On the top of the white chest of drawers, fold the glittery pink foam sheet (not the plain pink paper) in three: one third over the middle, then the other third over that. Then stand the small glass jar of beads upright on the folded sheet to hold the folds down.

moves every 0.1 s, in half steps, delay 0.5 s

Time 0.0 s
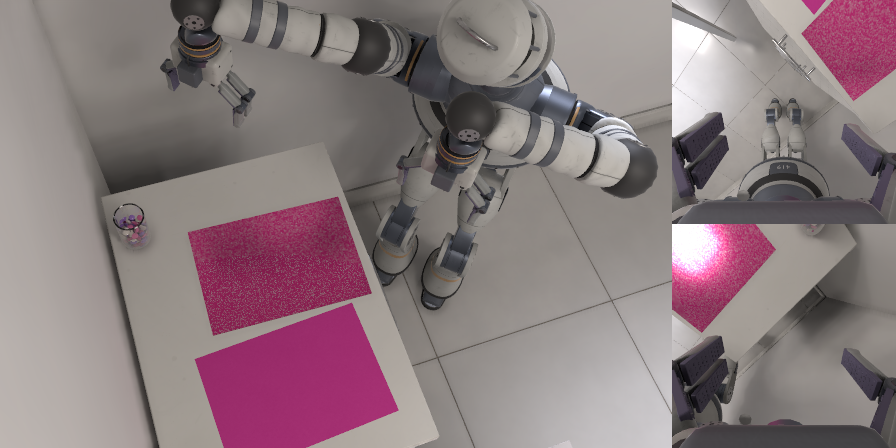C563 R467758440500600500410500544120e529726446 L564763401500600500410500544120e628728396

hold
R500502500
R501506498501500498500
R502516497503500495500
R506526494504498489500e492500502
R508536493506496485500e489498508
R512544491507496483500e489498508
R517552486508494482500e486502504
R521556482510492478500e485502506
R527562481513488477500e483502506
R533564477513486477500e482500508
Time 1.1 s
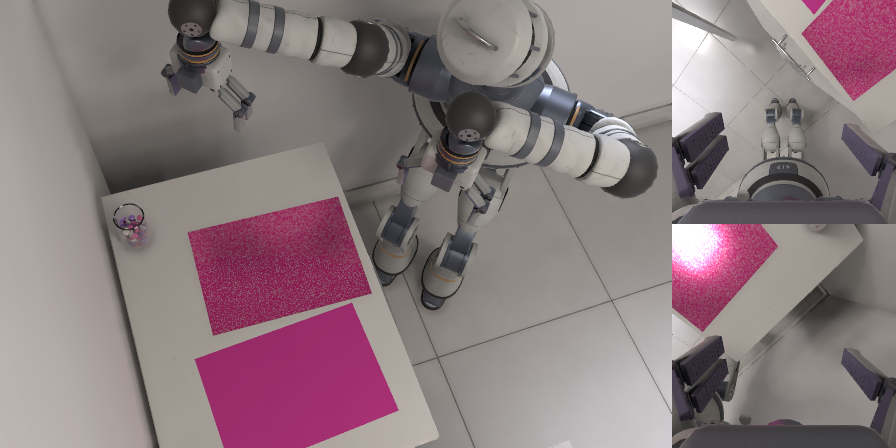C563 R468761439504600502410503543120e529726446 L564763401500600500410500544120e628728396

R541562472513482477500e482502508
R548560467512478479500e481500510
R554556464511474481500e483500511
R559548460509470484500e483500511
R564540455505466487500e483500511
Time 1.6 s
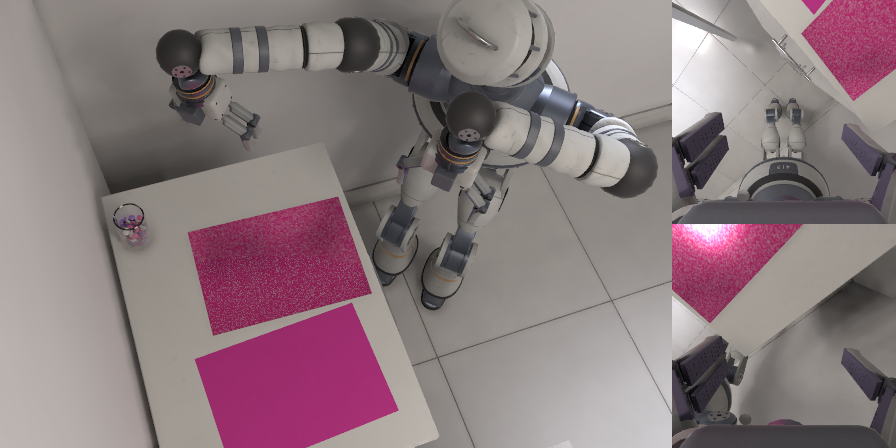C563 R472774435520597511409515538120e525726447 L564763401500600500410500544120e628728396

R567532453501464489500e483498514
R573524451499462493500e482496515
R574516454497464496500e481498517
R573512456494468499500e479500518
R571508464494474503500e478500520
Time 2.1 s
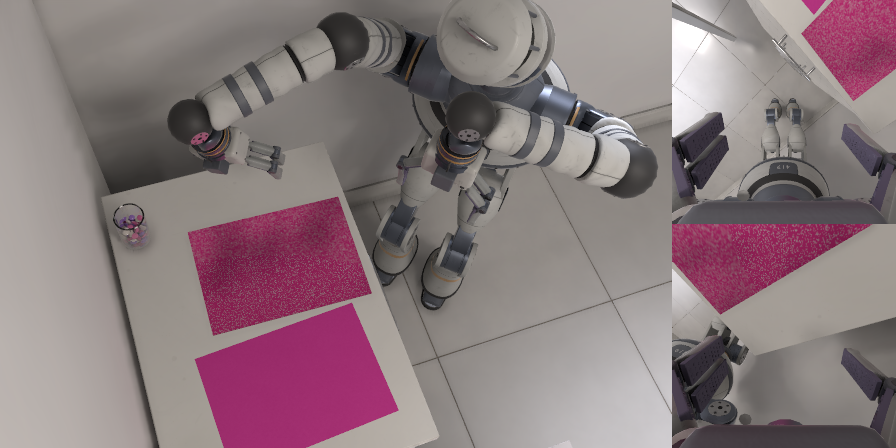C563 R484789427533591527406528522120e521727449 L564763401500600500410500544120e628728396

R568504469492480507500e475500520
R563498473489484512500e472502521
R559494476486488513500e470506522
R553486475482490513500e470506522
R549480474477492512500e472506521
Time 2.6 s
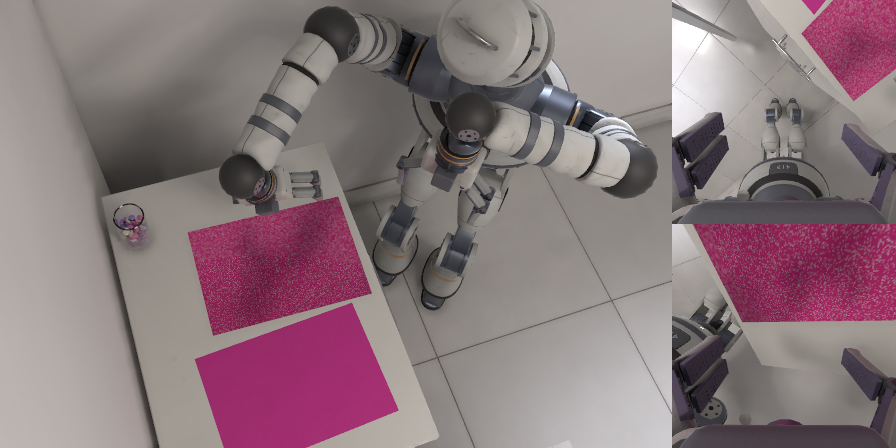C563 R502795416527589537405531492120e517727452 L564764401500600500410500544120e628728396

R542474473475494511500e475506520
R538472473474498510500e476506519
R532468475473500508500e479504518
R528470479475500504500e482504515
R520472484479500504500e486504513
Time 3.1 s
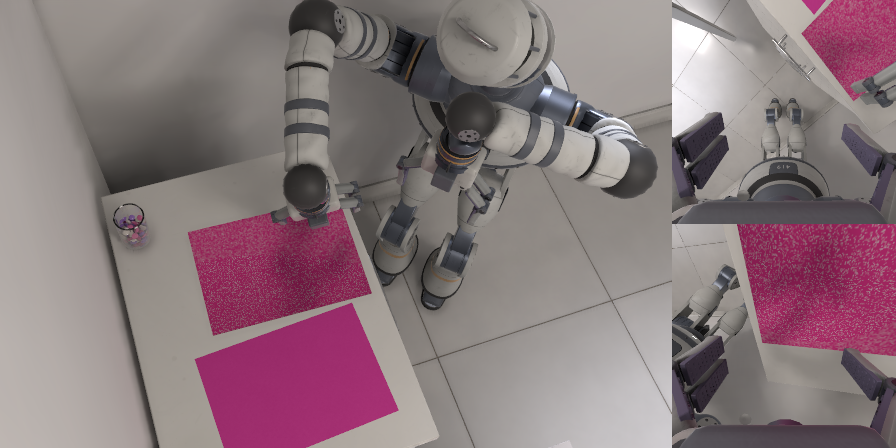C563 R518794408510595529405517475120e510727458 L564763401500600500410500544120e628728396

R517476486483500502500e490504510
R511484492488500500500e493502508
R505494496e495502504
Re499500502
R500500500500500500500
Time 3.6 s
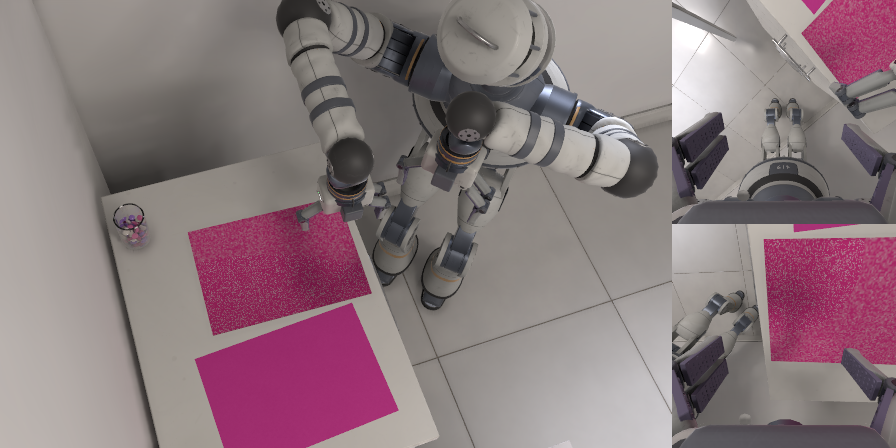C563 R526787402501600509404504471120e506728461 L564763401500600500410500544120e628728396

hold
hold
R500504500500500500497e493508496 L498502492498504503496
R500510500500500500491e490512494 L492504482494508506486
R500514500e487514495 L485508464492516510500
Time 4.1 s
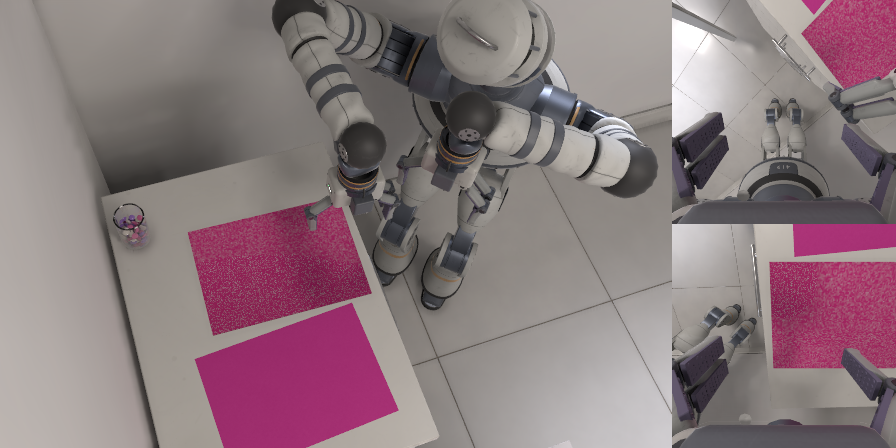C563 R529783400500600500404500471120e504729463 L564763401500600500410500544120e628728396

R500516500500500500483e487514495 L481510453488522514473
R500518500e487516495 L476514443485526519500
R500520500500500500490e487516495 L477514439482528520472
R500524500e485520494 L475514438482530520500
R500526500500500500487e487518495 L474514435482530520487
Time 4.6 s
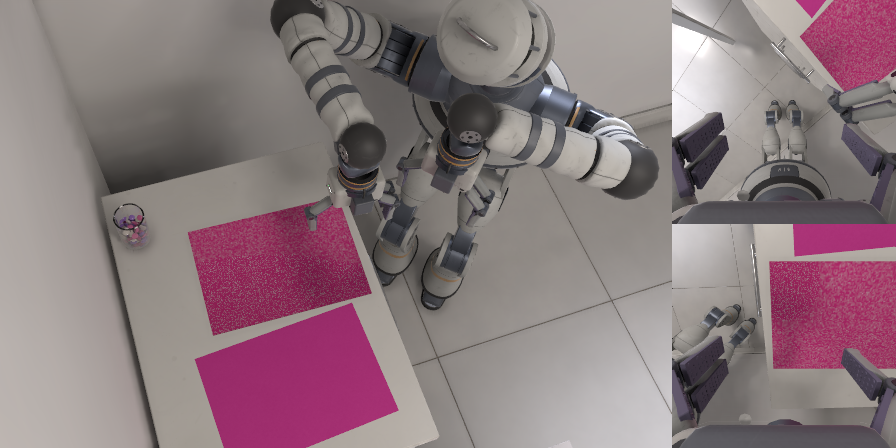C563 R529784400500600500404500471120e503730463 L563764399498600499411499546120e628728395

R500530500e489516496 L474516435482530520500
R500530500501500498488 L473514437484530521487
R501532503 L471512441483530523500
R499532502500498500493 L469516444481528522491
R499528502 L461520451481528522500
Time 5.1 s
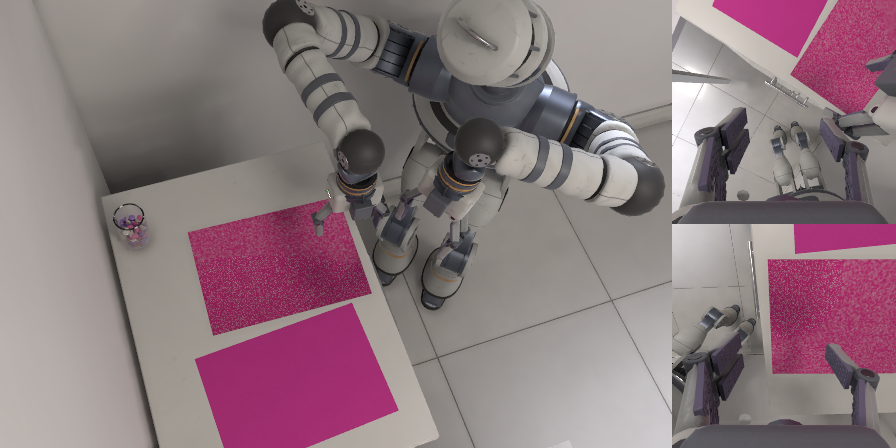C563 R529790400500600500404500471089e500735461 L557767384480597488426493567078e633734388

R500524500500500500496 L453524460482530520496
R500522500 L442528472484530521500e492540477
R500520500 L434532484484530521497e488542480
R500518500 L426534493483530523500e478544481
R500516500500500500496 L420536499481530522500
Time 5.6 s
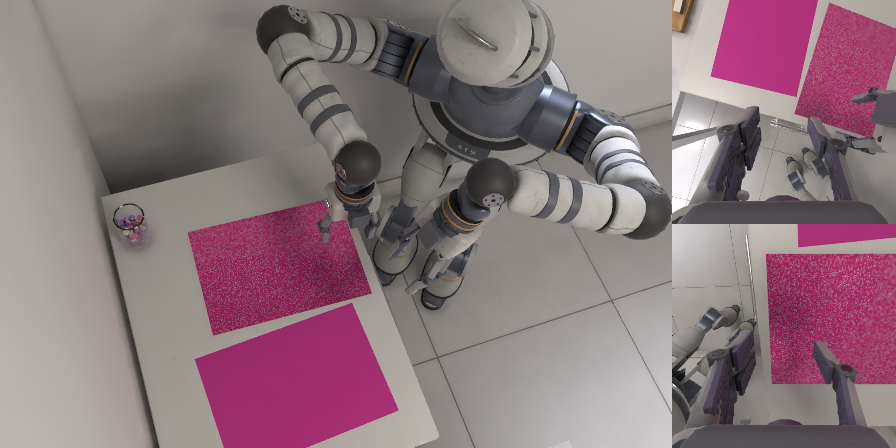C563 R529797400500600500404500470063e498737460 L550771369460590482447493584049e637741382

R500516500 L418538503481530522500
R500516500 L417538504483530523495
R500516500 L417538504483528523500
R500516500e497502501 L417538504483530523500e456556496
R500516500e495508497 L416538506484530521500e453560499
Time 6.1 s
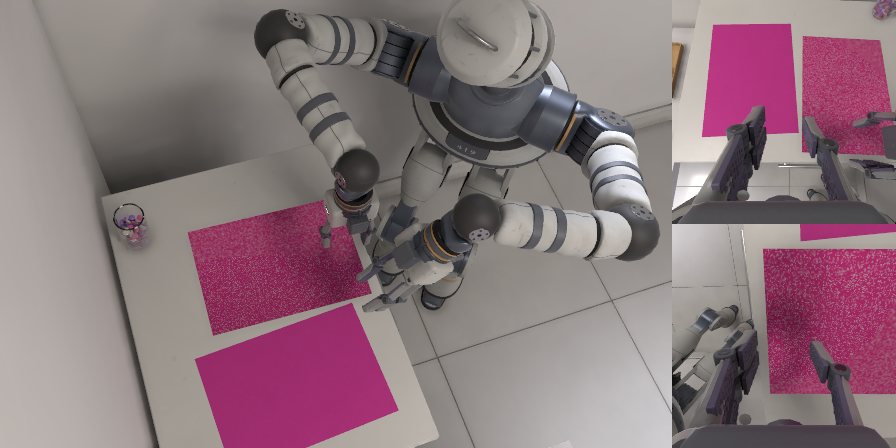C563 R529802400500600500404500471059e497738460 L536778364443580483469498595042e634749378

R500514500 L417538504484530521495e447562505
R500512500 L416540504483528523500e441564511
R500510500 L417538504483528523500e439566519
L426540505484526521500
L436540504486522517500
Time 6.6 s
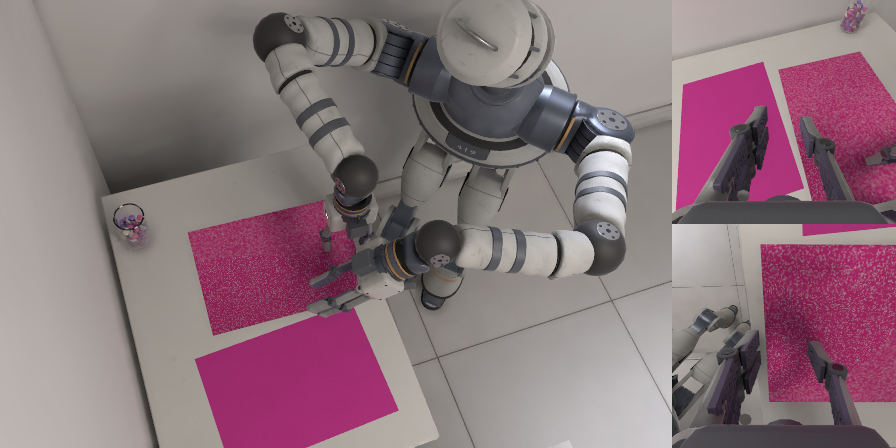C563 R529806400500600500404500471055e497739459 L516788365426567489494509599037e624760377

R500500500 L458546502491514511500
L477548501496508507500
L489544499
L496536500499500502500
L500522500
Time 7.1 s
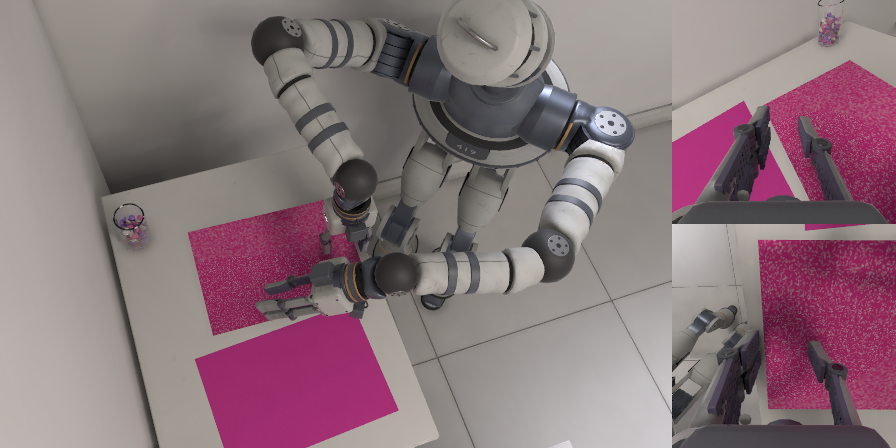C563 R529809400500600500404500471055e496741458 L494798366415552503518524595032e607778382

hold
L500506500
hold
hold
hold
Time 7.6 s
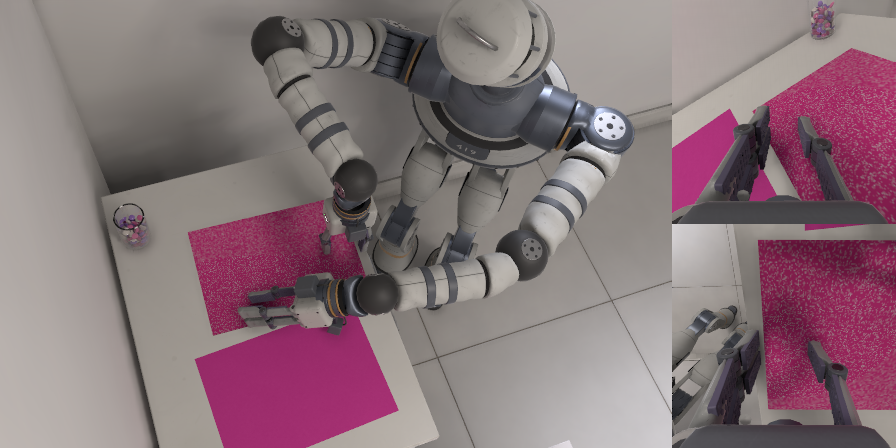C563 R529809400500600500404500471055e496741458 L489808367413548506522528594032e604785384

R500506500 L499504497498500499497
R500510500500498500500
R500512500
R500510500 L500506500
hold
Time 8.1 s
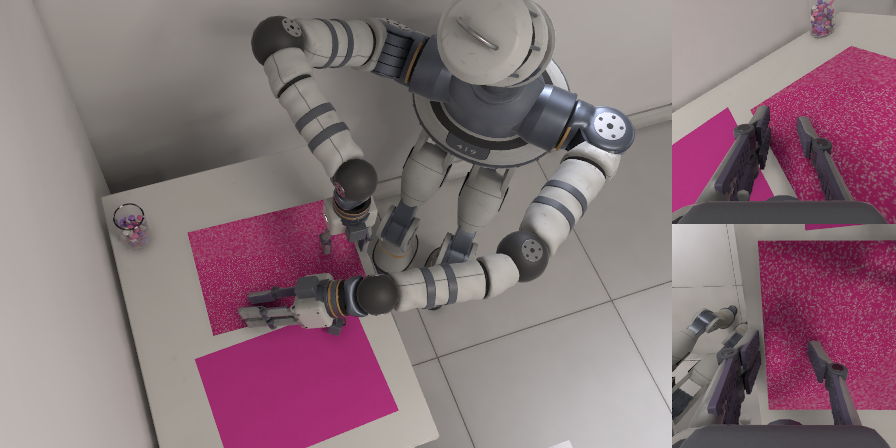C563 R529809400500600500404500471055e496741458 L490808367412548506521528594031e604785384

R500508500501500498488
R498506499
R495506497502500497477
R492506498
R490506497501498498468
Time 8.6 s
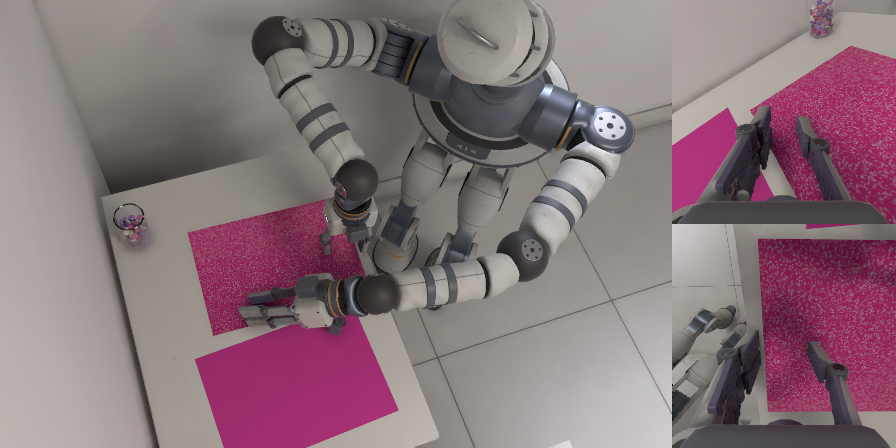C563 R529810400499600500405499470055e496741458 L490808367412548506521528594029e604785384

R490508497
R492508498502500497490
R488508498502500497490
R489508499502500497492
R488508498501500498493
R491506500
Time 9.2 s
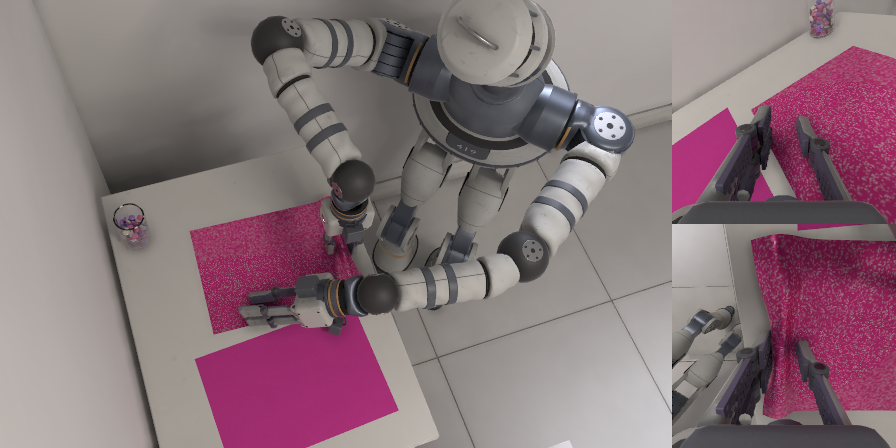C563 R527810400499600499405499470023e496741458 L490808367412548506522528594029e605785384

R492506498
R494506499
R496506500501500498495
hold
hold
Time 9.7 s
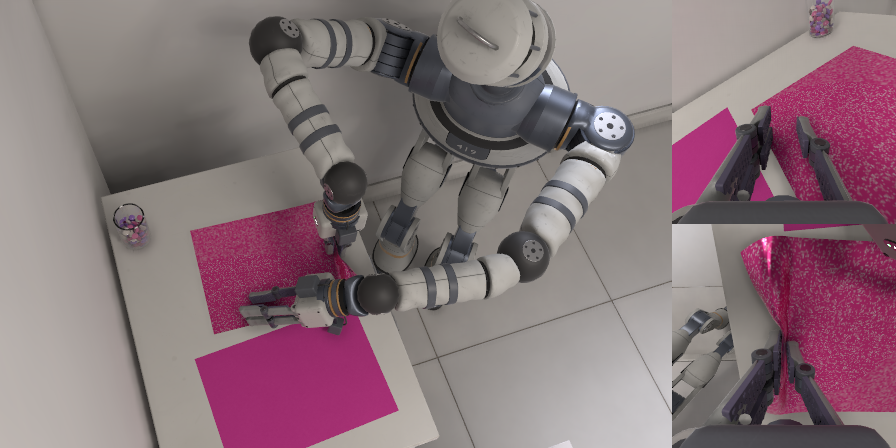C563 R524810399500600499405499470005e495742459 L490808367412548506522528593029e604785384

R494490499
R488474498
R479452493
R469438490
R454428484
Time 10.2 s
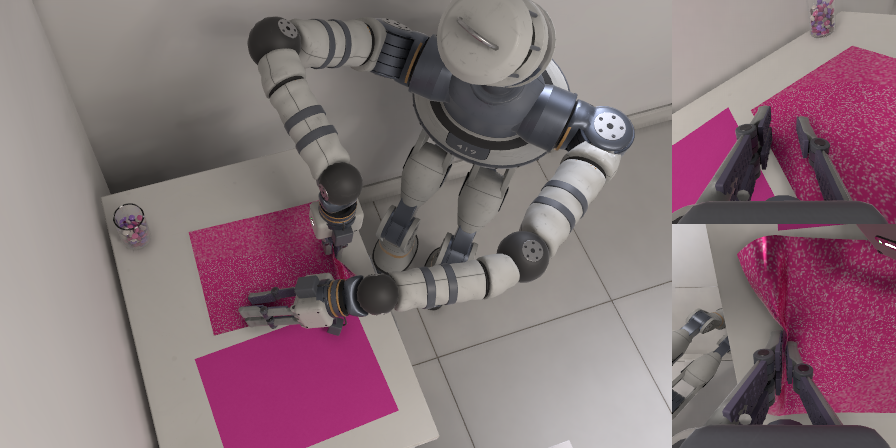C563 R523810399501600500405500470002e494742459 L490808367412548506521528593029e604785384

R440428480
R422444475501500503500e503504490
R413472472
R429524475
R459566484
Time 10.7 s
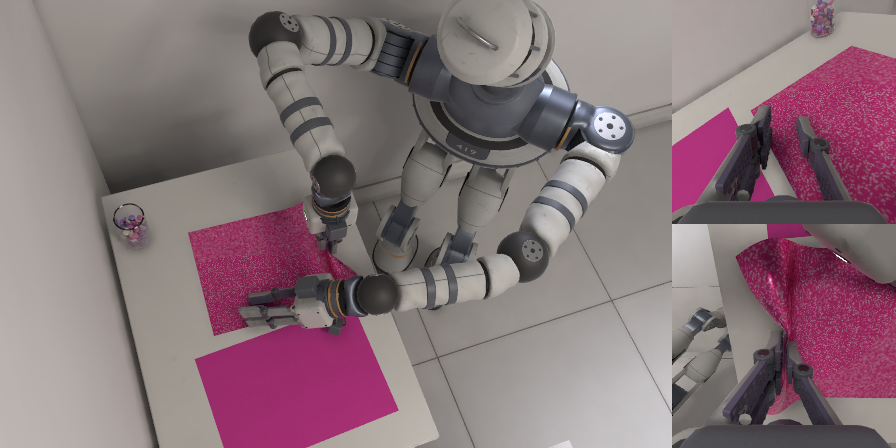C563 R519801398501600500405501470002e495740461 L490808367412547506521528593029e604785384

R487580495
R503572502
R511560504
R511550501501500498512
R504534500
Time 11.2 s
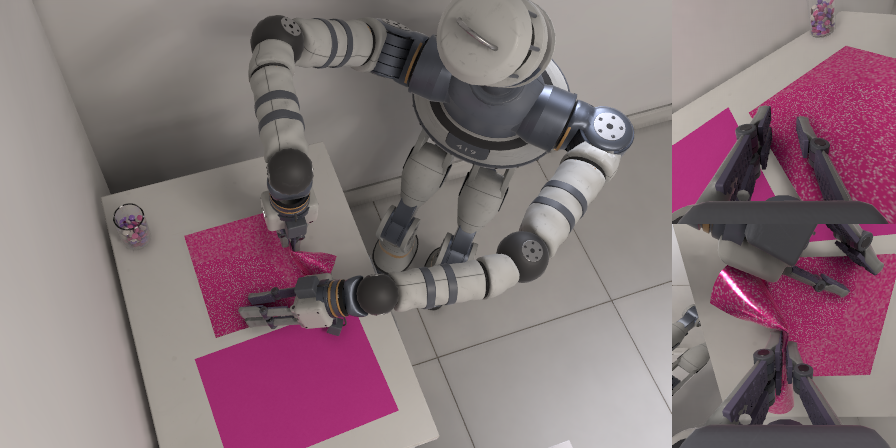C563 R502792392501600501405501470002e495742458 L490808367412548506521528593029e604785384

R502524501501500498527
R498524499502500501500
R495520497501500503540
R491506495499500506535
R489502496498500508531
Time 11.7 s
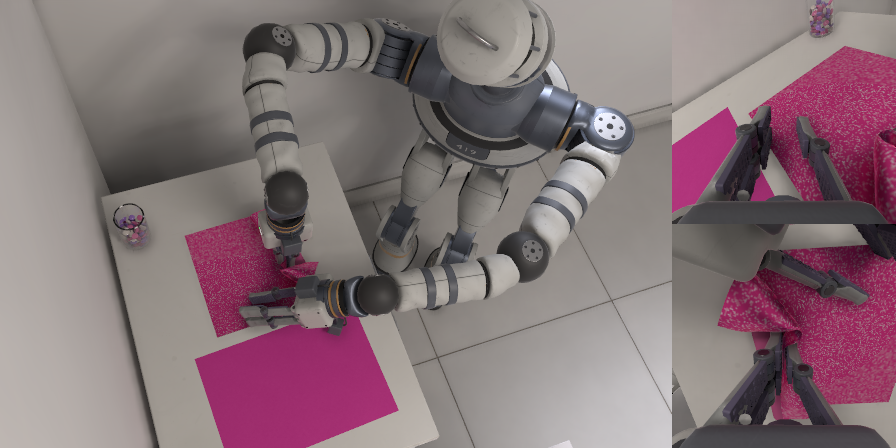C563 R501807392500600499405499470002e492746459 L490808367412548506522528593029e604785384

R487500495498498508500
R484498496498498508500e496504503
R484498496497500510500e498500503
R482498495496500511500e501496503
R485500494497500510500
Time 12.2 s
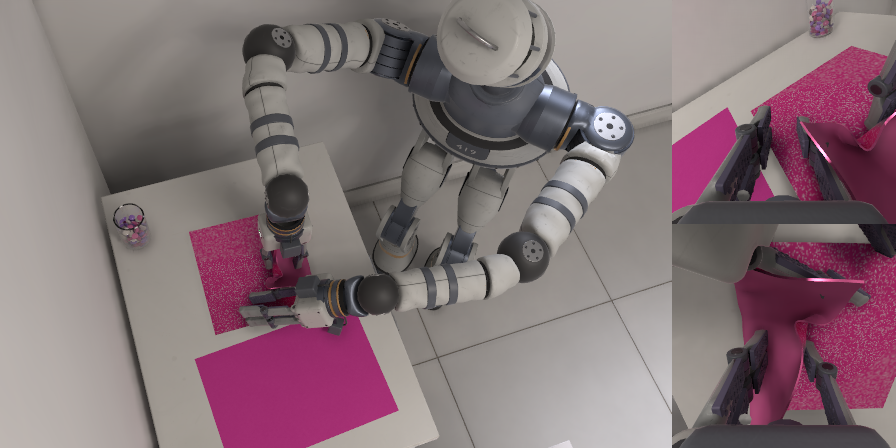C563 R500809391498600499405497470044e492746458 L490808367412548506522528594029e604785384

R489502496498500508500
R493502496
hold
R497504498
hold
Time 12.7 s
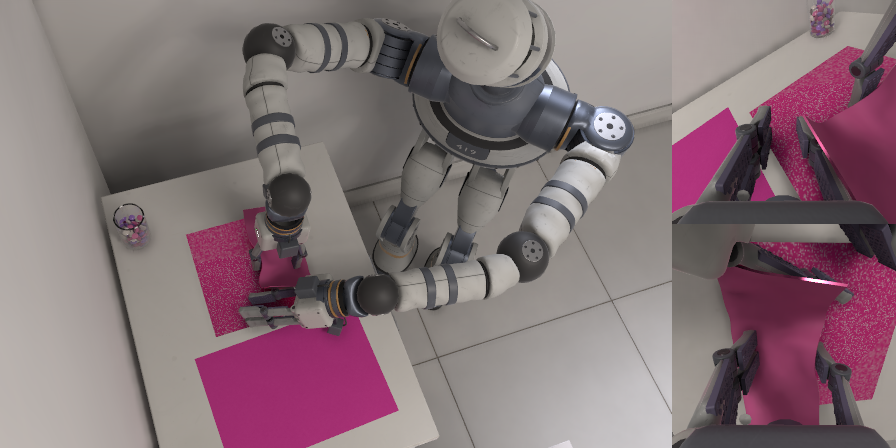C563 R497808391490599497405490470060e492746459 L490808367412548506522528593029e604785384

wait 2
L505494491501500498503
L512482479501500498505
L527458464501496498500
L539444462503490499506
L549452482505480498500e559464464
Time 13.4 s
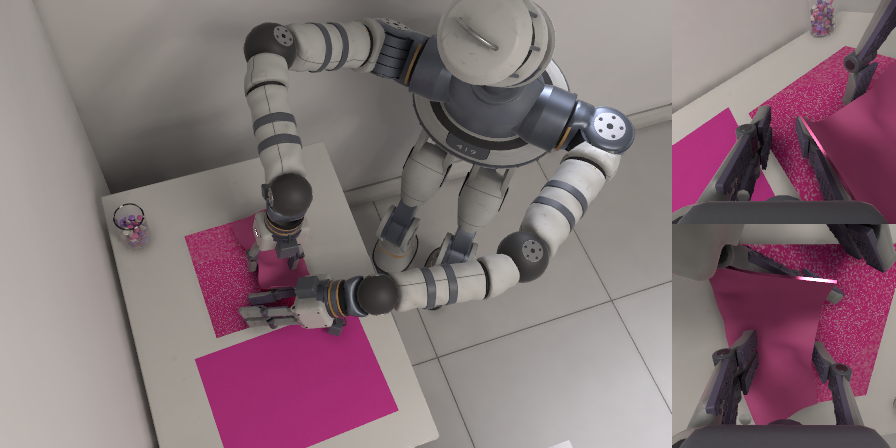C563 R496808390487599496406487470060e493745459 L490808367412548506521528593028e604785384

L553474507509470496500e571456464
L552488526512466495500
L552494534515464494500
L551496535515464494500
L552496534515464494504
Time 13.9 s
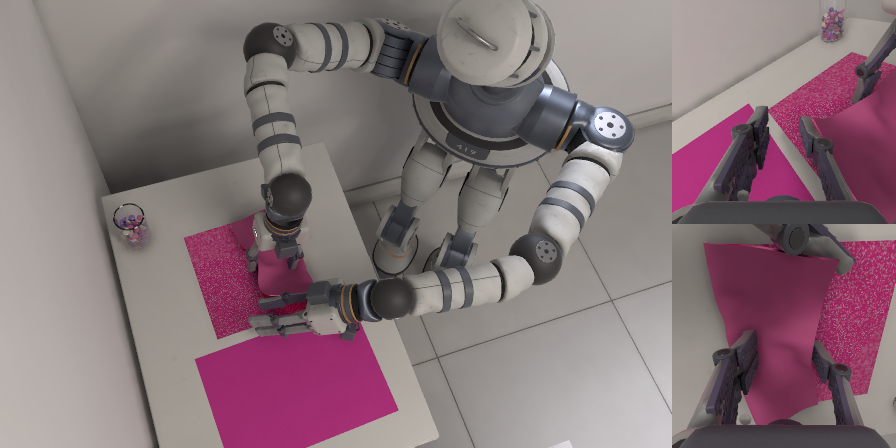C563 R495808390487599496406487470060e493745459 L496800360412548502517527595035e608781381

L551496535515464494500
L547496542514464496532
L532498566509472496500
L515500593506480497540e469482515
L493504611505490496532e447490521
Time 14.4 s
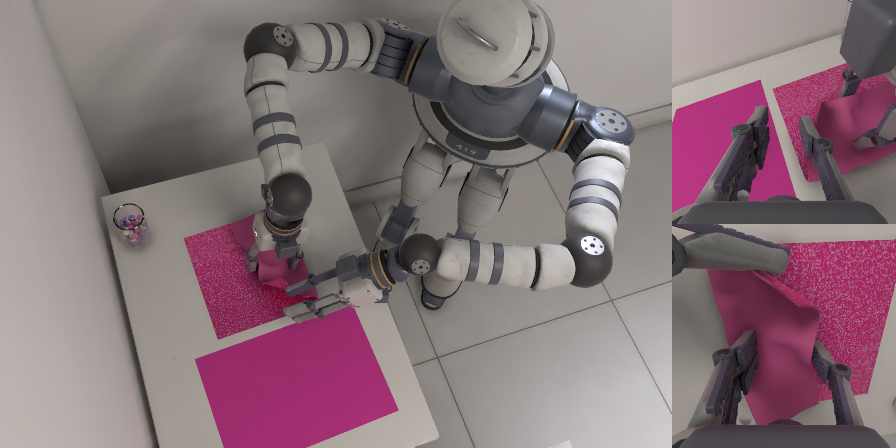C563 R496808390487599496406487470060e493745459 L510797367418553479485516598035e625765375

L476508605503496499524
L450520569501500498500
L432534528
L442544502
L463548496
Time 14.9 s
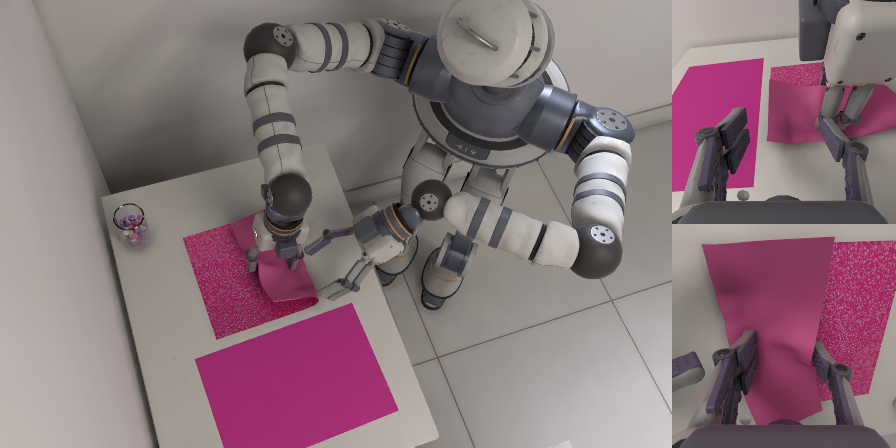C563 R495808390487599496406487470060e492746459 L518796383425556466465509593092e625761376

L486546497
L495540497
L499524497
L499512497
L497508496500500500500
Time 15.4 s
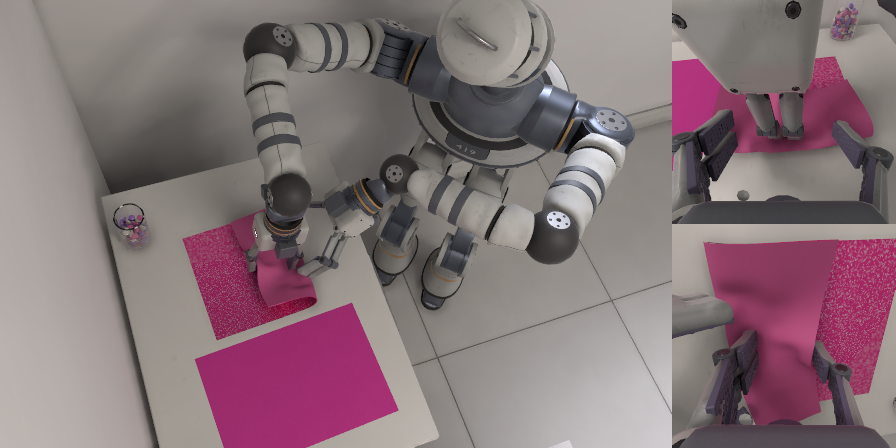C563 R495808390487599496406487470060e493745459 L505804394426558466464509593104e608764383

hold
hold
hold
R500504500 L497496496
R500506500 L496490495
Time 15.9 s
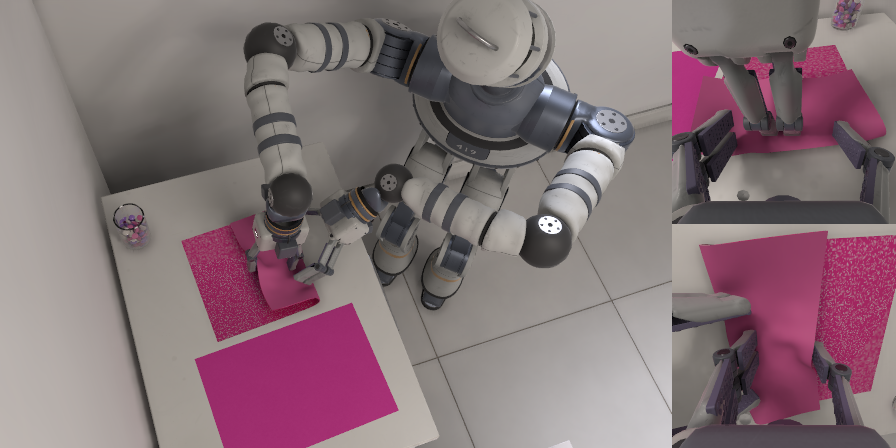C563 R495808390487599496406486470060e493745459 L505809394425557466465509593105e608767383

L490486492500496500497
L488488493500492500496
L488498493500492500509
L491510495499496502490
L494518494499498502505e493518501
L496518495e497520498
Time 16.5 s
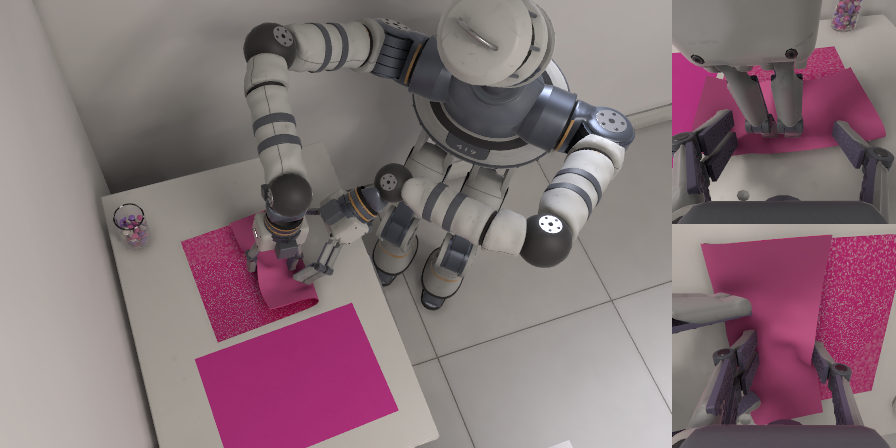C563 R495808390487599496406486470059e492746459 L504807394425557466464509593105e607766383

L495514497
L496510495498500499505
hold
hold
hold
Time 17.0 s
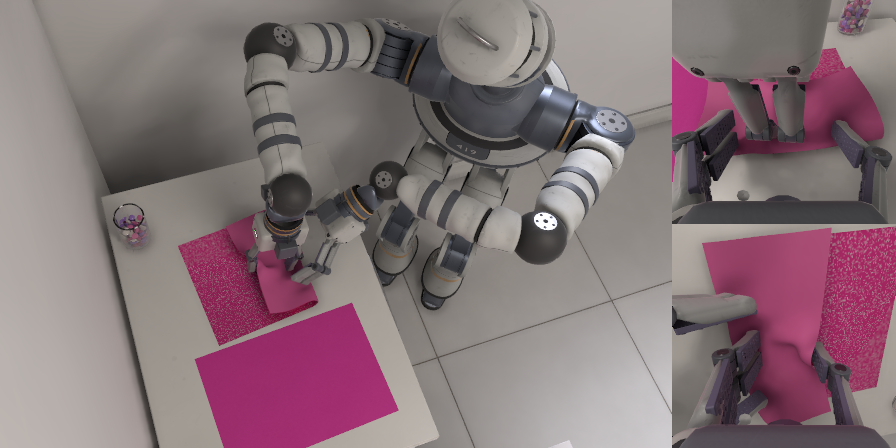C563 R495808390487599496406486470058e492746459 L503808393427557463461509592103e606766385

hold
hold
L498504499
hold
hold
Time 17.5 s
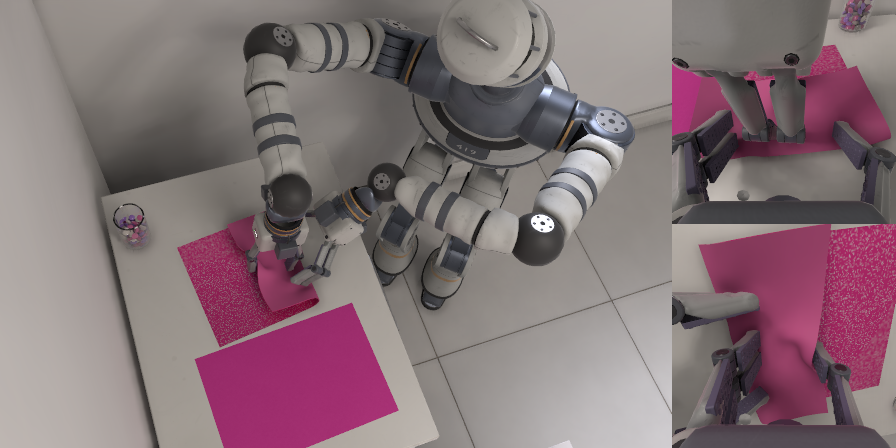C563 R495808390487599496406486470058e493746459 L503809393427557463461509592104e605768385

hold
R500504504 L496504503
R497504510 L493504508
R493504517 L490504515
R489504524 L488504521
R486504529 L485502526
R485504531 L483502527
R488504525 L485502524
R492504518 L489504517
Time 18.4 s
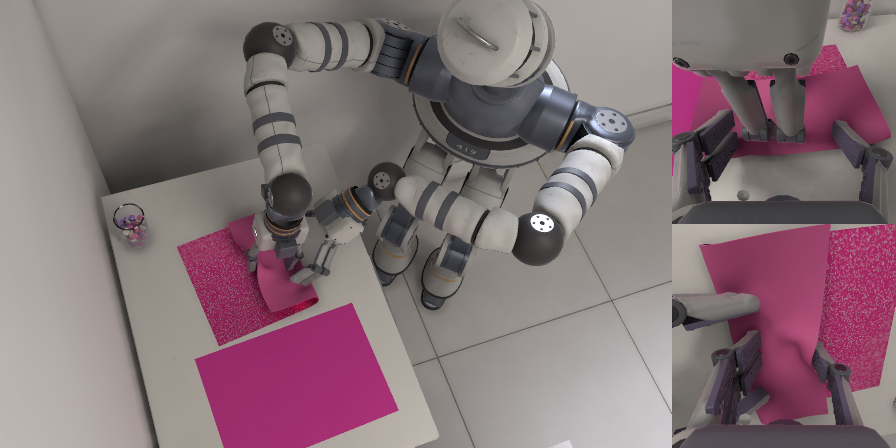C563 R495809390487599496406486470059e492745459 L503809394427557463461509592104e605768385

R494504510
L496504503
hold
hold
R496492500500500500505
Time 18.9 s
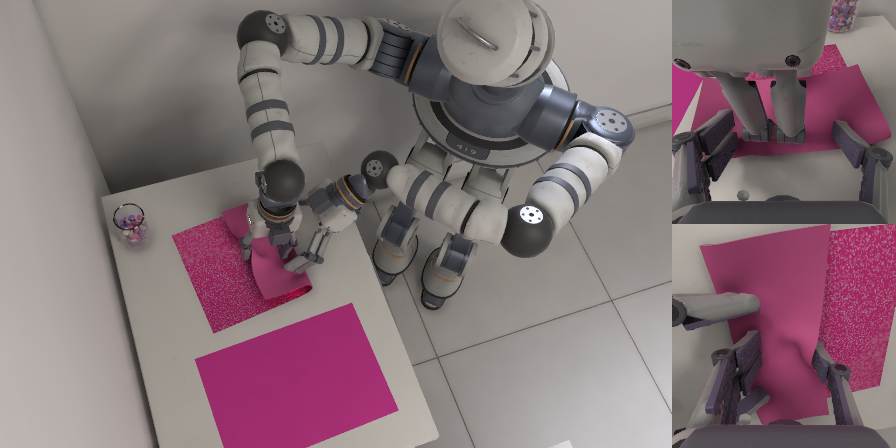C563 R492809397487599495406486470059e489745466 L500809400427557463461510591104e600768389

R490482497501500498503
R473468487502496497500
R455464475503494495497
R432476462504490493500
R420494455505486491500
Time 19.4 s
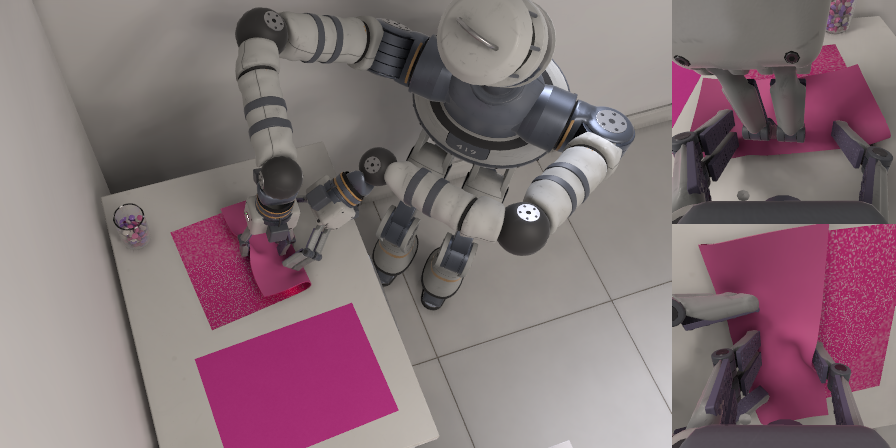C563 R491809398487599496406486470059e489745467 L499809401427557463461510592104e600768389

R418506454504486489500
R425510458504486489497
R442518468501490494500
R460526478501494498500
R476530486500496500500
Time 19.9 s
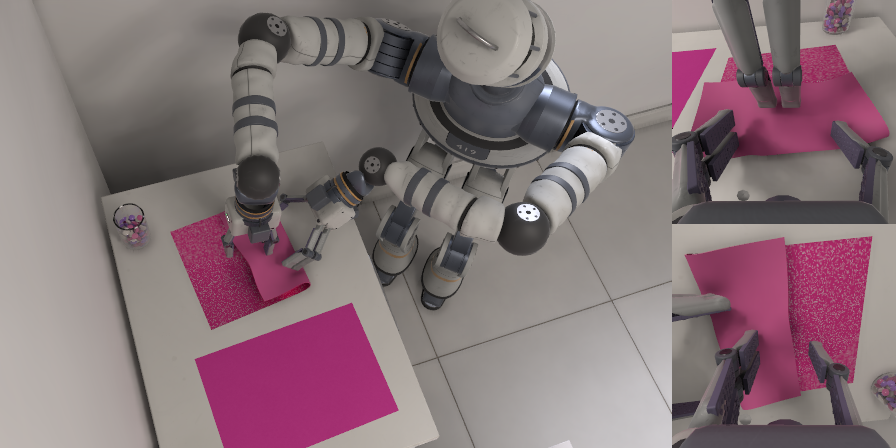C563 R481802392492600498407492465057e491748459 L499809401427557463461509592103e600768389

R489528491
R494518494
hold
R498502499
hold
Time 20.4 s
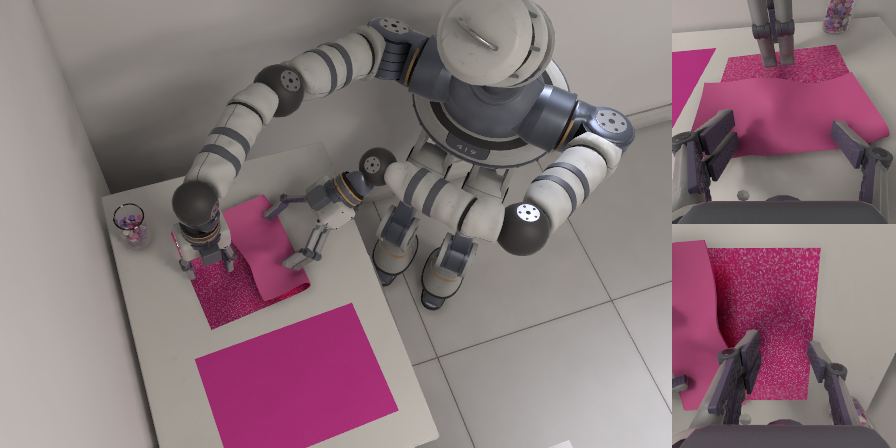C563 R467805385500600500410500457054e497757444 L499809401427557463461509592103e600768389

hold
R498504499
R498510499
R497512498
R498512499
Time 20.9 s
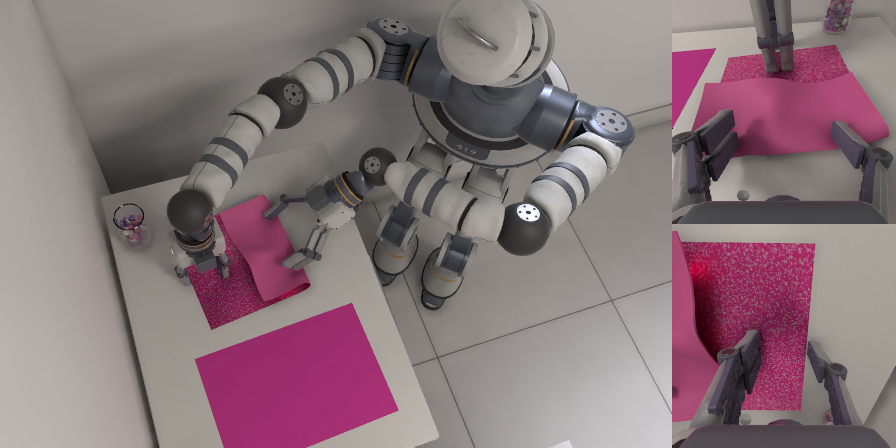C563 R465809384500600500410500456054e498760442 L499809401427557463461509592103e600768389

hold
R497510498
R497508498500500500490
R500508500
R502506501501500503490
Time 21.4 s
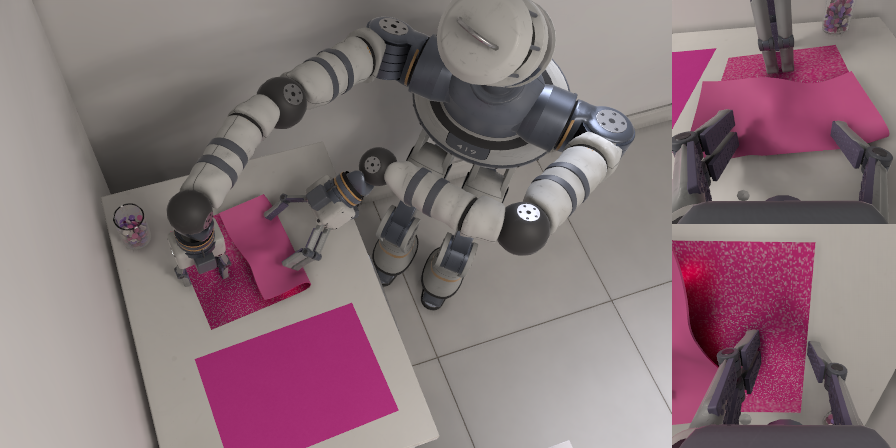C563 R465810384500600500410500456054e498760442 L499809401427557463461509592103e600768389

R506506501
R505508503499500502490 L498504499
R509508505500500500490
R507508504499502502490
R510508503500500500490
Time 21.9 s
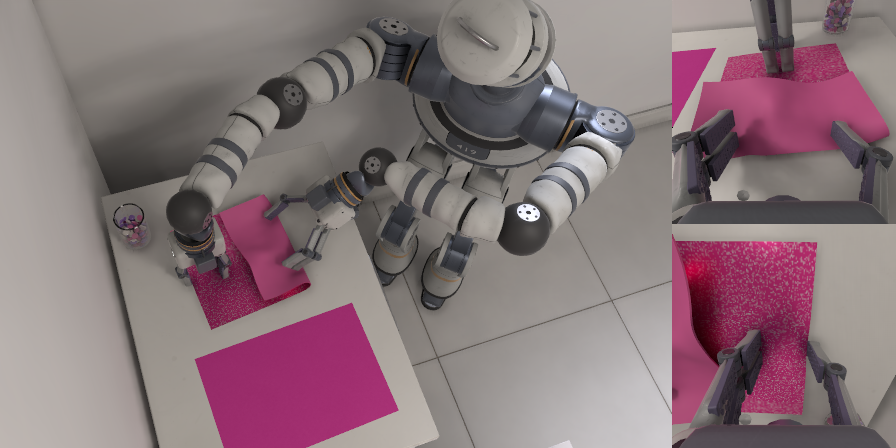C563 R466810384501600500410501456048e498761442 L499809401427557463461509592103e600768389

R509506505499500502490
R511506504500500500490
R509506505500502500491
R507506504500500500492
R503506502
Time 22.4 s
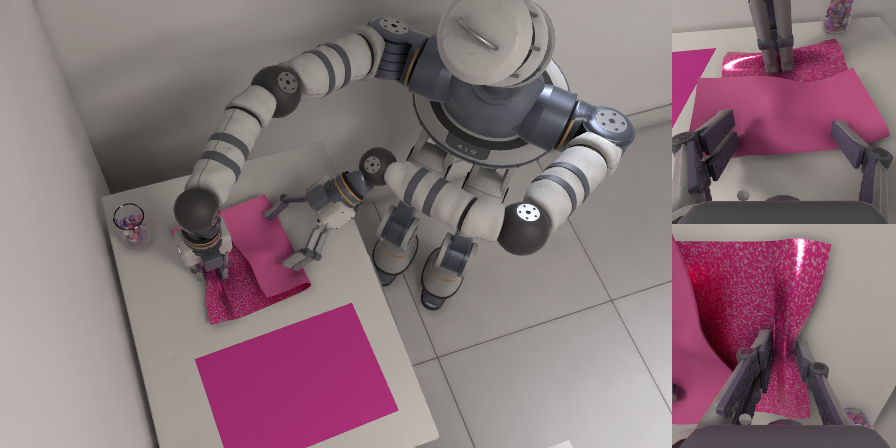C563 R468810385500600500410500457025e495757447 L499809401427557463461510592103e599768389

R502504501500500500495
hold
hold
R500504500
hold
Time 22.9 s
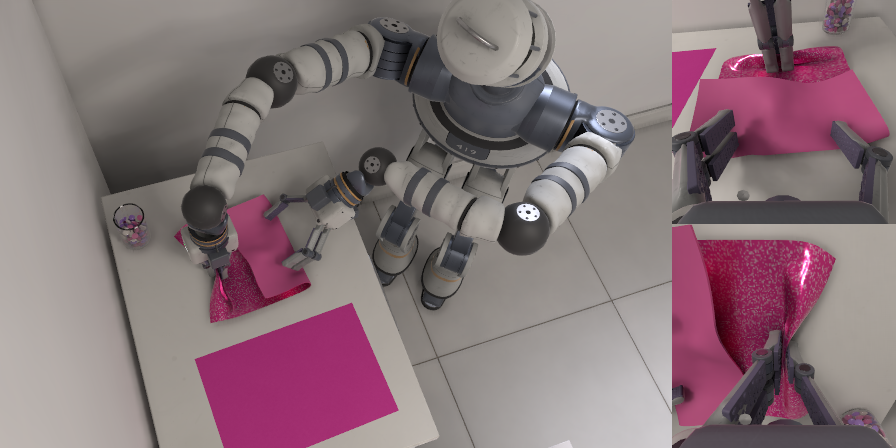C563 R470810386500600500410500456005e493756450 L499809401427557463461510591103e599768389

R502500501
R507488504
R514472508
R524456514
R537448520
R559448530
R572466535
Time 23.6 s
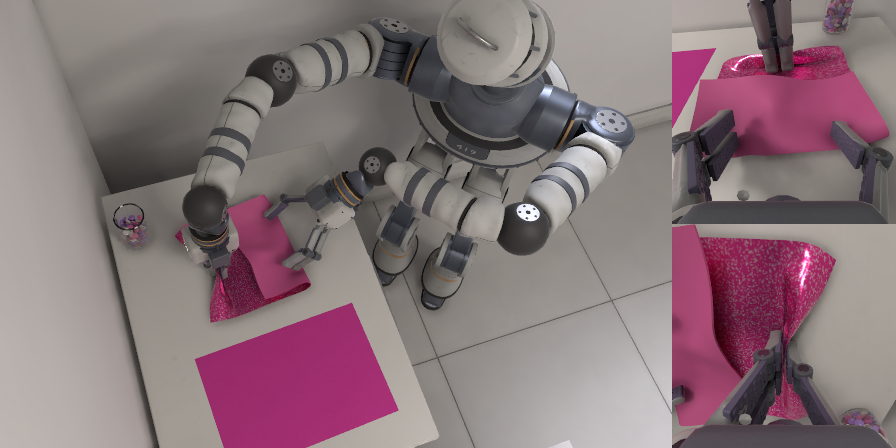C563 R471810386500600500410500457002e493755450 L499809401427557463461509592103e599768389

R570498534
R555528528
R533544518e484512516
R516546509e485520506
R503546502
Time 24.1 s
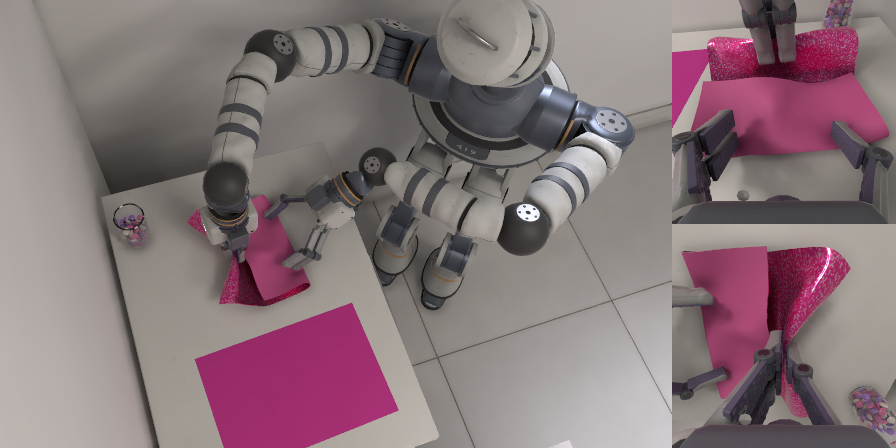C563 R480798391499600499410499457002e493747457 L499809401427557463461509592103e599768389

R502540501502500497512
R500526500501500498500
R502516501501500498527
R502508501502500497500
R505506503504500493540
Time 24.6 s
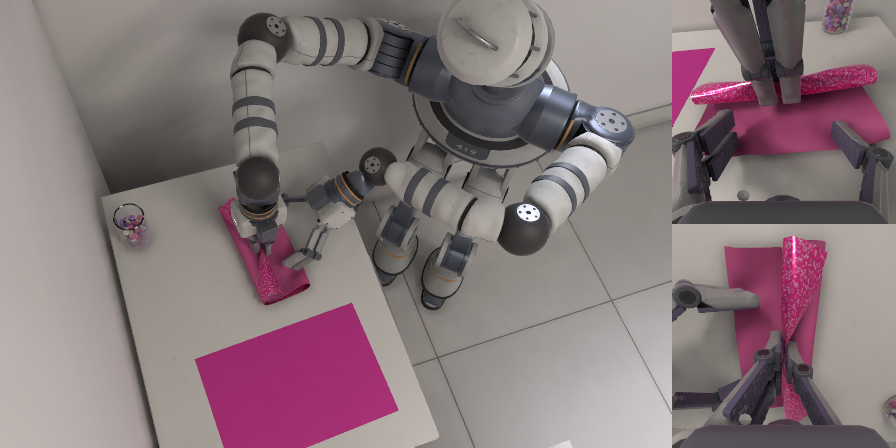C563 R490805396499600499410499457002e490746464 L499809401427557463461509592104e600768389

R507502504504500493528
R512502507505500491521
R515502506506500490500
R513502505506500490500
R515502506506500490500
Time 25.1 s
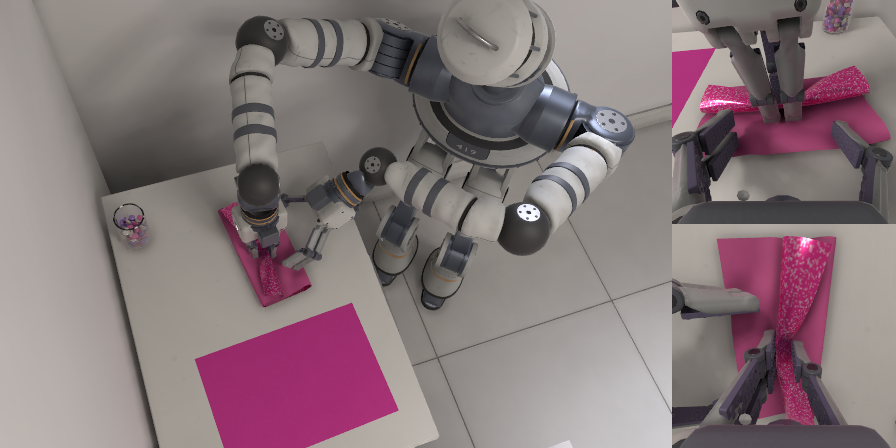C563 R490809396501600500410500457026e489747464 L499809401427557463461509592104e600768389

R514502508506500490500
R512504507505500491500
R509506505504500493500
R505506503
hold
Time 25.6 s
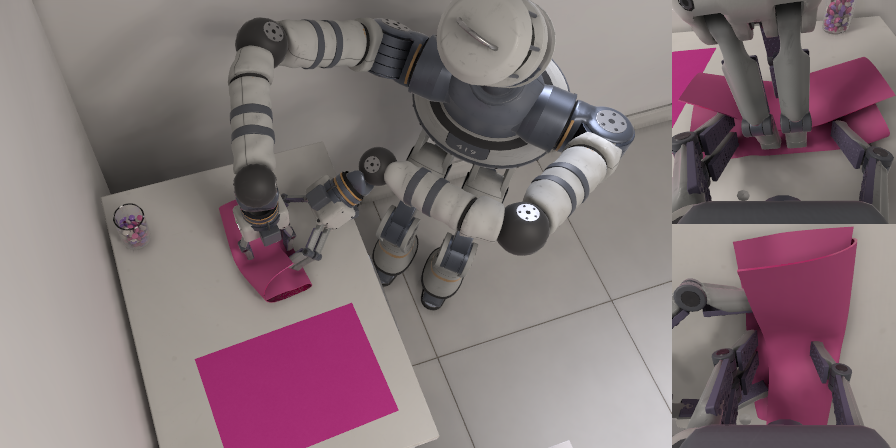C563 R493808398507600504410508457060e489748463 L499809401427557463461510591104e599768389

hold
L498498499502500501508
L502490501
L518480508
L538472519
R500504500 L546456521
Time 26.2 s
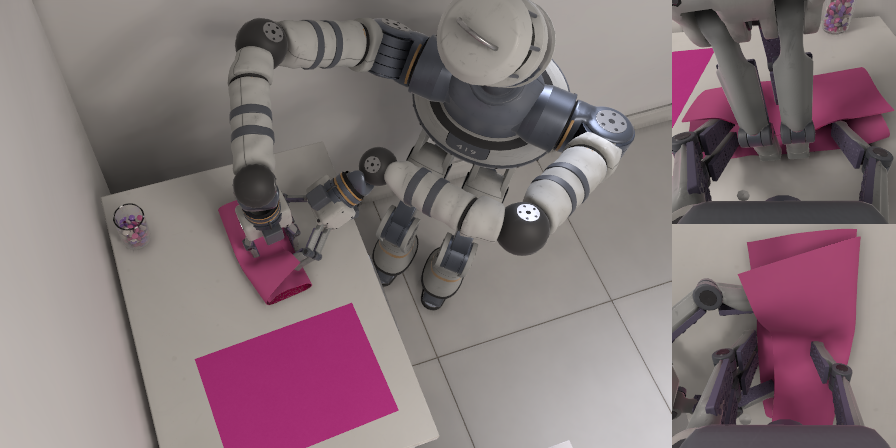C563 R496808399511599505410513457060e489748463 L499809401427557463461509592104e599768389

L534444517
L490444494501498498500e496474511
L448460474501494498500e470496525
L432494467e458512530
L440528471500494500500e463524525
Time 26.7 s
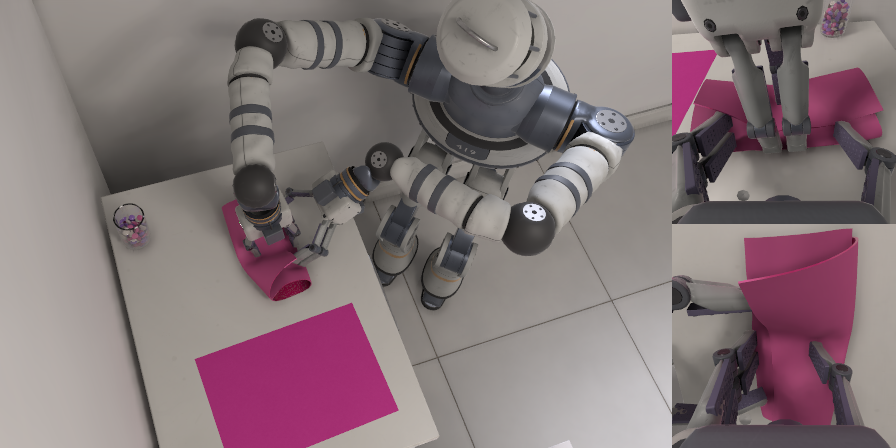C563 R496808399512599506411513457060e489748463 L503806403426557463461509592112e602765388

L465548481e474532513
L484560491
L497556498
L499546502
L499528502
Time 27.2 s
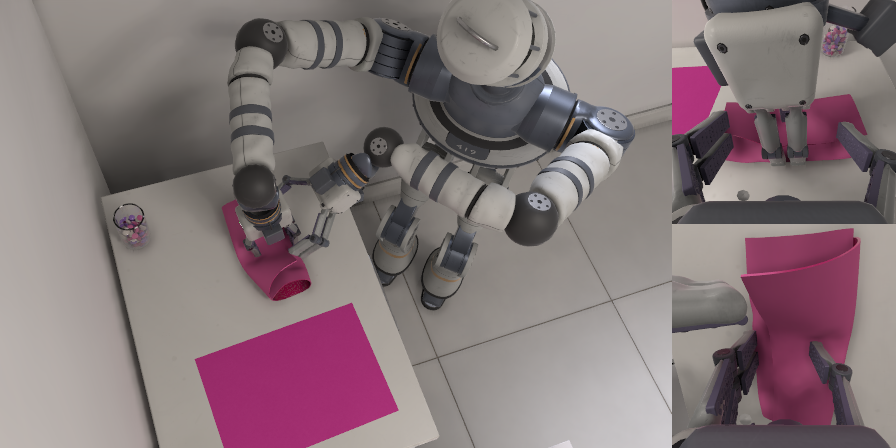C563 R496808399512599506411513457060e489748463 L499796400428558462458509591112e600761391

hold
hold
hold
R497490498501500498506 L500504500
R491472495
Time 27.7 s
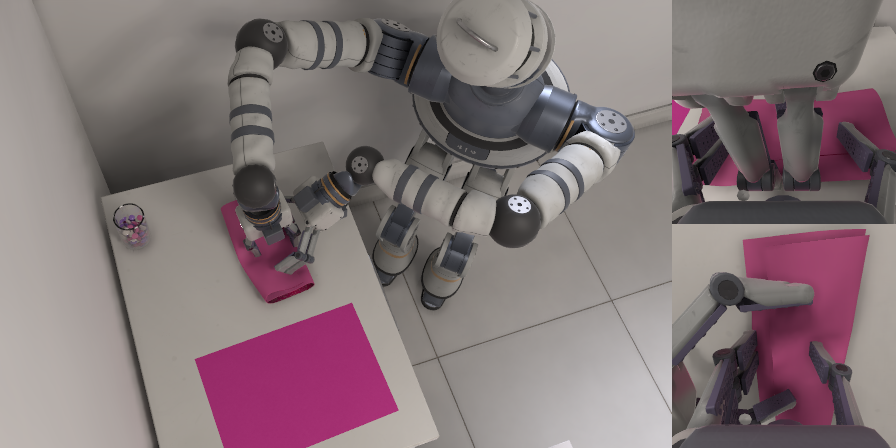C563 R496808399512599506411513457059e489748463 L494809398429557460457509590112e596768392

R476446494498504499500
R459430491495510502508
R439438494489520503500
R421456497485530506500
R410468501485534506500e488504525
R409472500483534506503e487506520
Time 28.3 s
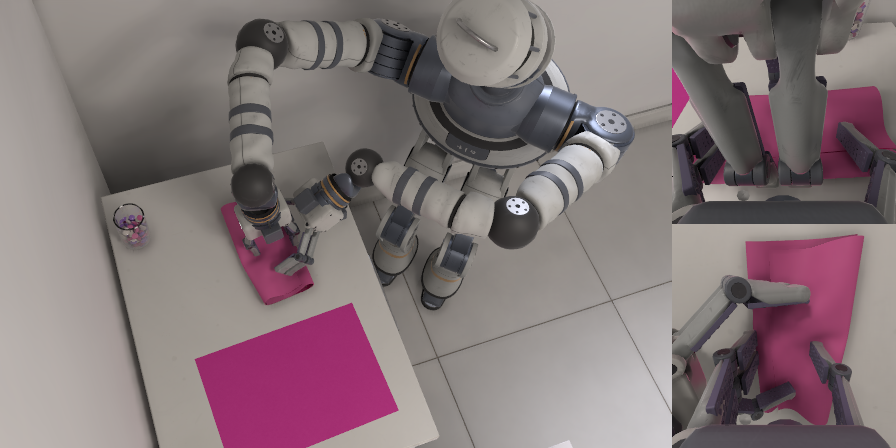C563 R495806399513599506411514457060e489748463 L494810398428557460457509590112e596769392

R410474501483536506500e487506516
R410476501483536506500
R413478504484536507500
R418484507484536507500
R422486512483536509500
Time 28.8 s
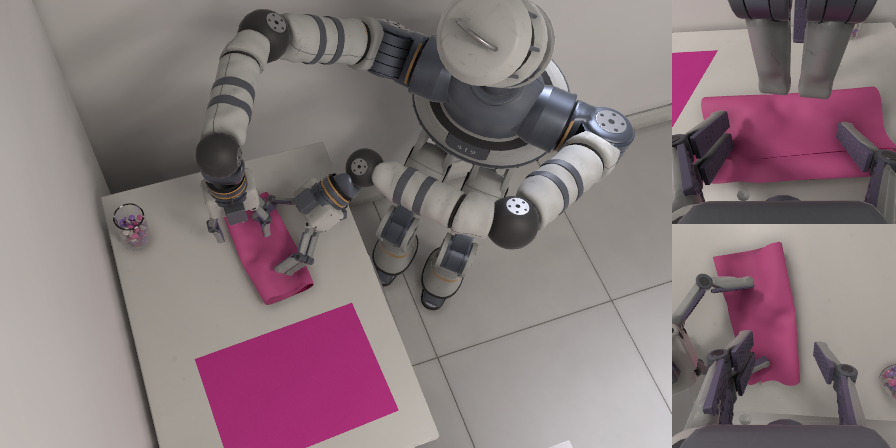C563 R480792398511599495404509473068e489745466 L494809398428557460457509590112e596768392

R427492517482536508504
R429494520483536506500
R435498523483534506500
R440498522485532506500
R445500520485530506500
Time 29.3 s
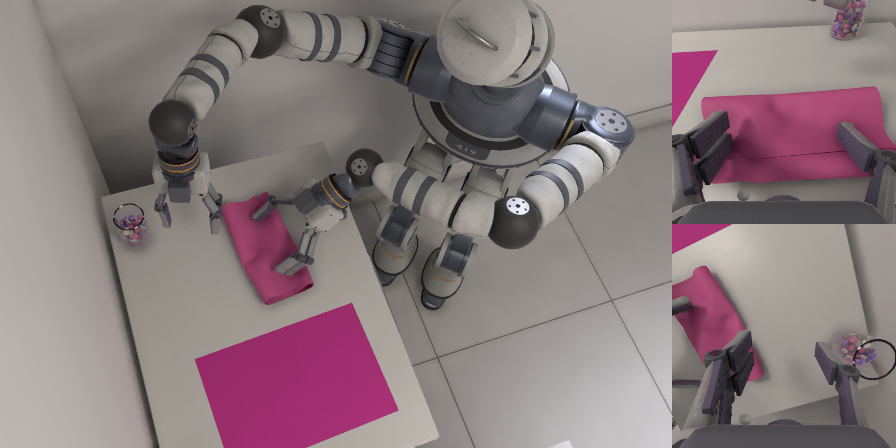C563 R458786399502598480400503503071e487746469 L494810398428557460457509590112e596768392

R458500513488524505500
R471500511494516503500
R486500504496508503500
R495500502
hold
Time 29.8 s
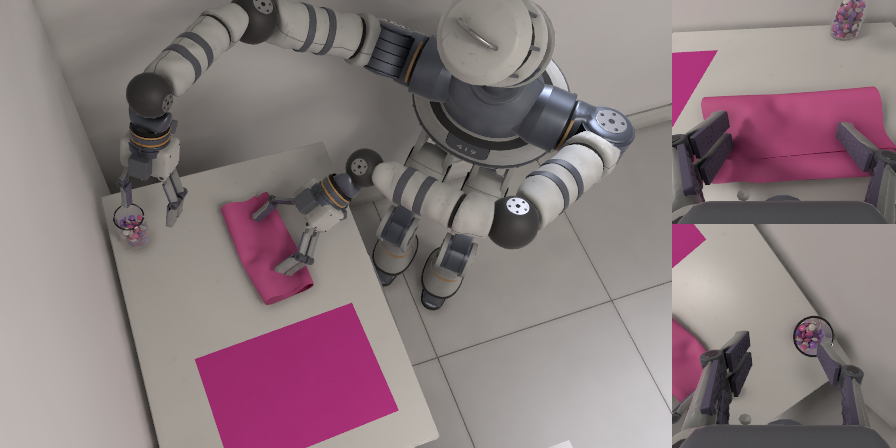C563 R440785405488593466406500535075e484748479 L494810398428557460457509590112e596768392

hold
hold
R497510496
R496522491
R492536486
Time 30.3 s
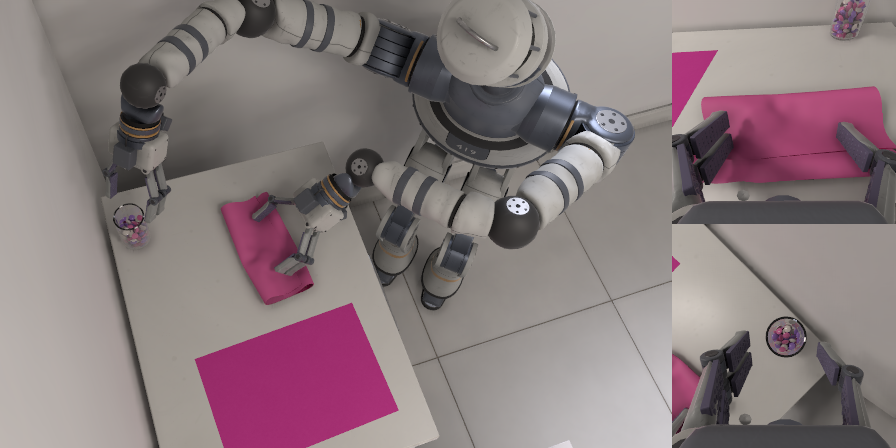C563 R435785406482591463410500544075e483748482 L494810398428557460457509590112e596768392

R491546483
R490550481e491524483
R490550481
R492540486500500500500
R494530490
R497516494
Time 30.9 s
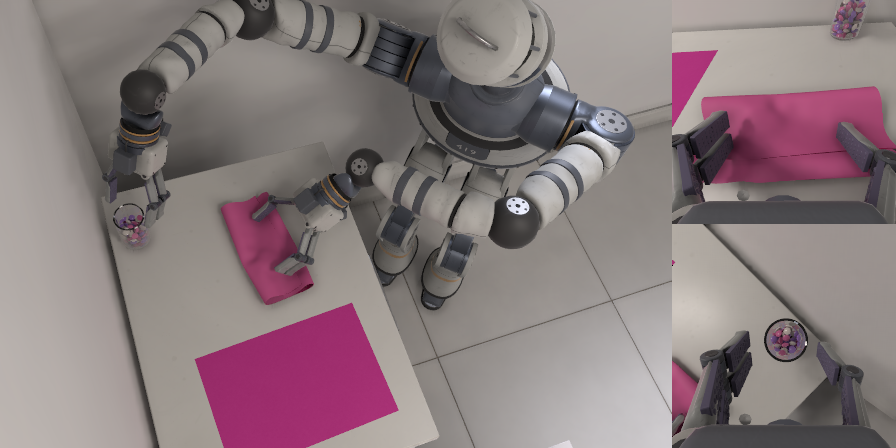C563 R435789405482591463410500544075e482749481 L494810398428557460457509590112e596768392

hold
hold
R500500500500500500473
hold
hold
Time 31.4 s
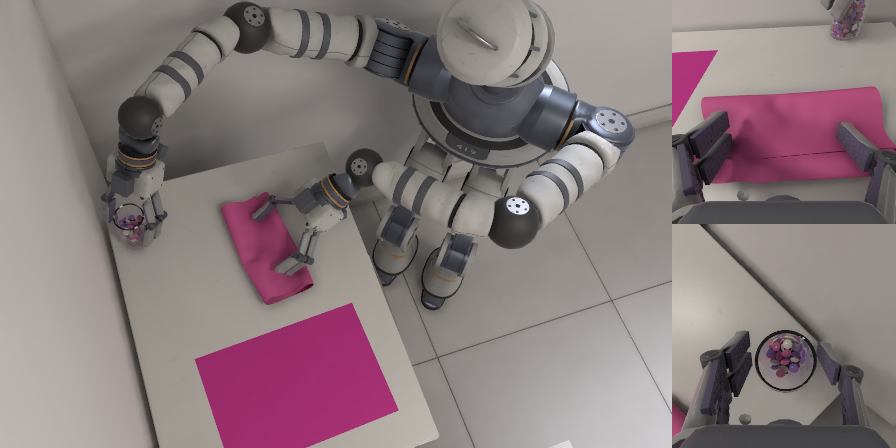C563 R432799401482591464410500544075e481754477 L494809398428557460457509590112e596768392

hold
hold
hold
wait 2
R500498500
R504486500
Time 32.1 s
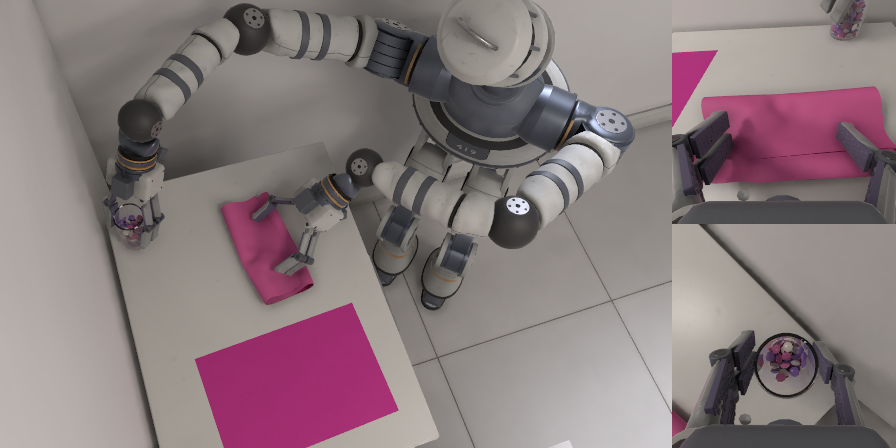C563 R432800401482591463410500544052e481754477 L494810398428557460457509590112e596768392

R512468500500498500500
R530446499500492500500
R550436496500484500500
R569448495500474500500
R582470493500466500500
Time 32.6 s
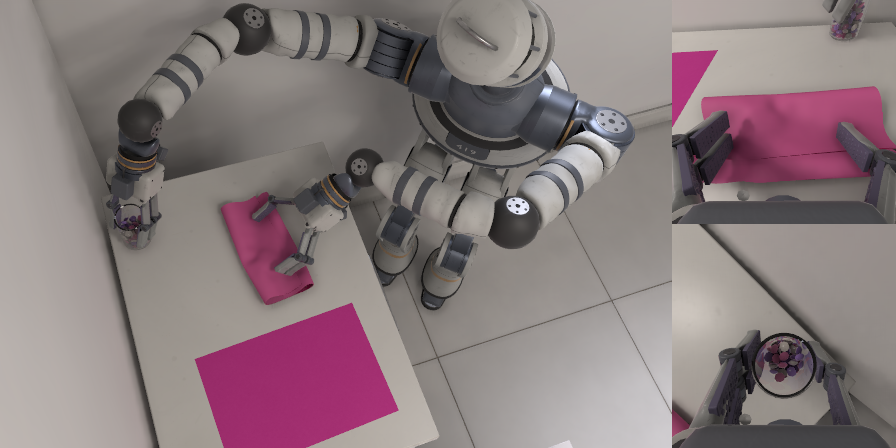C563 R432800401482591464410500544052e481754477 L494810398428557460457509590112e596768392

R588486494501460498500e496500528
R591490493501458498500e493510521
R590490495501458498500e492512514
R591490493499460497500e492514510
R591490493499460497500e494512503
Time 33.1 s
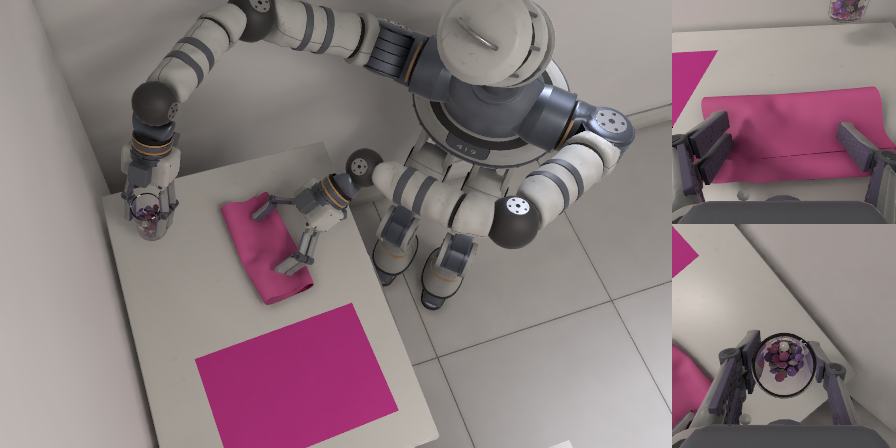C563 R446788400487591461404499529052e483748481 L494810398428557460457509590112e596768392

R588492494501458498500e497506496
R588490494501458498500
R590492495501460498500
R585496495501462498500
R573506497501468498500
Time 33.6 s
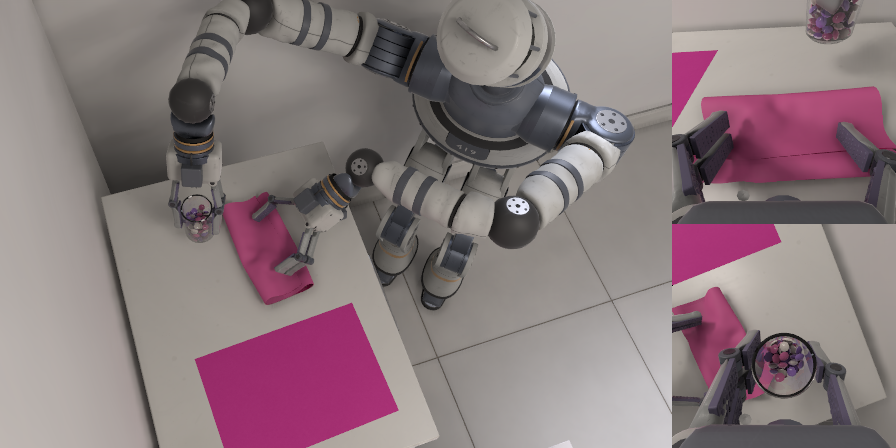C563 R466785398500591459400499498052e482750485 L494810398428557460457509590112e596768392

R554524498499476497500
R537538500499484497500
R521548503
R511548504
R507546504
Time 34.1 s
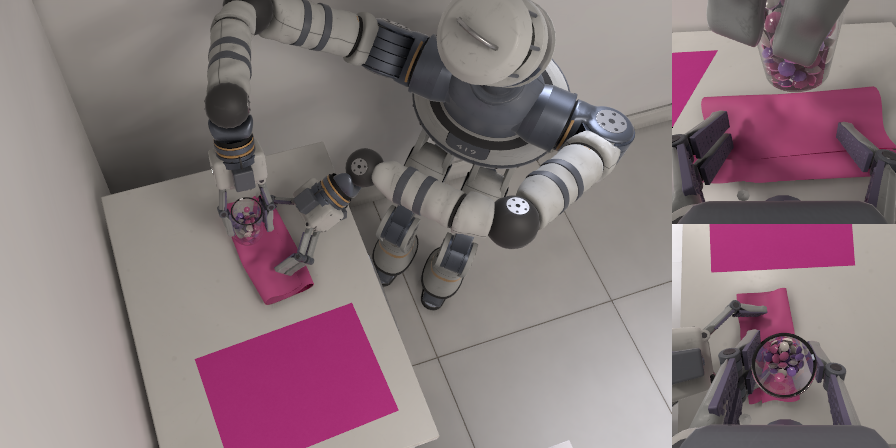C563 R487784397514592462406500465052e482750484 L494810398428557460457509590112e596768392

R503538502
R502522501
hold
hold
hold
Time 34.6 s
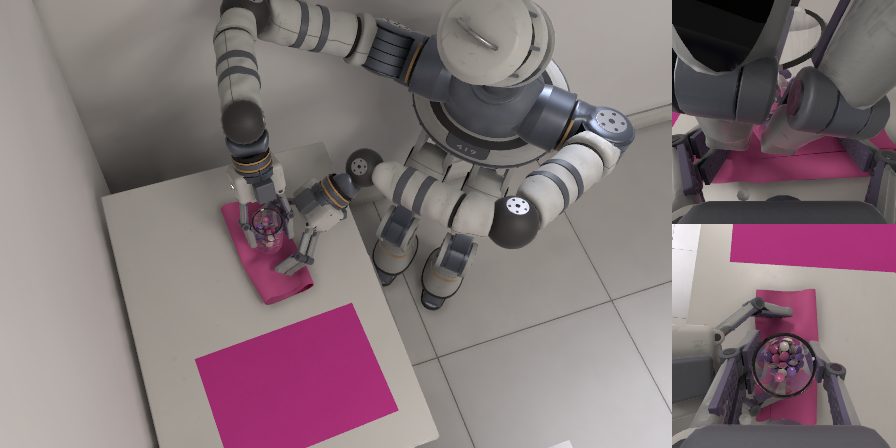C563 R494794397518591463410500457052e481752484 L494810398428557460457509590112e596768392

L501490498500500500507
L504478500
R500498500 L508460502
R500494500 L517450507e516476493
R500490500 L536446518
R500490500 L554454526
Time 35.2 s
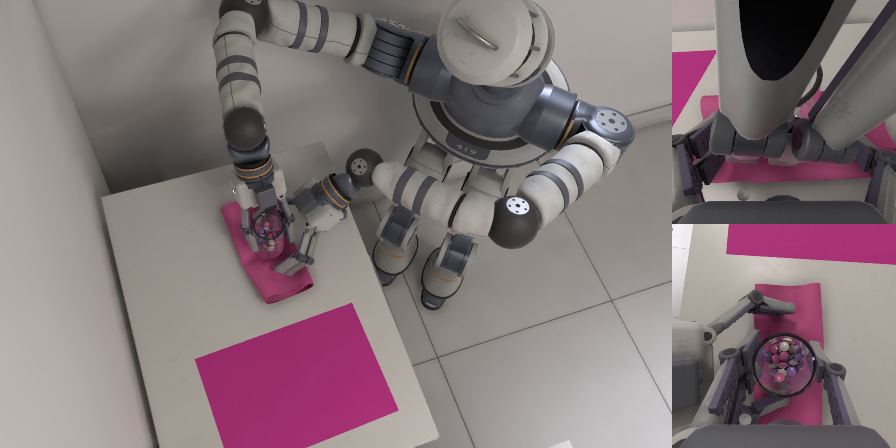C563 R495798397518591463410501457052e480754485 L494810398428557460457509590112e596768392

R501488498 L563460530
R500490500 L563468530
R500492500 L548476524
R500496500499500502510 L532484516
L517494507
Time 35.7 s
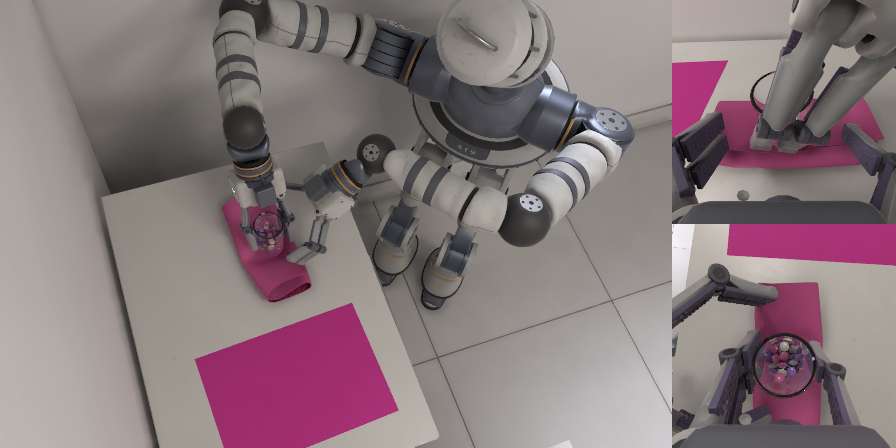C563 R494796397518591463410501457052e480754485 L500799401428557460457508590120e599763391

R500500500500500500500
hold
hold
hold
R500500500500500500510
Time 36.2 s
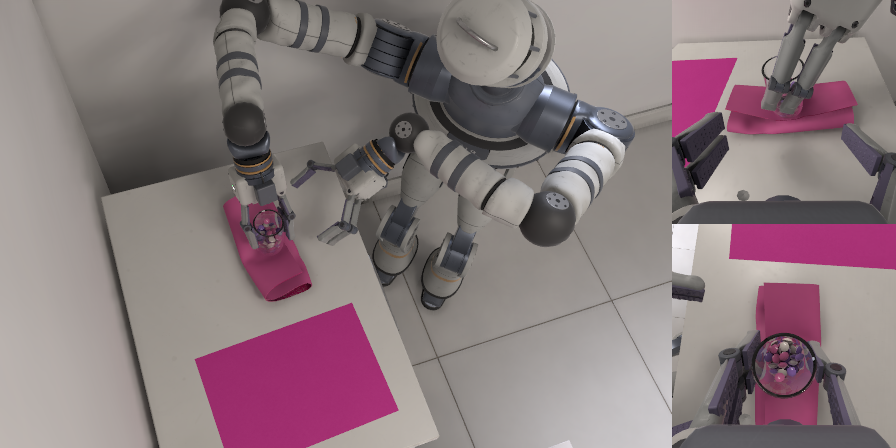C563 R495795397517591463410500457052e480753485 L512792407428557460457509590119e606755388

hold
hold
hold
hold
hold
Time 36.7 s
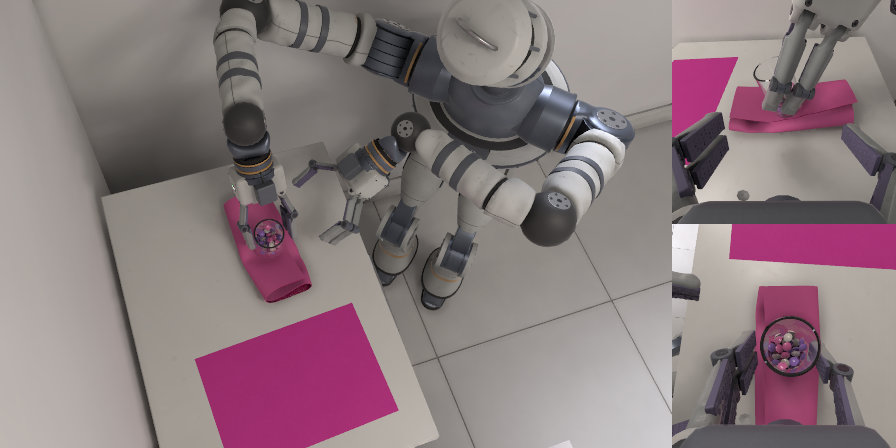C563 R494795397518591463410500457072e480753485 L512792407428557460457509590120e606755388

hold
hold
R500502488516500500506e509492459
R498506478532500500503 Le499508497
R501510473539500499500
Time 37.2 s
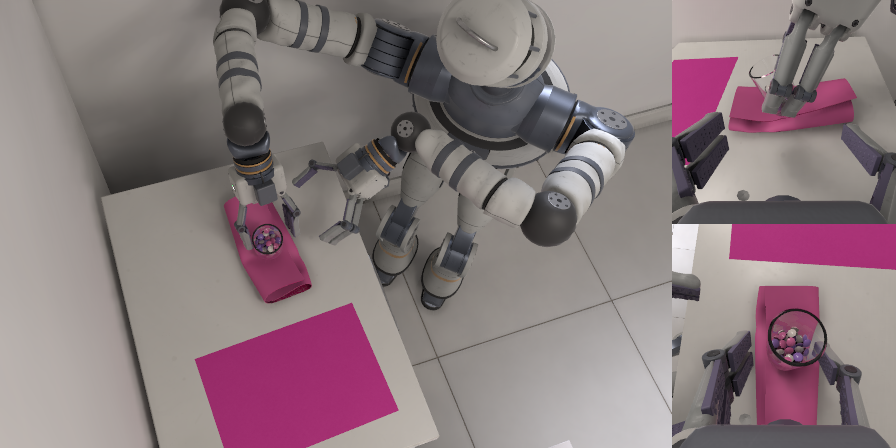C563 R494794397518591463410500457072e480753485 L512792407428557460457509590120e606755388

R504510477537500500500
R505502487522500501500
R503502495511500501500
hold
R500500500500500500473 L499500502
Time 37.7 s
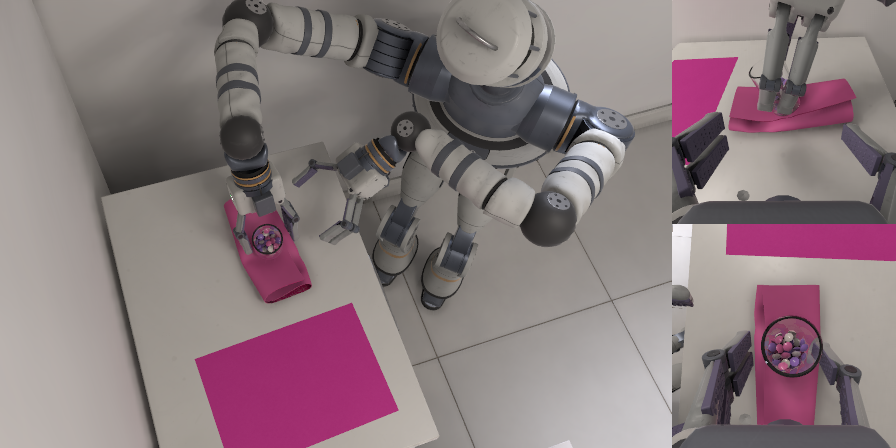C563 R494795395519595476410507457072e482751478 L512793407428557460457509590119e606756388

R500500500
hold
hold
R500500500497500501500
R499498506488500500500
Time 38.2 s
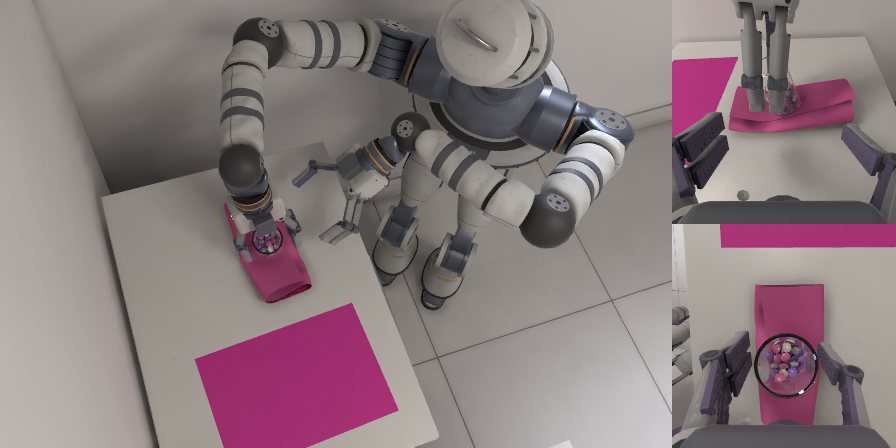C563 R495796392519598490410513458064e488749465 L512792407428557460457509590119e606756387

R499496513477500501500
R498494520466500499500 L500500500
R499494522464500498500
R498494524468500496500
R496494523475500495500
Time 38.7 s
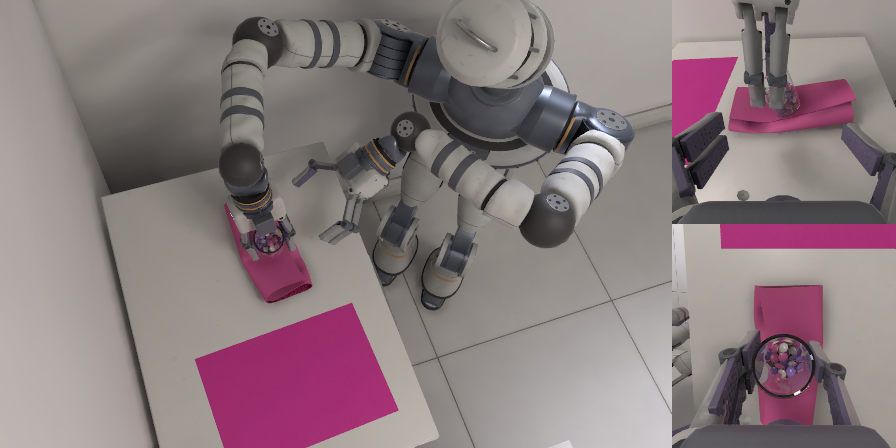C563 R495796392518597487410511458052e487749467 L512792407428557460457509590119e606756388

R494498519486500497500
R496500516
R497502510506500501500
R500502504511500504500
R500502500509500505500
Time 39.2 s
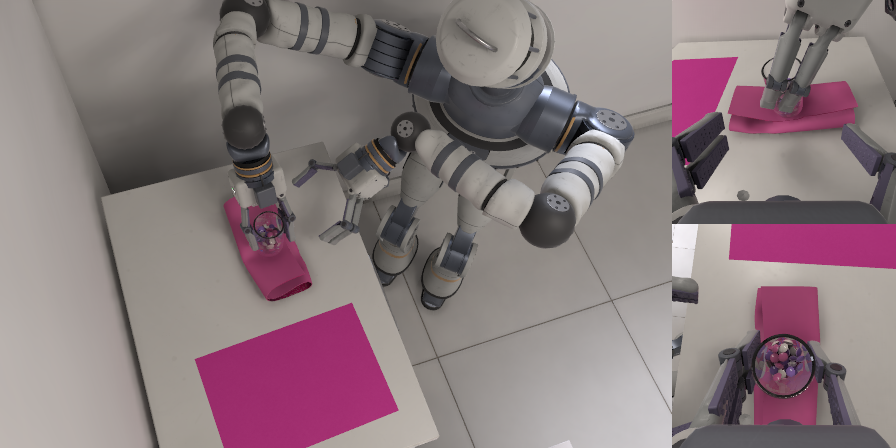C563 R495795397519591463410501457052e480753483 L512792407428557460457509590119e606756387

hold
hold
hold
hold
hold
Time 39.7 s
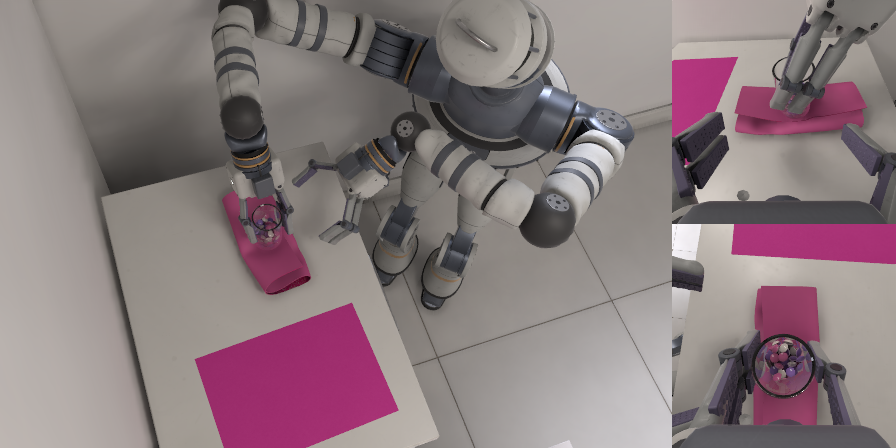C563 R494795400518591463410501457052e479755488 L512792407428557460457509590119e606756387

L488504498
L469508494
L444514490
L425520486
L427530487
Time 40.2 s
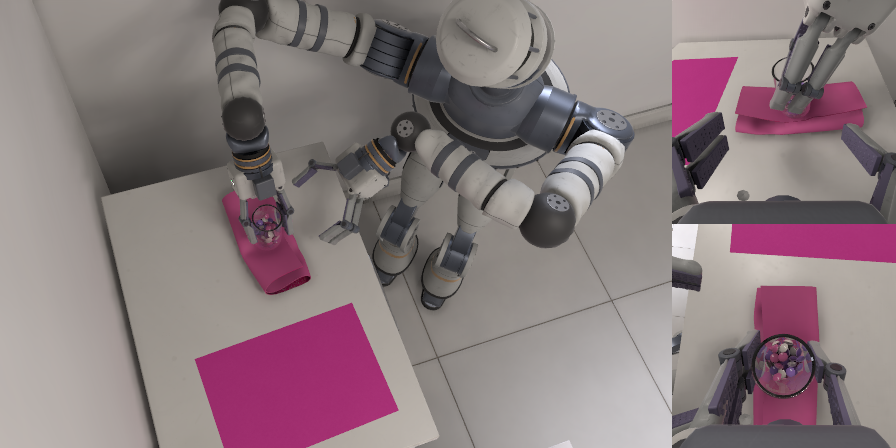C563 R494795400518591463410500457052e480754487 L512792407428557460457509590119e606756388

L440538489
L464546491
L482554495e485538503
R500496500 L492550498
R500492500 L495540497
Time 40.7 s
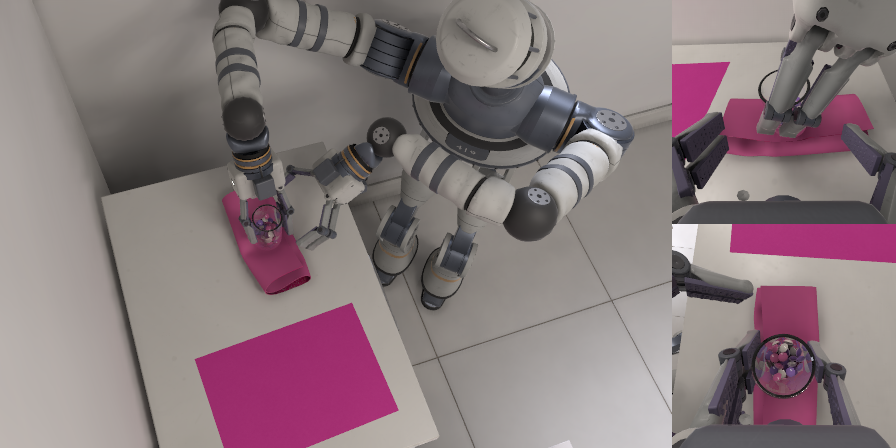C563 R494795400517591463410500457052e480754487 L500796404429558460457509590119e600759391

R500492500 L497524496
R500492500 L500510496
R500494500 L503504490
L505502482
R500500500 L506502481
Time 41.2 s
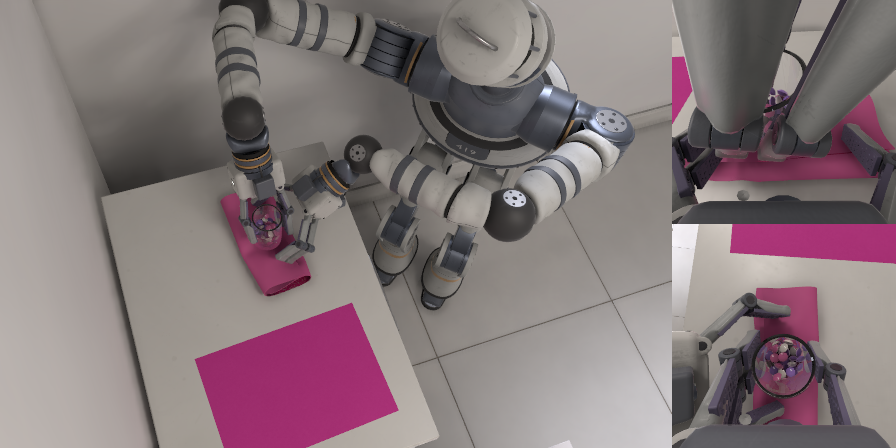C563 R494794400518591463410500457052e480754487 L493808403428557460457509590120e594768395

R500506500 L505502482
R500516500 L503502490
R500522500 L501500494
R500518500 L501488498
L504474500
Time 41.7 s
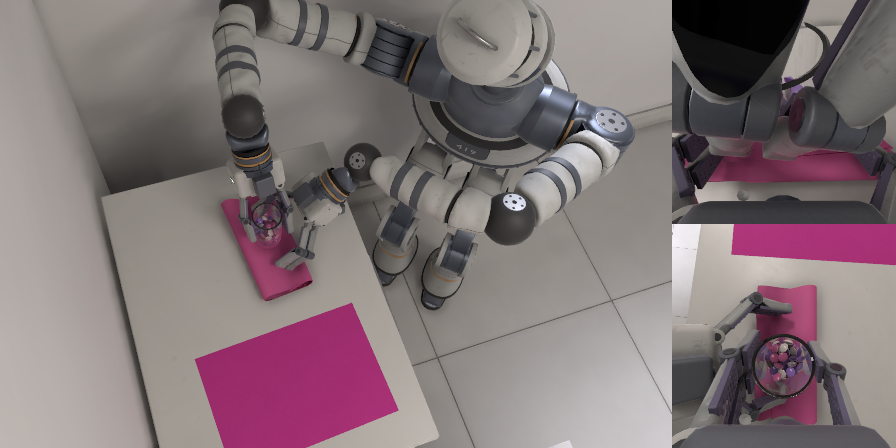C563 R494793400518591463410500457052e480754487 L494809400428557460457509590120e594768394

R500500500 L510460503
R500498500 L515450506
R500494500 L534450517e523474488
R500492500e499502497 L553454525e531472481
R500492500 L566462530
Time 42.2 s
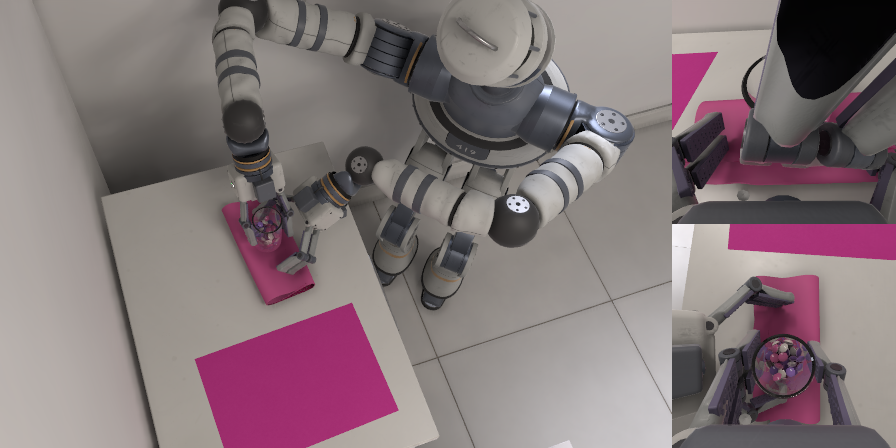C563 R494797400518591463410500457052e479755488 L494807399428557460457509590119e596767393

R500496500 L564472529
L549478523
R500498500 L535488515
L518494508
hold
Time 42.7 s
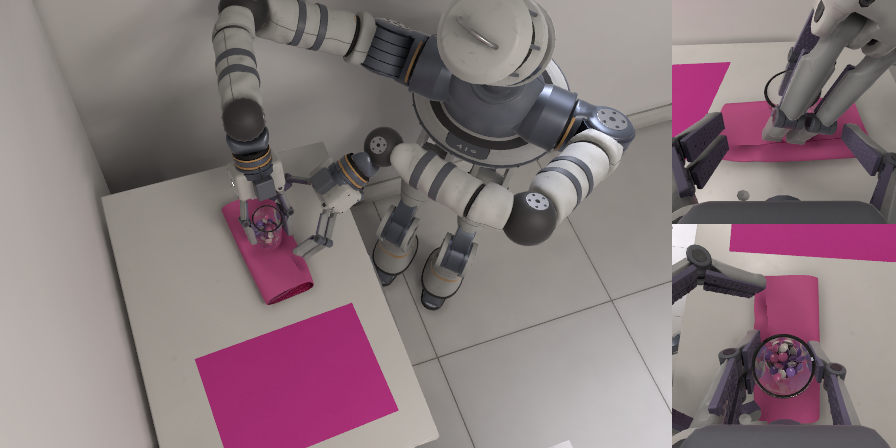C563 R494796400518591463410500457052e479754488 L503796402428557460457508590119e600761390

hold
hold
R500496500
R500496500500500500510
R500496500
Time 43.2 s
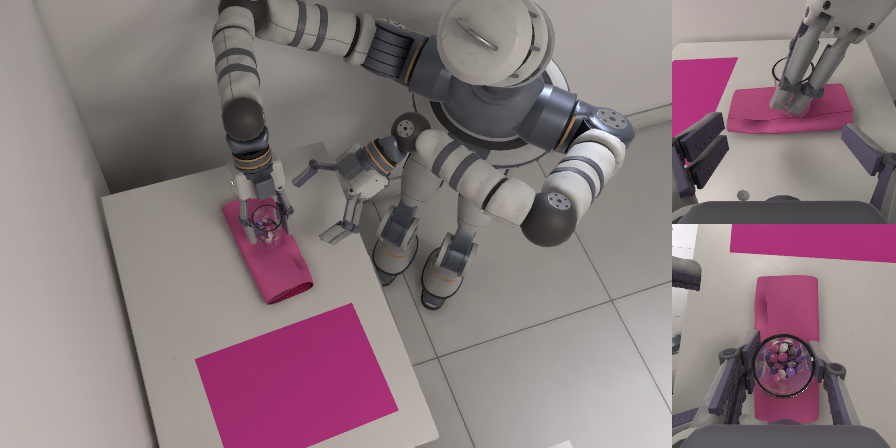C563 R494795400518591463410500457052e479755487 L512792407428557460457509590119e606756388

hold
hold
hold
hold
R500500500500500500509
hold
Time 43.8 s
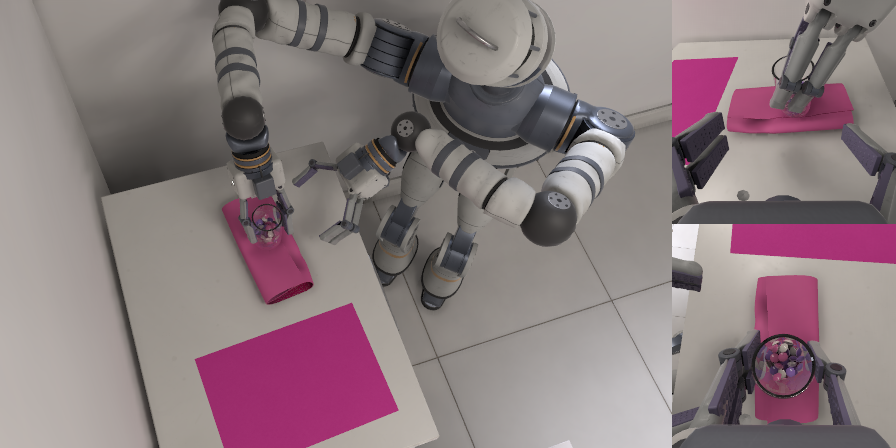C563 R494794400518591463410500457052e479754487 L512792407428557460457509590120e606755388

hold
hold
hold
hold
R497488505500500500516
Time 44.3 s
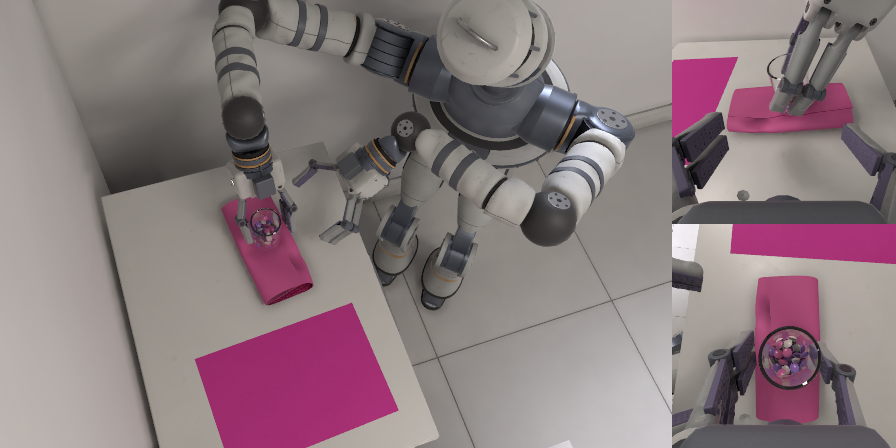C563 R494794400518591463410500457071e480754487 L512792407428557460457509590120e606755388

R494472510
R490454517e500498504
R487444520e500500504
R481436522e502494501
R479432521e504492497
R476424519e508484490
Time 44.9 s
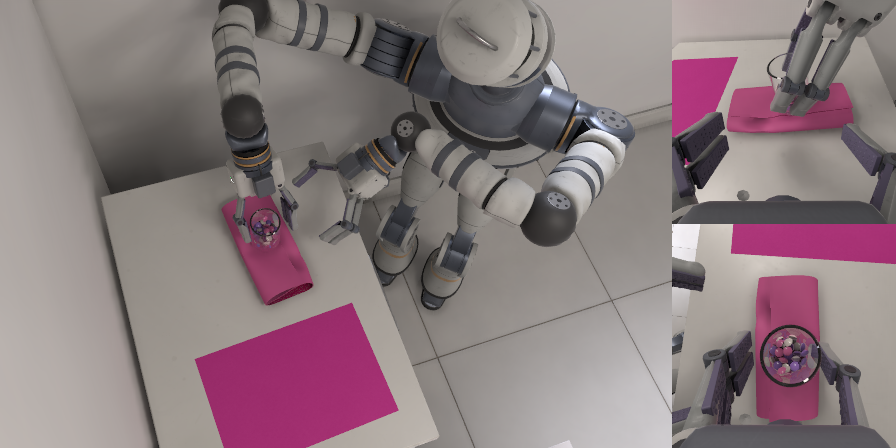C563 R493793400518591463410500457071e480754488 L512792407428557460457509590119e606755388

R475426516
R478438511
R484458507 L500500500
R491480504
hold
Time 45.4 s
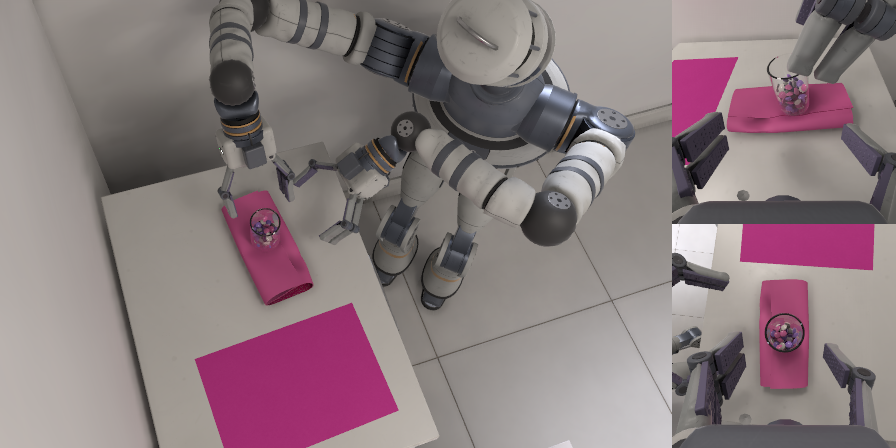C563 R489775406518591463410500457087e480752488 L512792407428557460457509590119e606756388

R500500500
hold
hold
hold
hold
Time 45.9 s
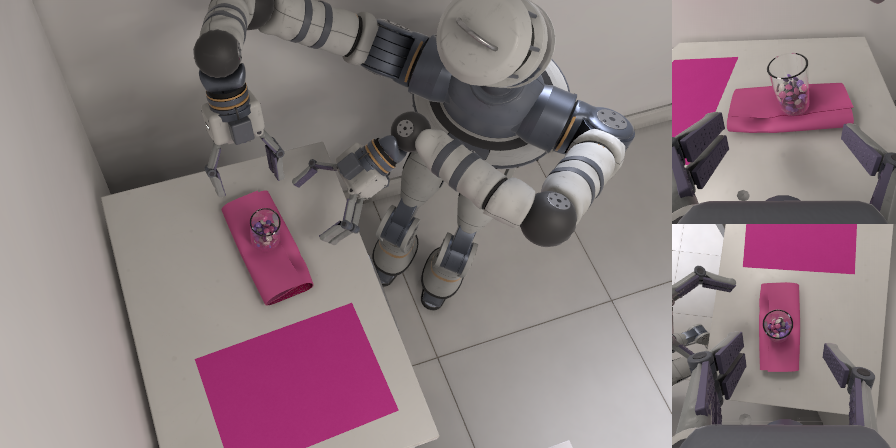C563 R485766408518591463410500457087e482749487 L512792407428557460457509590120e606756388

hold
hold
hold
hold
hold
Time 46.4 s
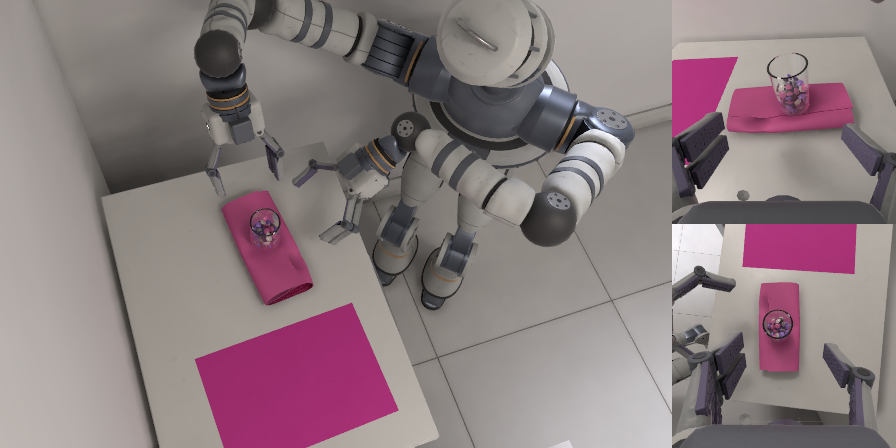C563 R485766408518591463410500457087e482748487 L512792407428557460457509590120e606756388

hold
hold
hold
hold
hold
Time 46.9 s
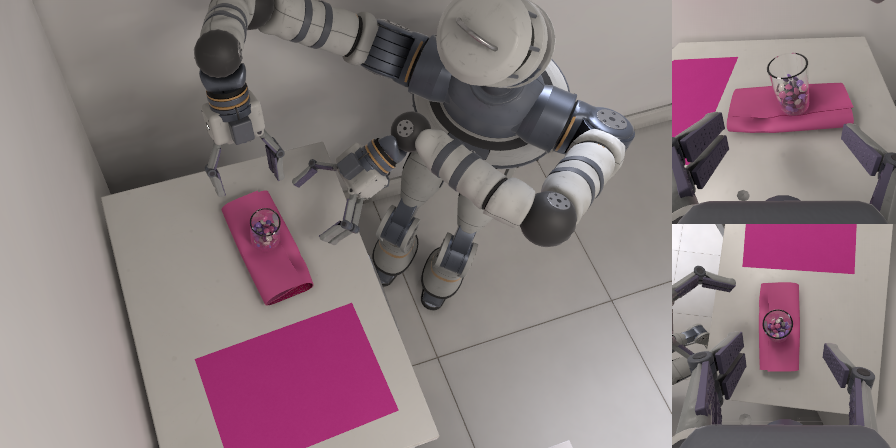C563 R485766408518591463410500457087e482748487 L512792407428557460457509590120e606756388

done
